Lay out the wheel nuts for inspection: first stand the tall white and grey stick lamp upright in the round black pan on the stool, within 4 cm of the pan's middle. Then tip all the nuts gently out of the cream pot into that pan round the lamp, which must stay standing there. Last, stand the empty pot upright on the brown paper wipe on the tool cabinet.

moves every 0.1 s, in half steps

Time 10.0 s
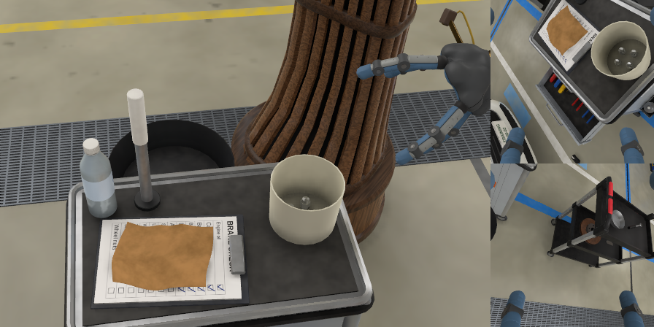C549 R395684644486553416402503519195t500390679i609500679m500609679r391500679e446737737 L577707460423564505506500600196t500610679i610500679m500390679r390500679e682715531

R499502504 L499500504
R499502504 Li503500499r497500499
Li513500495r487500495
Li523500489r477500489
Li529500483r471500483
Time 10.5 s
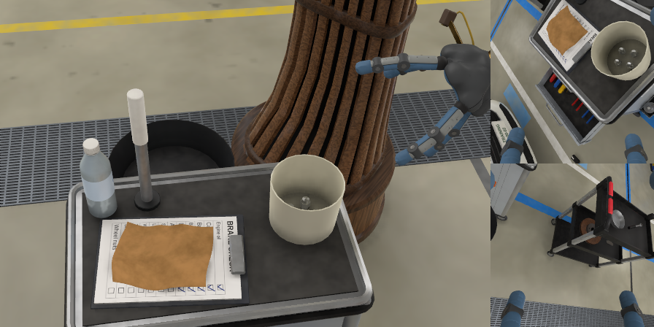C549 R395684644486553417402503519195t500390679i609500679m500609679r391500679e446737737 L576707460423564505507500600196t500610679i626500672m500390679r374500672e682716531

Li523500484r477500484
Li514500489r486500489
Li507500494r492500494
Li504500497
Lt500499500m500501500
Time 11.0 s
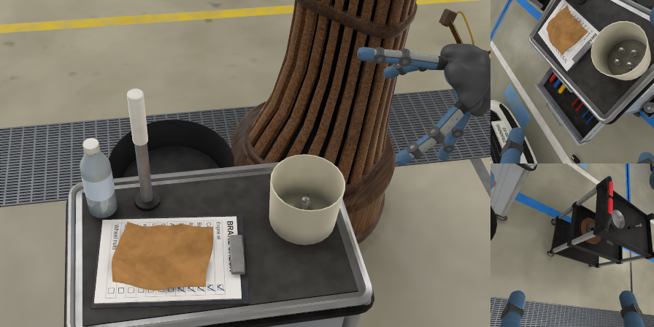C549 R395684644486553417402503519195t500390679i609500679m500609679r391500679e446737737 L576707460423564505507500600196t500610679i646500657m500390679r354500657e682716531

L494498506t500494500m500506500
L484498509500498500500t500489500m500512500
L463502515501494498500t500489500m500512500
L440504522499492497500t500491500m500511500
L418504529499490497500t500494500m500511500
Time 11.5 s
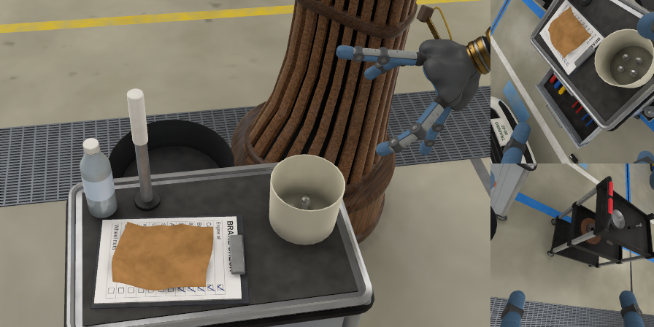C549 R395684644485553417402503519195t500390679i609500679m500609679r391500679e446737737 L566708463424565502502500600171t500596679i646500657m500405679r355500658e680716530

L404504535499488496500t500495500m500511500
L397504536499488496500t500495500m500511500
L395506536499486497500t500493500m500511500
L397506536501486498500t500492500m500511500
L397506536501486498500t500492500m500512500
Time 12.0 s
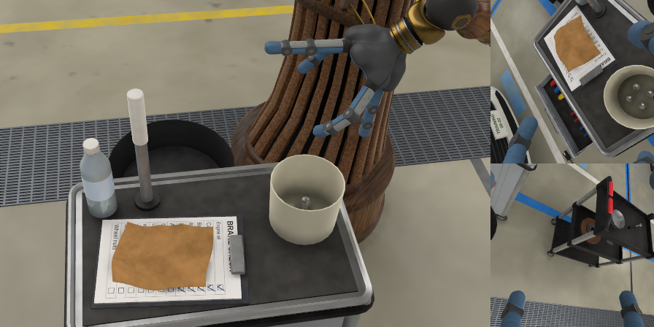C549 R395684644486553417402503519195t500390679i609500679m500609679r391500679e446737737 L537710472427568493489499599144t500586679i646500657m500422679r355500659e670714522

L395506536499486497500t500492500m500512500
L395506536499488496500t500492500m500512500e424492461
L397506536499488496500t500492500m500512500e420490462
L394506538499486497500t500492500m500512500
L395504536499486497500t500492500m500512500
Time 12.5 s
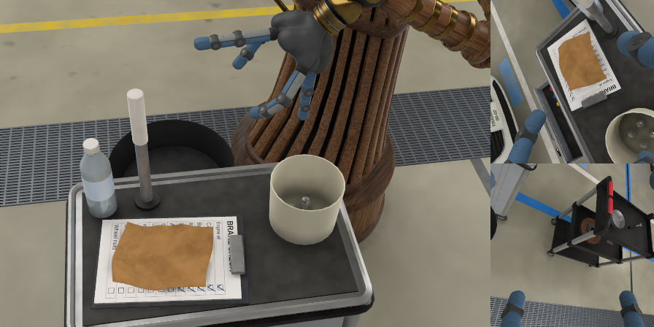C549 R395684644485553417402503519195t500390679i609500679m500609679r391500679e446737737 L508712481432571484477499597114t500573679i646500657m500439679r355500659e650709511

L397506536501486498500t500490500m500512500
L397506536499486497500t500489500m500512500
L395506536499488497500t500488500m500506500e395484481
L402506534499488496500t500488500m500506500e394488487
L411506531499488496500t500487500
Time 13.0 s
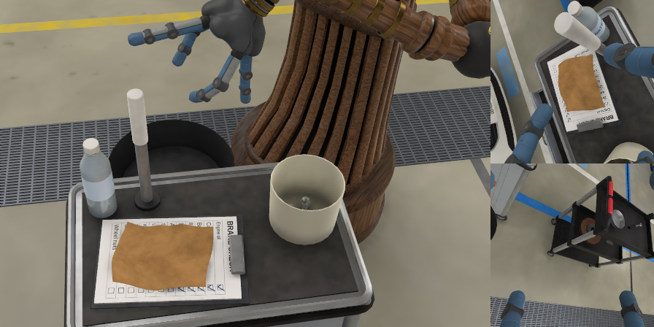C549 R395684644485553417402503519195t500390679i609500679m500609679r391500679e447737737 L480714489437574476465500594085t500556679i646500657m500452679r355500659e623702504

L432504525498492499500m500501500
L456502517500494500500t500492498i498500502m500512497r501500500
L480500510500496500500t500497500i499500500m500501500r499500499
Lt500496499m500505499r499500499
Lt500498501i502500498m500495501r495500496
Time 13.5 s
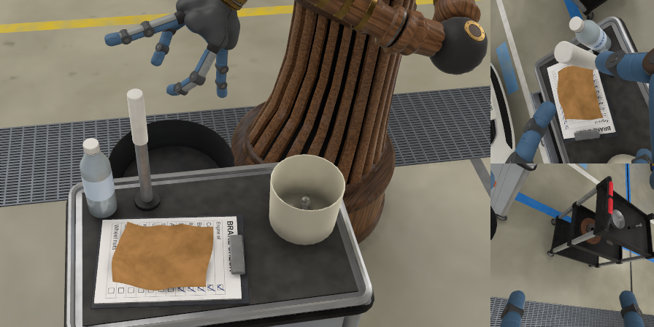C549 R395684644485553417402503519195t500390679i609500679m500609679r391500679e447737737 L472714492439574474461500592069t500546679i642500661m500458678r357500660e611700503

Lt500499500
Li505500496r497500497
Li504500496r499500499
L499500504i502500498
L498500506
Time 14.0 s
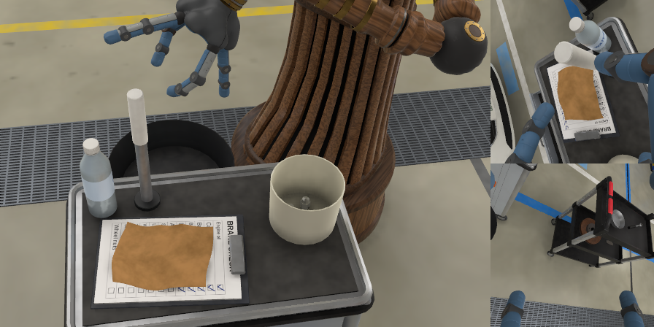C549 R395684644486553417402503519195t500390679i609500679m500609679r391500679e447737737 L472715492438574474461500592072t500546679i646500658m500455679r354500657e611700503

hold
L500498506
hold
hold
L495508502t500497500m500503500
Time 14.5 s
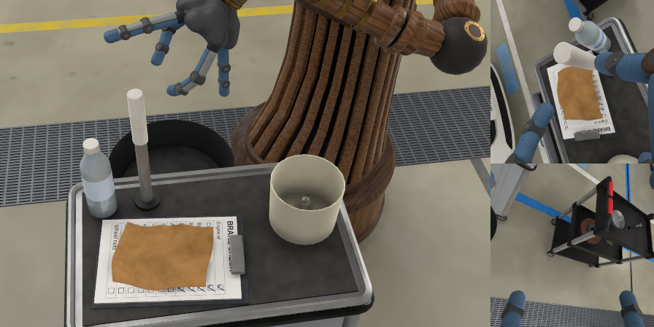C549 R395684644486553417402503519195t500390679i609500679m500609679r391500679e447737737 L471714492438574474461500592072t500546679i646500657m500454679r354500657e611700503

L487518502t500495500m500504500
L477534500m500505500
L467546497t500496499i498500502m500507498r502500502
L462552493t500499500i499500500m500501500r501500500
L461554495t500496499i499500500m500505499r501500501
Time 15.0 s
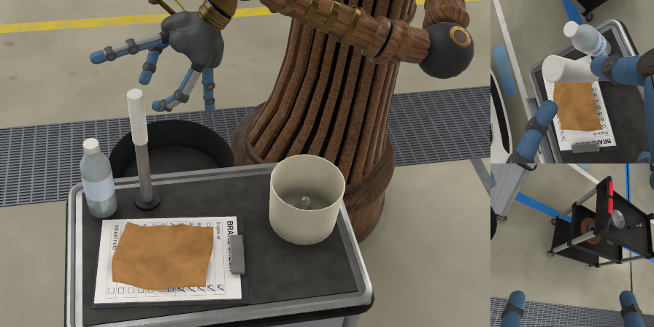C549 R395684644485553417402503519195t500390679i609500679m500609679r391500679e447737737 L463726490439575474461500592060t500540678i644500659m500461678r355500659e606704505

L467546493t500489496i496500504m500515495r503500503
L471536492t500497501i502500499m500503501r497500498
L479526495t500495502m500505502
L487516500t500494502m500505503
L495506502t500489500m500510501
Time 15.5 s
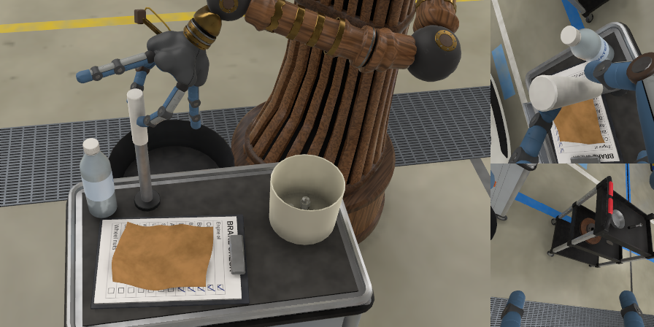C549 R395684644486553417402503519195t500390679i609500679m500609679r391500679e447737737 L457734488439574474461500592044t500532679i646500658m500468679r355500659e602707507

Lt500488500m500512500
L499500504t500489500m500500499
Lt500497498i499500501m500507496r500500499
Lt500491492i496500504m500521487r503500502
Lt500485488i492500507m500534479r506500505
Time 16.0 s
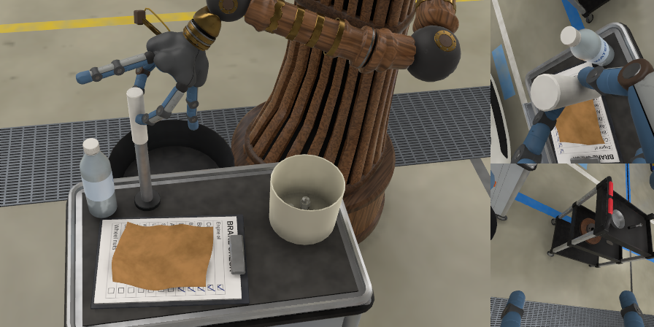C549 R395684644486553417402503519195t500390679i609500679m500609679r391500679e447737737 L457734488438574474461500592027t500522678i645500658m500476678r359500662e601708507

Lt500481488i491500508m500532480r507500506
Lt500480488i492500507m501529482r506500504
Li491500506r505500503
Li493500505r504500503
Li495500503r508500505
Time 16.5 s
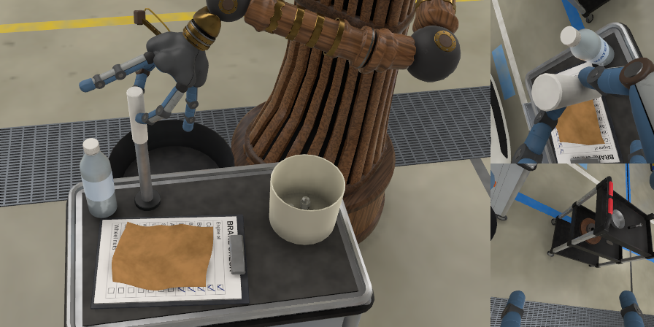C549 R395684644486553417402503519195t500390679i609500679m500609679r391500679e447737737 L457735488438574474461500592025t500523677i628500672m499478677r369500669e601708507

L501496503
Lr503500502
Li504500497r503500501
hold
hold
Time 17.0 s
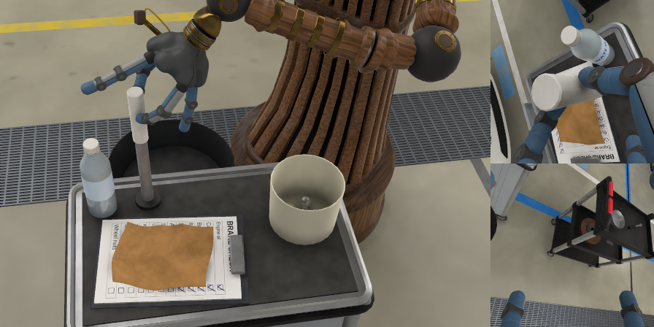C549 R395684644486553417402503519195t500390679i609500679m500609679r391500679e447737737 L457734488438574474461500592025t500523677i623500675m499478677r377500674e601707507

L501492504r504500502
L501484504t500479488r505500503
L500470506e490492499
L499456510e488486498
L499452521500504500500
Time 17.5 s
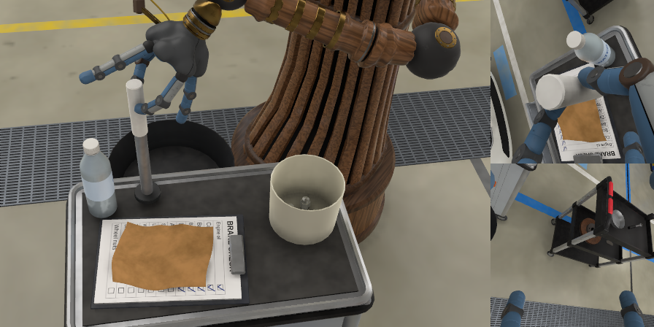C549 R395684644486553417402503519195t500390679i609500679m500609679r391500679e447737737 L457728489438574474461500592025t500523677i623500675m500478677r382500676e600705506

L502456539500508500500
L502470562500512500500
L503484584500518500500
L502494598500522500500
L503500602500522500500
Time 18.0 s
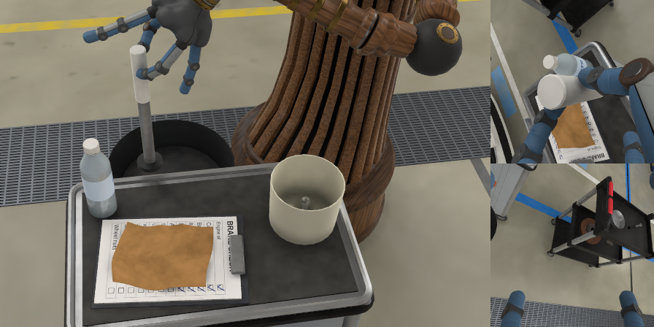C549 R395684644486553417402503519195t500390679i609500679m500609679r391500679e447737737 L458722507435574483474500597025t500523677i623500675m500478677r382500677e600702505

L502512600500522500500e493524508
L502526594501520498500e494534511
L502548581501518498500
L502566568502516501500
L501582559502516501500t500480487i506500496m502528482r500500499
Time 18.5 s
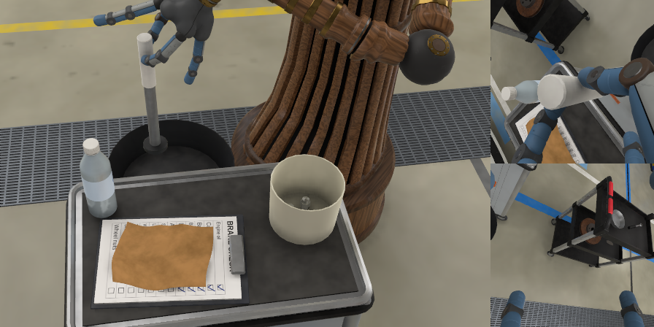C549 R395684644486553417402503519195t500390679i609500679m500609679r391500679e446737737 L458732530433574495492500600025t500522677i623500675m499478677r382500677e600711508

L502590556500514500500
L503592554500514500500
L501592553500514500500r502500501
L501592553500512500500e507556528
L503594554501512498500e509556530
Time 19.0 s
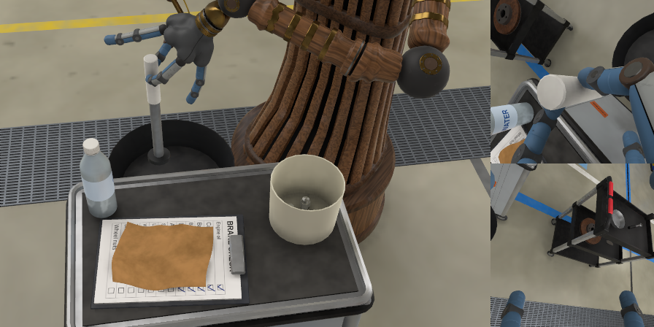C549 R395684644486553417402503519195t500390679i609500679m500609679r391500679e446737737 L458761547433574504506500600025t500522677i624500674m500478677r384500677e603726515

L503592554501514498500
L501592553500514500500
L501592553500514500500
L501592551500514500500
L503592554500512500500
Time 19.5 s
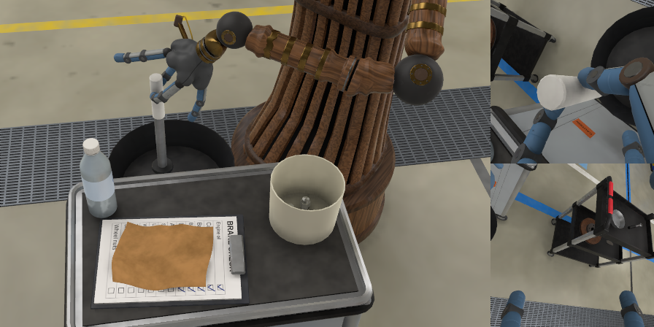C549 R395684644486553417402503519195t500390679i609500679m500609679r391500679e447737737 L458784560434574513519500598025t500522677i624500674m500478677r385500677e604738522

L503592554500512500500e498538529
L502590549500512500500e497534528
L502588543500510500500
L501584534500506500500
L502580526
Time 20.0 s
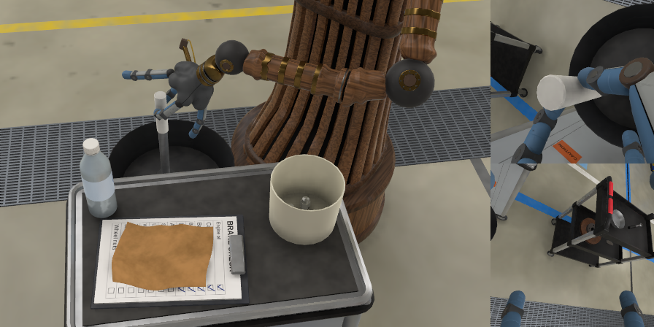C549 R395684644486553417402503519195t500390679i609500679m500609679r391500679e446737737 L459810572436574519528500596025t500522677i624500674m500478677r385500677e603748531

L502570520500502500500
L501558515
L503542510
L502526507
L501510504
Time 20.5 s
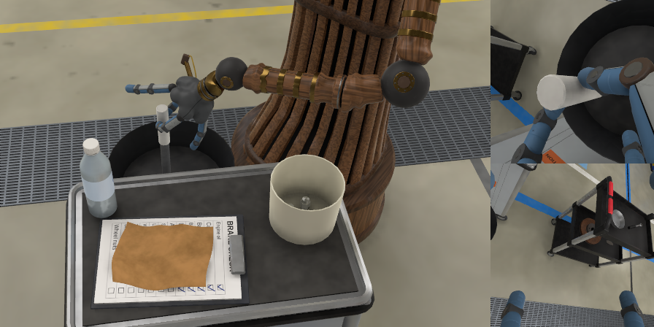C549 R395684644486553417402503519195t500390679i609500679m500609679r391500679e446737737 L459825575436574520529500596025t500522677i624500674m500478677r385500677e603753536

hold
hold
hold
hold
hold
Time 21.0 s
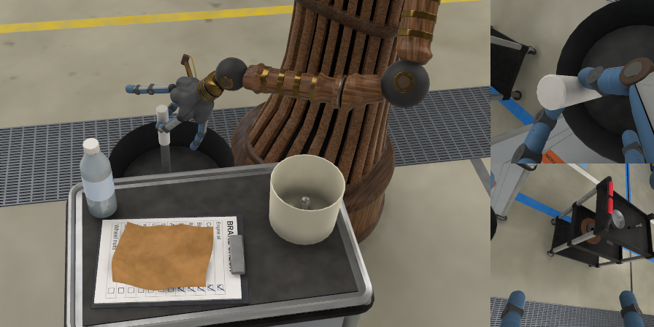C549 R395684644486553417402503519195t500390679i609500679m500609679r391500679e446737737 L459825575436574520529500596025t500522677i624500674m500478677r385500677e603753536

L499500502
hold
hold
hold
L501500504
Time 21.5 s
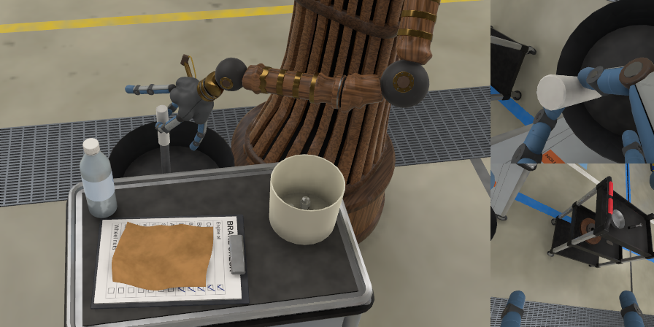C549 R395684644486553417402503519195t500390679i609500679m500609679r391500679e446737737 L459825575436574520529500596025t500522677i624500674m500478677r385500677e603753536

L501504504
L501508504
L501508504
L501510504
L501512504
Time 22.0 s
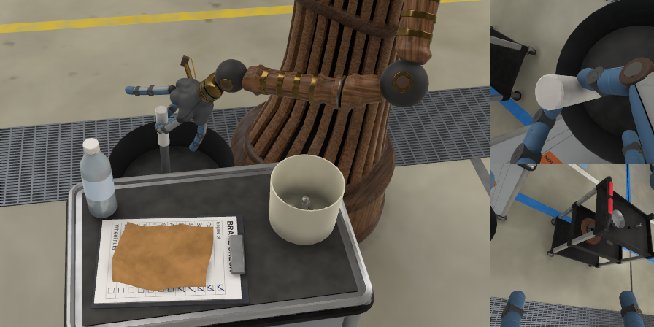C549 R395684644485553417402503519195t500390679i609500679m500609679r391500679e446737737 L458826575436574520529499596025t500521676i624500674m502477677r385500677e602753536

L499498502500500500500m498529483
L502498501
hold
hold
hold
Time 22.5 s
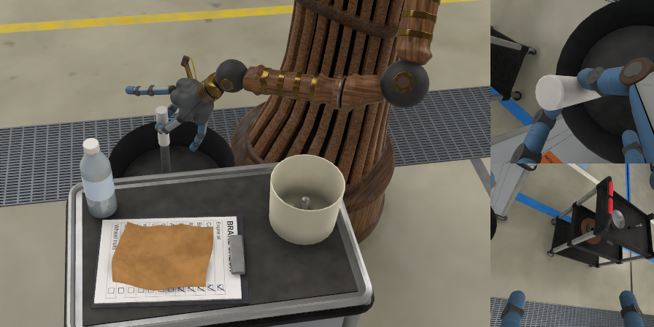C549 R395684644486553417402503519195t500390679i609500679m500609679r391500679e446737737 L459826575436574520529499596025t500521676i624500674m501477678r385500677e603753536

hold
Lt500481489m498530481
L501504504
L501508504499500497500
L501510504
L499514502
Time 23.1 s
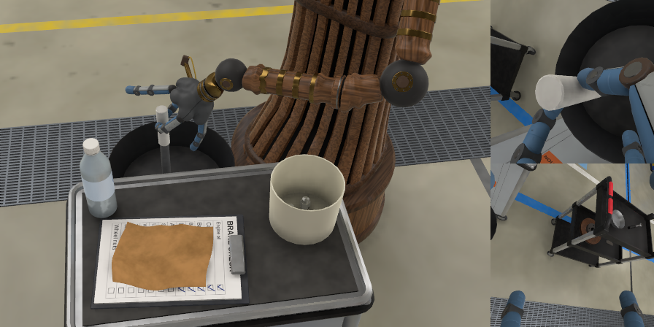C549 R395684644485553417402503519195t500390679i609500679m500609679r391500679e446737737 L459826575436574520529500596025t500521676i624500674m502477677r385500677e602753536

L499518502
L502498501
Lt500482489m498531480
L497502501500500500500
hold
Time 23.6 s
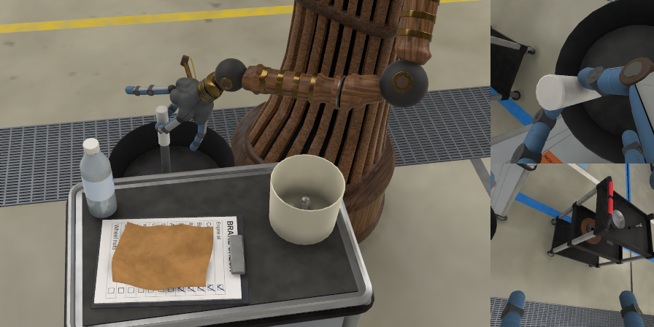C549 R395684644486553417402503519195t500390679i609500679m500609679r391500679e446737737 L459826575436574520529499596025t500522676i624500674m501478677r385500677e602753536

hold
hold
Lt500486492i504500497m500524486
Lt500505502i500500499m500504498r502500500
Lt500537511i494500502m499472509r504500501
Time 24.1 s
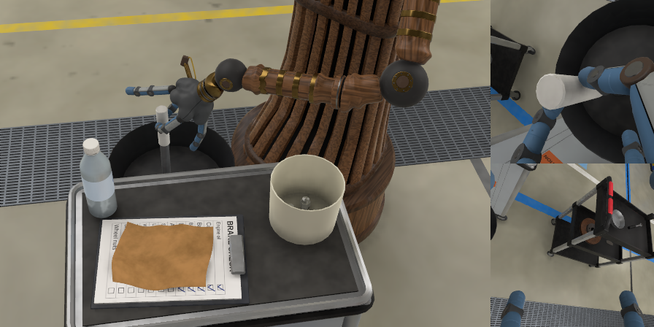C549 R395684644486553417402503519195t500390679i609500679m500609679r391500679e446737737 L459826575436574520529499596028t500525678i621500676m501478677r386500678e602753536

Lt500574506i490500503m499430507r505500501
Lt500575500i493500501m499426504
Lt500551493m499439495
Lt500523494i499500499m499467492
Li499500500
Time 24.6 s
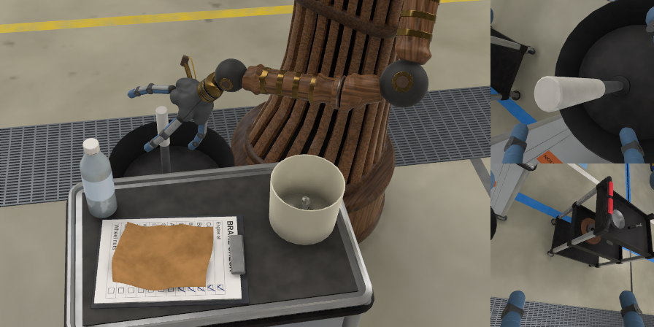C549 R395684644486553417402503519195t500390679i609500679m500609679r391500679e446737737 L459826575436574520529499596194t500608680i611500679m500395681r390500679e602753536

Li499500500m500493497
hold
Lt500501499
L504494501t500500499
L509486499
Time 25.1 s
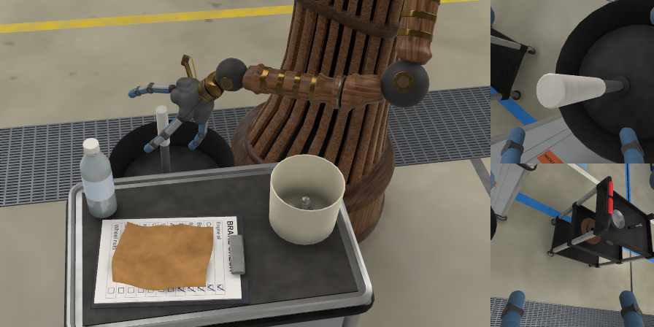C549 R395684644486553417402503519195t500390679i609500679m500609679r391500679e446737737 L459825575436574519528499596196t500610679i610500679m500391679r390500679e603753536

L518472496
L527456496
L534442493
L537436490
L541432485499502497500
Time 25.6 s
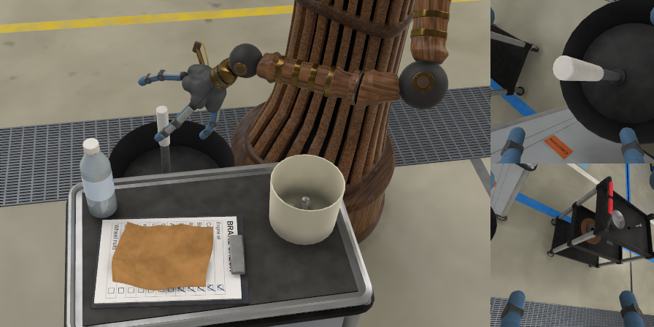C549 R395684644486553417402503519195t500390679i609500679m500609679r391500679e446737737 L468811572436574519528500596196t500610678i610500679m500391679r390500679e611749530

L543432479495504496500
L546436469489508494500e529444453
L552438459486512493500e526432448
L554440449480514489500e522416442
L556442443477516488500e520406441
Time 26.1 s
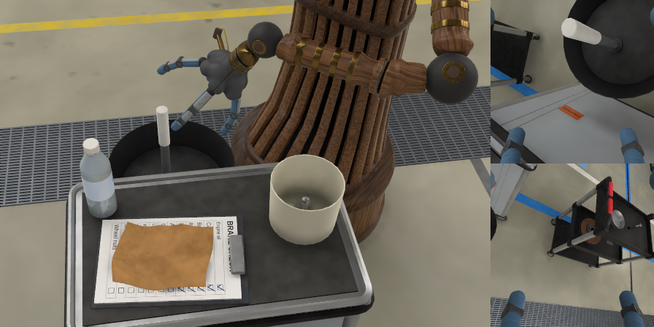C549 R395684644486553417402503519195t500390679i609500679m500609679r391500679e447737737 L483793560443581514537510592196t500610678i610500679m500391679r390500679e620733518

L556442441477518488500e521402446
L557442439477518486500e523400451
L557442439477516486500
L556442441475516487500
L557442439475518487500
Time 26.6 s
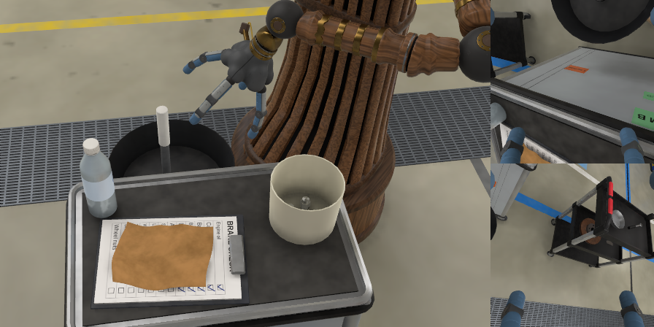C549 R395684644486553417402503519195t500390679i609500679m500609679r391500679e447737737 L499777543453588503553525581196t500610678i610500679m500391679r390500679e628707506

L557442439477518486500
L559446438477516486500e532412486
L559454438475516487500
L561464434473518486500
L563472433474518485500
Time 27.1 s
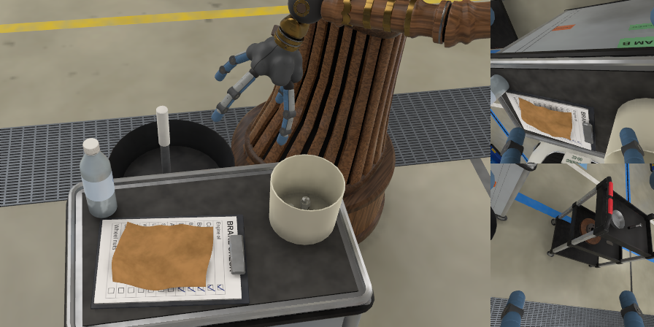C549 R395684644486553417402503519195t500390679i609500679m500609679r391500679e447737737 L517765524464592489569535563196t500610678i610500679m500391679r390500679e638682502

L566480432474518485500
L566484432473518486500e545448509
L568486432473518486500
L568488432471518486500
L568486430471518486500
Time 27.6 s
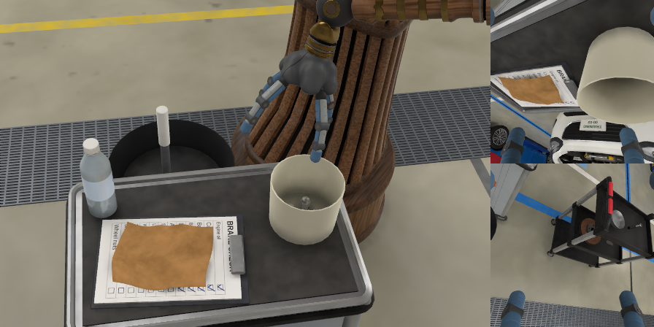C549 R395684644486553417402503519195t500390679i609500679m500609679r391500679e447737737 L536761503472591470584539539196t500610678i610500679m500391679r390500679e651664505

L565486434473518486500
L559488440475516487500e537466517
L551490450479512488500e529476514
L537494466486508491500e516484510
L519496481491506495500
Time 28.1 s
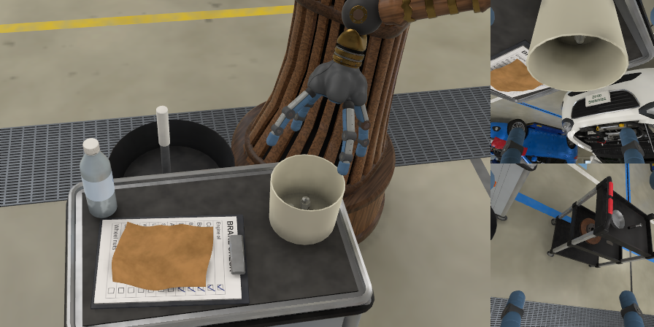C549 R395684644486553417402503519195t500390679i609500679m500609679r391500679e446737737 L550758488476587457591535521196t500610678i610500679m500391679r390500679e661654510

L509498492
hold
hold
hold
L495508496
L490522486498500499500
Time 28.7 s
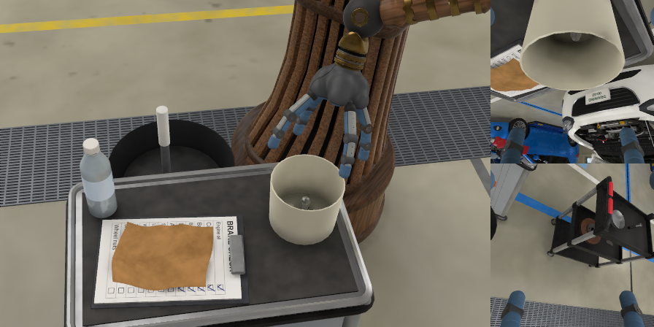C549 R395684644486553417402503519195t500390679i609500679m500609679r391500679e446737737 L550760486476587456592535520196t500610678i610500679m500391679r390500679e661653510

L484542471
L478560459
L479568461
L483566471498500499500
Re494496494 L491562484e480560489
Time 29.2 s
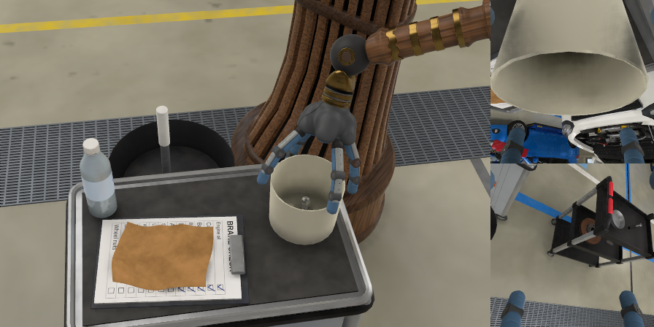C549 R395684644486553417402503519195t500390679i609500679m500609679r391500679e446737737 L545777476477587456592534519196t500610678i610500679m500391679r390500679e655665506

L497556497
L499540504
L501526504
hold
L499502504
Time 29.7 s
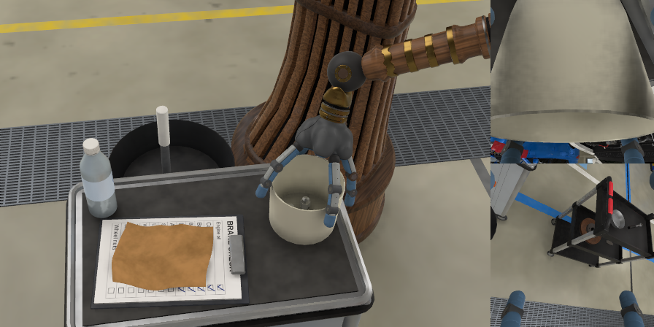C549 R395684644486553417402503519195t500390679i609500679m500609679r391500679e447737737 L545785476477586455592535519196t500610678i610500679m500391679r390500679e653674505

hold
Lt500493500i494500500m500506500r506500500
Lt500488500i489500500m500511500r512500500
Lt500488500i488500500m500512500r512500500
Lt500491500i489500500m500511500r512500500
Lt500494500i489500500m500511500r512500500
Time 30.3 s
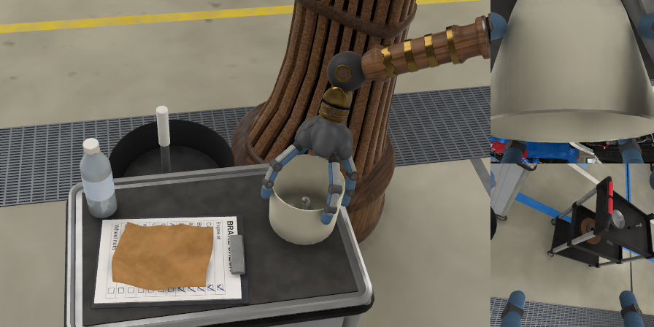C549 R395684644486553417402503519195t500390679i609500679m500609679r391500679e447737737 L545785476477586456592535519173t500596679i597500679m500404679r404500679e653674505

Lt500495500i501500500m500511500r512500500
Lt500495500m500499500r501500500
Lt500493500r498500500
Lt500497500i499500500m500501500r502499500
Lt500495501i482500502m500522501r521499501
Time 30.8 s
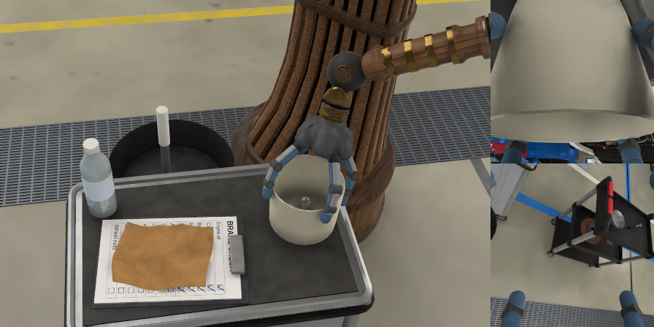C549 R395684644486553417402503519195t500390679i609500679m500609679r391500679e447737737 L545785476477586456592535519163t500590679i597500679m500407679r409500679e653674505

Lt500484502i464500502m500540499r537500499
Lt500472501i451499499m500550496r548500496
Lm499544496r545498496
Lt500471500m499541497
hold
Lm499541497
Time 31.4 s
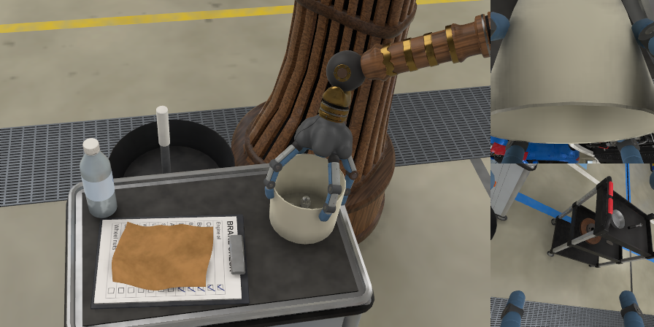C549 R395684644486553417402503519195t500390679i609500679m500609679r391500679e447737737 L545785476477587456592534520155t500589680i594502679m501415678r415501678e653673505

hold
hold
L501496503
L501488503
L499472502
L495458509499498502500
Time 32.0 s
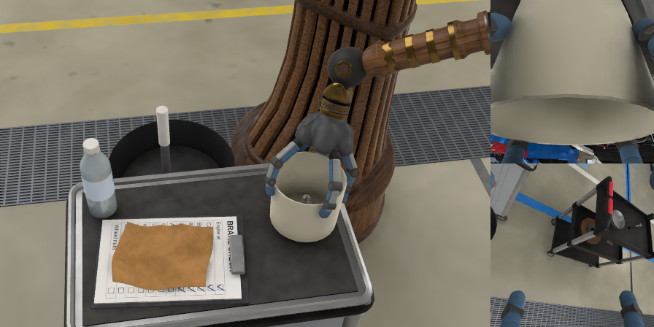C549 R395684643486553417402503519195t500390679i609500679m500609679r391500679e447737737 L545781476477587456592535520153t500589680i591502680m501416679r419501679e653671505

L488452523504494501500i455496499r540499497
L478454539509490503500
Re492498493 L462462557515486505500e472500490
L452474572521482505500e460514488
L446484585523478506500e452524486
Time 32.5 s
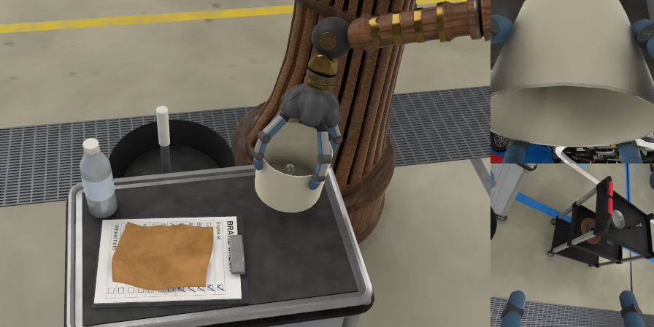C549 R395684644485553417402503519195t500390679i609500679m500609679r391500679e447737737 L536771490479591465587534537153t500589680i591502680m500416679r418501679e648667504

Re492498491 L442486588523476506500e448530486
L442486590525478507500m501541496r539500496
L444484589525478507500
L444484589525478507500
L442486588525478508500
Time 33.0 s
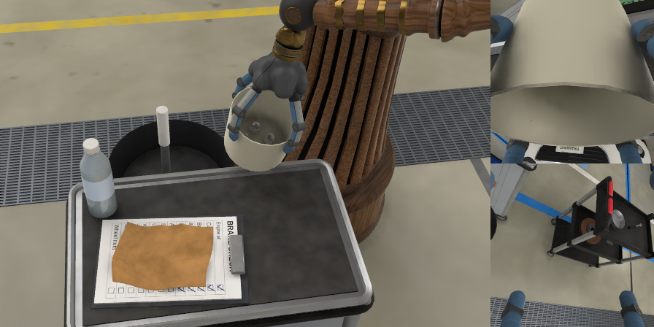C549 R395684644486553417402503519195t500390679i609500679m500609679r391500679e447737737 L521768512479596481575528560153t500589680i591502680m500416679r418501679e633674501

L444486589525478508500e454546497
L444486589525478507500i458496498r539501496
L442486588525478507500
L442488588525478508500
L446492589525478508500
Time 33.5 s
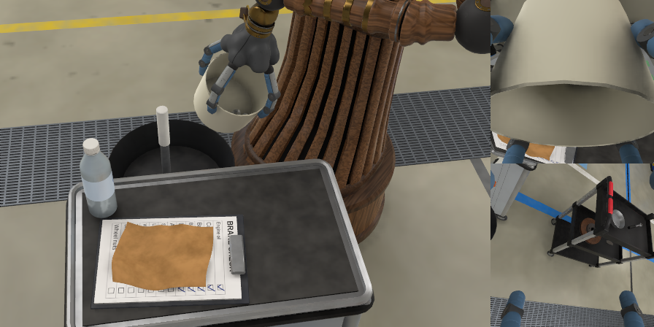C549 R395684644486553417402503519195t500390679i609500679m500609679r391500679e446737737 L504765539474597501555514582153t500589680i591502680m500417679r418501679e619684500

L447498587525478508500e456558510
L447510586525478508500e459566514
L449520586525478508500e460570518
L449526586525478508500
L449532586525478508500r539502496
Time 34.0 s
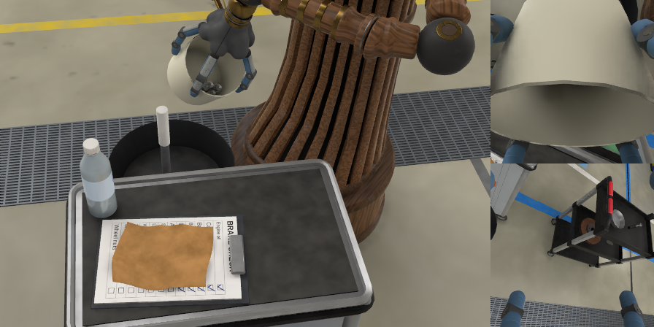C549 R395684644486553417402503519195t500390679i609500679m500609679r391500679e447737737 L490769561467593515537498593153t500589680i591502680m500417679r418501679e606701504

L451534587523478508500
L451534589523478508500
L451534587525478508500m502540496e474584540
L449534586525478508500e478588545
L449534586525478508500e479584550
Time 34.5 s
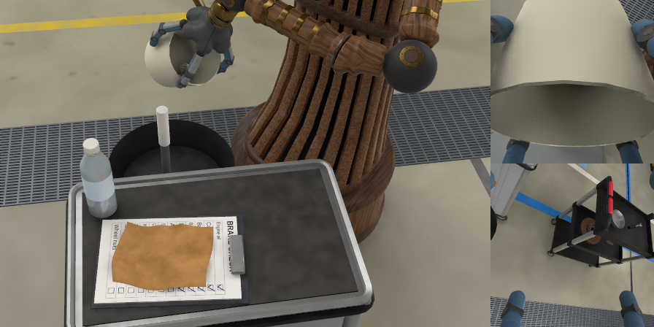C549 R395684644486553417402503519195t500390679i609500679m500609679r391500679e447737737 L474780588455585528514475596153t500589680i591502680m500417679r418502679e595722514

L451534587525478508500e482582553
L452534585524478510500e486584559
L452532585522478510500e486582565
L456530578520480509500
L462526567518484508500
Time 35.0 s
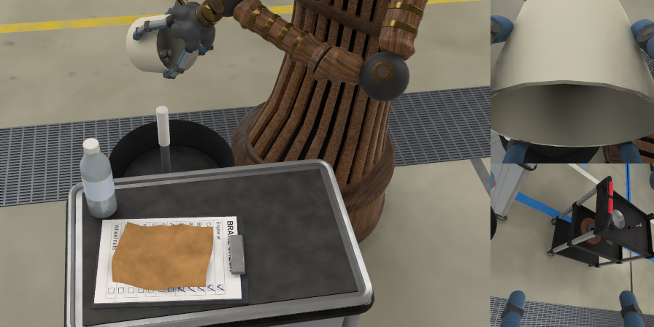C549 R395684644486553417402503519195t500390679i609500679m500609679r391500679e446737737 L461789610444575535497455589153t500589680i591502680m500417679r418502679e589744531

L473518548513488506500m503541497r540503496
L483510530509492505500
L493504514
hold
hold
hold
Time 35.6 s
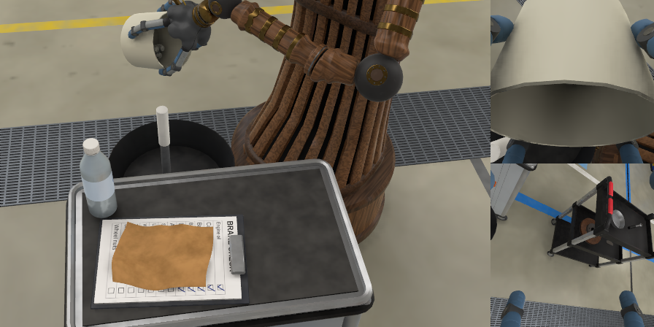C549 R395684644486553417402503519195t500390679i609500679m500609679r391500679e446737737 L457791615440572536493451587153t500589680i591502680m500417679r418502679e588751538

L501510503501500503500
L504522501502500505500
L507544498504500508500
L506564494507500511500
L508584494509500511500
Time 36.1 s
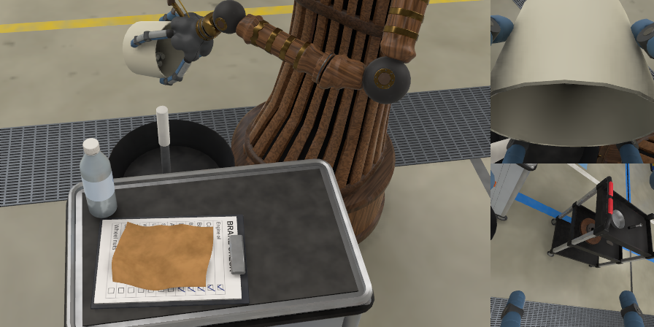C549 R395684644486553417402503519195t500390679i609500679m500609679r391500679e447737737 L458798615438568538496448586153t500589680i591502680m500417679r418502679e595756541

L511596493508500513500
L511602493507500515500r539504497
L511602493510500514500
L512602496510500514500
L511600491508500513500
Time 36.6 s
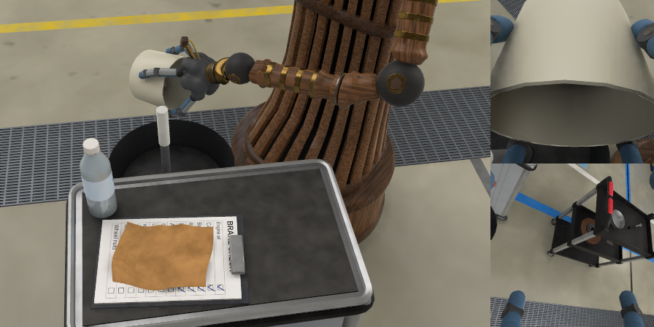C549 R395684644486553417402503519195t500390679i609500679m500609679r391500679e446737737 L460825613429556544503441581152t500589680i590502680m500417679r418502679e603761545

L511598493508500513500
L510594491508500513500
L508588488508500513500e400452478
L507578486507500515500e416478511
L511564493509500516500e433498530
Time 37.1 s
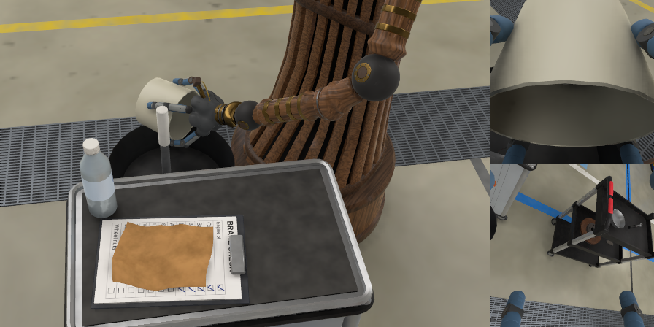C549 R395684643486553417402503519195t500390679i609500679m500609679r391500679e446737737 L463853609422540548512435575152t500589680i590502680m500417679r418502679e585753542

L510546489511500518500
L512532489511500518500
L511520487511500518500t501472499m504540497
L510514489509500518500
L509508492509500516500
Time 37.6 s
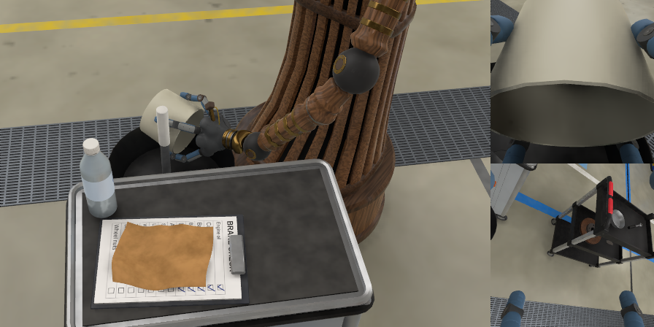C549 R395684644485553417402503519195t500390679i609500679m500609679r391500679e446737737 L465861606417523551523431568152t500589680i590502680m500417679r418502679e577758553

L510500497508498513500
L510496497506498513500
L510494497508500513500
L510492497508500513500
L510490497508498513500
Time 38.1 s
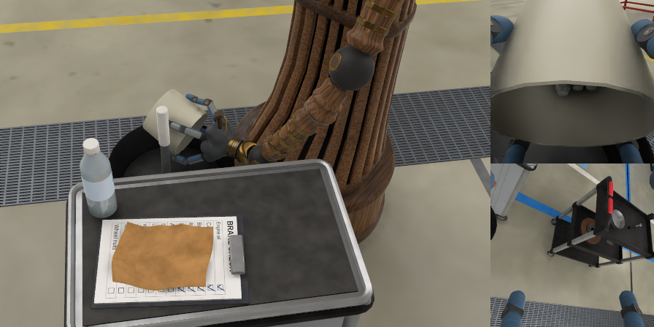C549 R395684644486553417402503519195t500390679i609500679m500609679r391500679e446737737 L468860604415506552533429563152t500589680i590502680m500417679r418502679e577763561

L510488495508498513500
L511488498508500513500
L510488497507500511500
L509490499506500508500
L506492500504500506500
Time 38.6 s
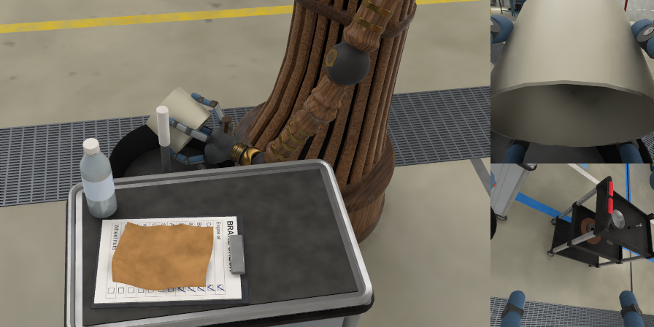C549 R395684644486553417402503519195t500390679i609500679m500609679r391500679e446737737 L470857602415494552541429558152t500589680i590502680m500417679r418502679e576768571

hold
L501496503499498502500
hold
hold
L497488503499500497500i458496498m505540497r538505497
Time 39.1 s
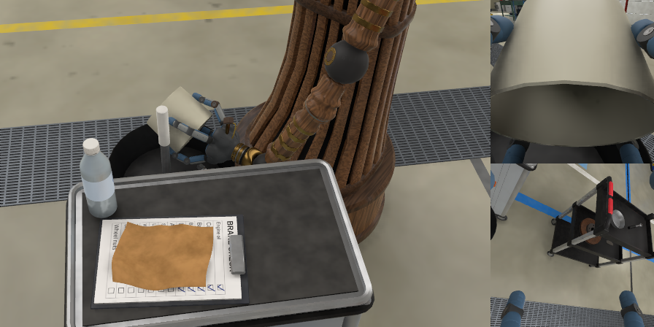C549 R395684644486553417402503519195t500390679i609500679m500609679r391500679e446737737 L471857602415492552541429557152t500589680i590502680m500417679r418502679e576768573

L496478505498500495500
L496466505496500494500
L496460507494500492500
L494454506495502490500
L493442508493502489500
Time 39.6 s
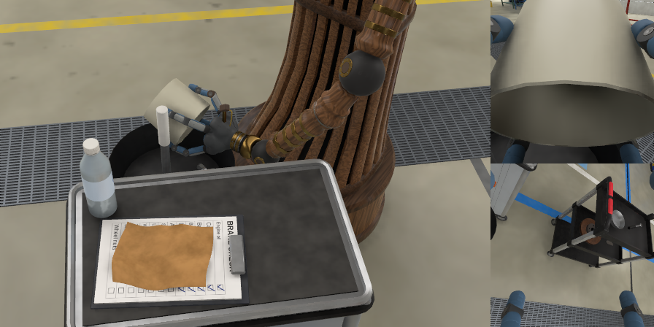C549 R395684644486553417402503519195t500390679i609500679m500609679r391500679e446737737 L469848603414500551536429561152t500589680i590502680m500417679r418502679e582759551

L492432510491502489500
L492426512490502486500e532448426
L491414514491502484500
L489404513489500482500
L489406513489500483500
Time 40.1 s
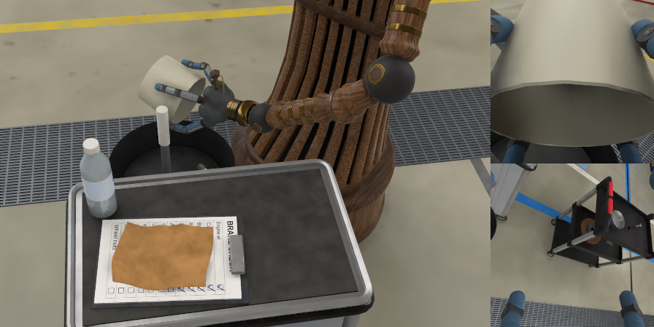C549 R395684644486553417402503519195t500390679i609500679m500609679r391500679e447737737 L467830606415517551526430567152t500589680i590502680m500417679r418502679e595746531

L490412516491502484500
L494416513491502484500
L499418502488504485500
L507422486486506487500e536492489
L517430463480510489500e500438443
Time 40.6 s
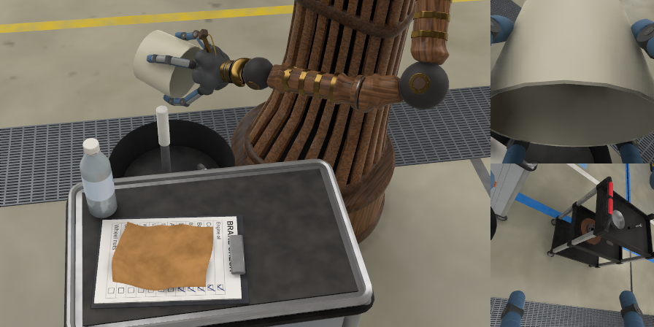C549 R395684644486553417402503519195t500390679i609500679m500609679r391500679e446737737 L465804605421538549516436575152t500589680i590502680m500417679r418502679e613751532

L523438445476514490500e486396413
L530444430474516489500e491390415
L535446423474518489500e506404432
L536448419474520489500e506400439
L536448419474520489500e499382436
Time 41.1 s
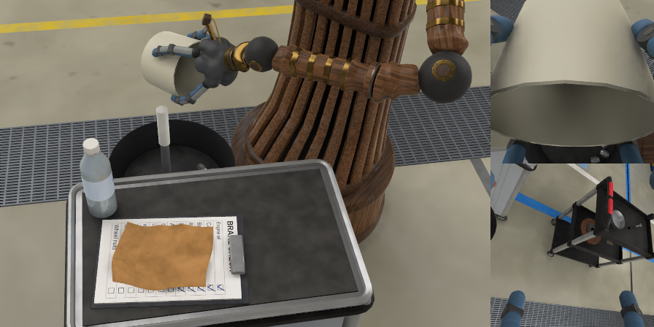C549 R395684643486553417402503519195t500390679i609500679m500609679r391500679e447737737 L474788584434558547522454586152t500589680i590502680m500417679r418502679e616728515

L536448419474518491500e497376442
R499502504 L534448419472518490500e502382452
L533448416472518488500e504392463
L533448416472518488500e505400472
L533450416472518488500
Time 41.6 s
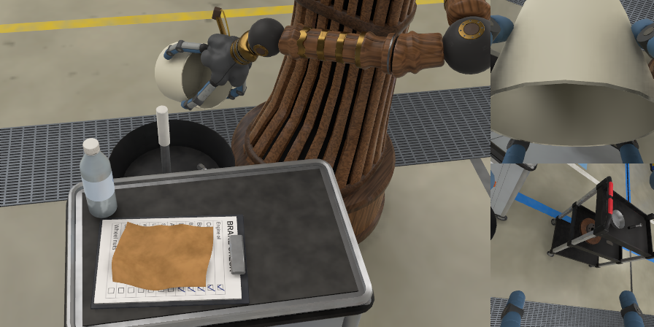C549 R395684644486553417402503519195t500390679i609500679m500609679r391500679e447737737 L485775560448576540534476591152t500589680i590502680m500417679r418502679e618696502

L527452416472518488500
L515462412472518488500t501472499i457496497m506540497r537505497
L502472408472518488500
L489486403472518488500
L479494400470518490500
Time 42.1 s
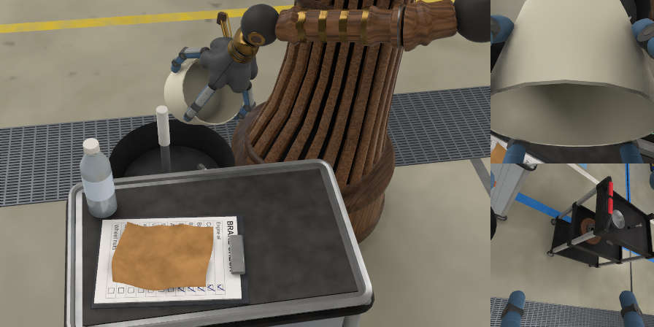C549 R395684644485553417402503519195t500390679i609500679m500609679r391500679e447737737 L489766534462589526548495587152t500589680i590503680m500417679r418503679e615676500

L473500400470518490500
L471500399470518490500
L471500399470518490500
L471500399468518489500
L471502399468518489500
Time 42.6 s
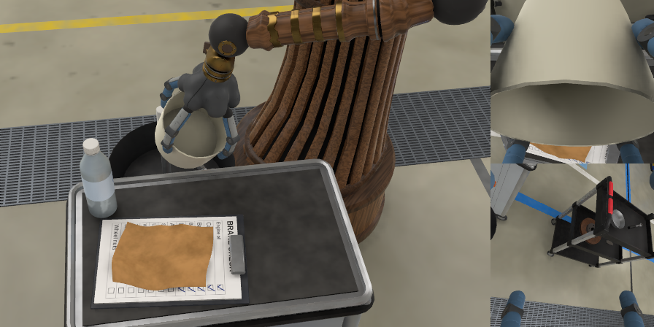C549 R395684644485553417402503519195t500390679i609500679m500609679r391500679e447737737 L483767505475597505564512576152t500589680i590503680m500417679r418503679e600668501

L471500399468518489500
L473500400470516490500
L471500399467516491500
L473502400467518491500
L472502402469518492500
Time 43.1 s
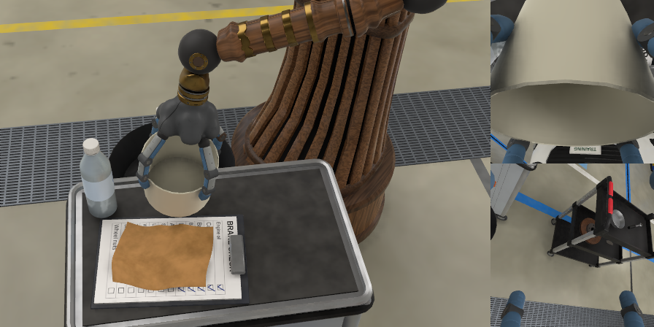C549 R395684644485553417402503519195t500390679i609500679m500609679r391500679e447737737 L476768475484597481578524557152t500589680i590503680m500417679r418503679e585665505

L474504404469516492500
L475508411472516490500
L477518425479512495500
L482528441484508497500
L487534458490504499500
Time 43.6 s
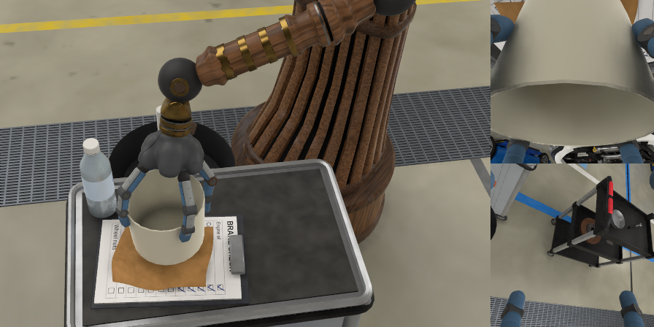C549 R395684644485553417402503519195t500390679i609500679m500609679r391500679e447737737 L471773452488592464587527541152t500589680i590503680m501418679r418503679e573671509

L489534475
L494526487
L496512494
hold
L499498504
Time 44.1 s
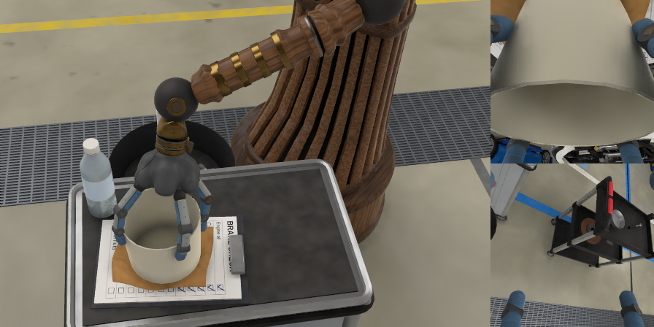C549 R395684644485553417402503519195t500390679i609500679m500609679r391500679e447737737 L469779447488592462587528541152t500589680i590503680m501418679r418503679e569677511

Lt501472499m506538497r537506498
hold
L501498503
L501502503
L501504504
L498504506
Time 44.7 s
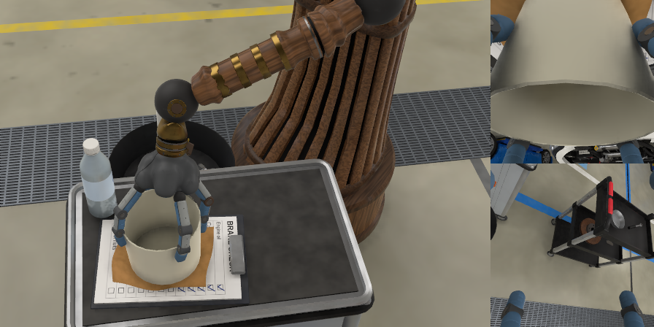C549 R395684644486553417402503519195t500390679i609500679m500609679r391500679e447737737 L469780447488592462587528541152t500590680i591503680m501418679r418503679e569677511

L499504504
L501506504
L501506504
L501504504
L501506504
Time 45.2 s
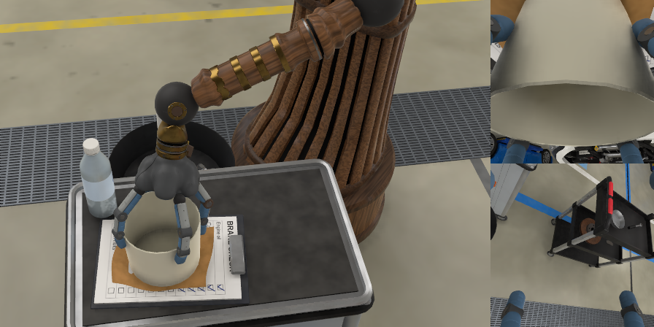C549 R395684644486553417402503519195t500390679i609500679m500609679r391500679e447737737 L469782447487592462587529540152t500590680i590503680m500418679r417503679e569678511

L501510504
L501512504
L501498504
hold
hold
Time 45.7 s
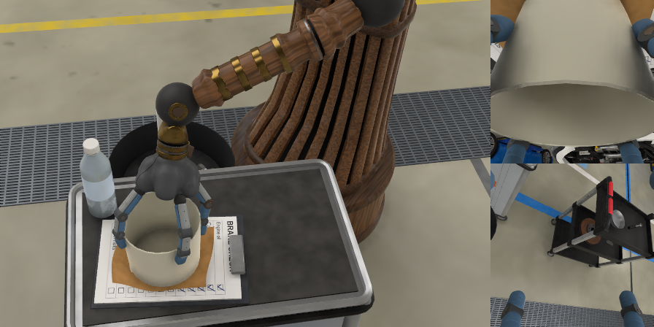C549 R395684644486553417402503519195t500390679i609500679m500609679r391500679e447737737 L469782447487592462587529540152t500589680i590503680m500418679r417503679e569679511

hold
hold
hold
L501500504t501485501i476498501m503521500r520503500
Lt500499500i498500500m500502500r502500500
Lt500501500i501500500m500499500r499500500
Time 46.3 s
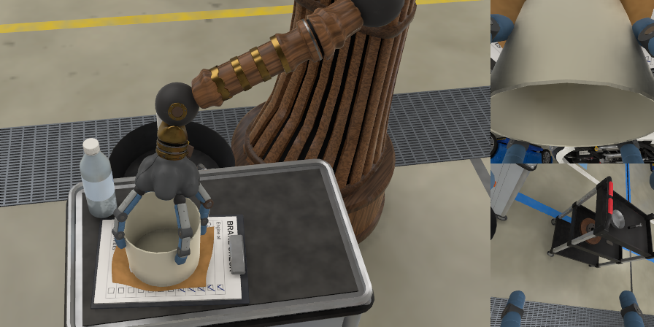C549 R395684644486553417402503519195t500390679i609500679m500609679r391500679e447737737 L469782447487592462587529541155t500591679i592503679m500416679r416503679e569678511

Lt500501500i501500500m500499500r499500500
Lt500502500i501500501m500499501r499500501
Lt500502500i502500501m500498501r499500501
Lt500507499i509499500m500490500r490499500
Lt500510499i513498499m500482499r483498499
Lt500507500m500486499r486497499
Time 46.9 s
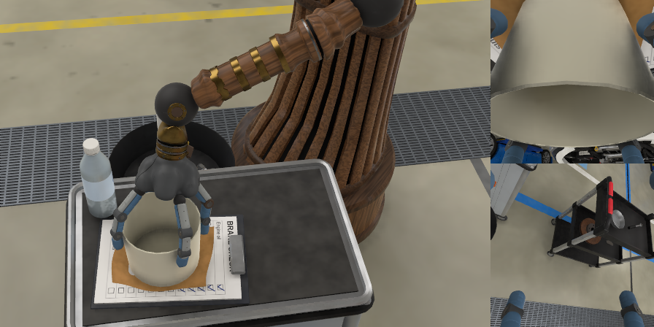C549 R395684644486553417402503519195t500390679i609500679m500609679r391500679e447737737 L469782447488592462587528541167t500596679i598502680m500409680r409503680e569679511

Lt500503500i504498499m500493499r493498499
Li499499500
Li497499500
L501496504t500503500i501500500m500497500r497500500
L500490506t500509500i506500500m500491500r491500500
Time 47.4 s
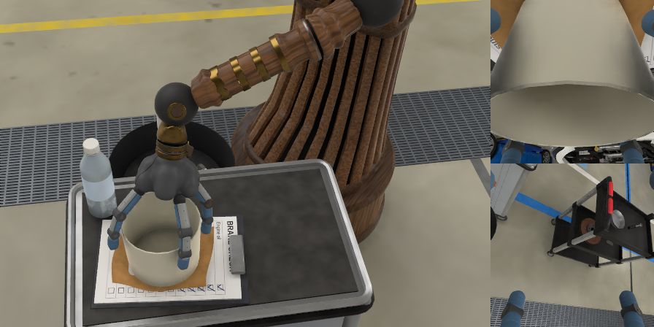C549 R395684644486553417402503519195t500390679i609500679m500609679r391500679e447737737 L469782447488592462587528540183t500601679i604500679m500399679r399500679e569678511

L501478509t500508500
L504462514
L507444522
L510430531
L511420542
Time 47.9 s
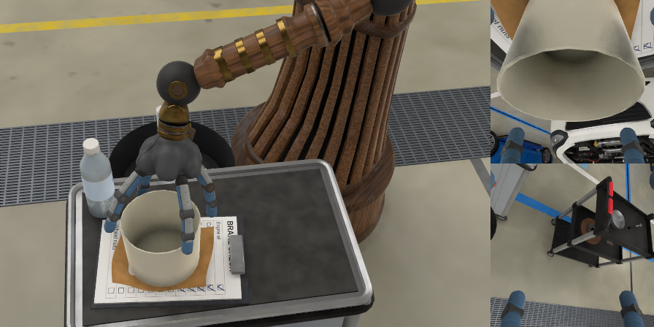C549 R395684644486553417402503519195t500390679i609500679m500609679r391500679e447737737 L470770451487591461587529540196t500610679i610500679m500390679r390500679e573669509

L514416551
L518418559
L522424567501500498500
L523434575
L528446586
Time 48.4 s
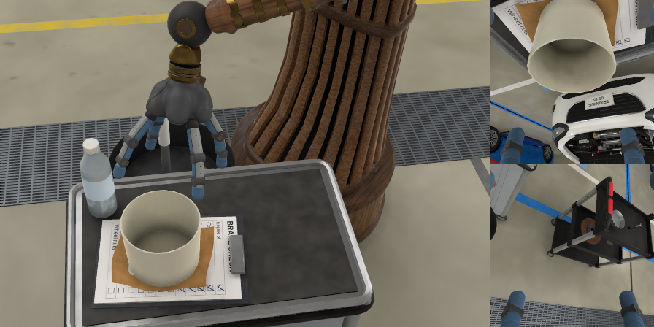C549 R395684644486553417402503519195t500390679i609500679m500609679r391500679e447737737 L475749467487591461587529540196t500610679i610500679m500390679r390500679e583650507

L527456588
L525464581
L521474568
L515484548
L507492528
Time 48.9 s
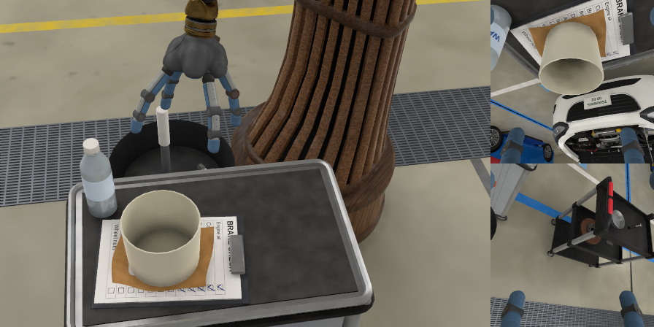C549 R395684644486553417402503519195t500390679i609500679m500609679r391500679e447737737 L482740486488591461587529540196t500610679i610500679m500390679r390500679e588639509

L502496513
hold
hold
hold
hold
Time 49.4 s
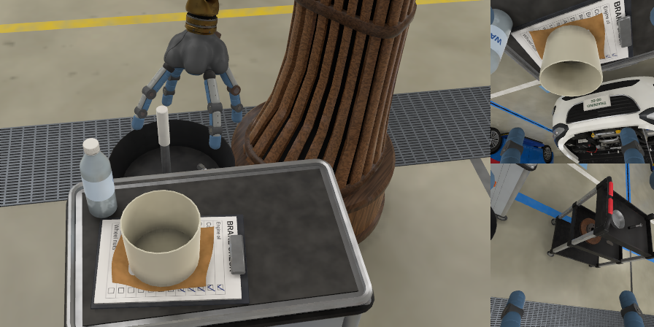C549 R395684644486553417402503519195t500390679i609500679m500609679r391500679e447737737 L482740487488592462587528540196t500610679i610500679m500390679r390500679e589638509

hold
hold
hold
hold
hold
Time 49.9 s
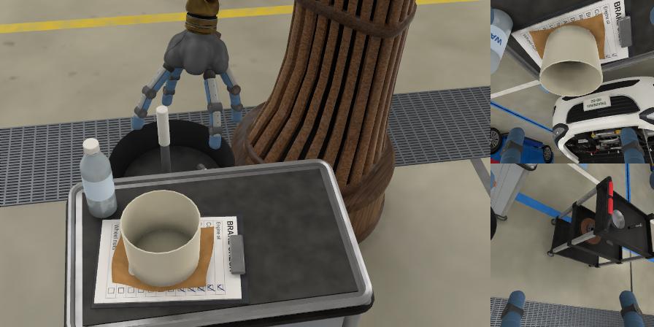C549 R395684644486553417402503519195t500390679i609500679m500609679r391500679e447737737 L482740487488592462587528540196t500610679i610500679m500390679r390500679e588638509

done
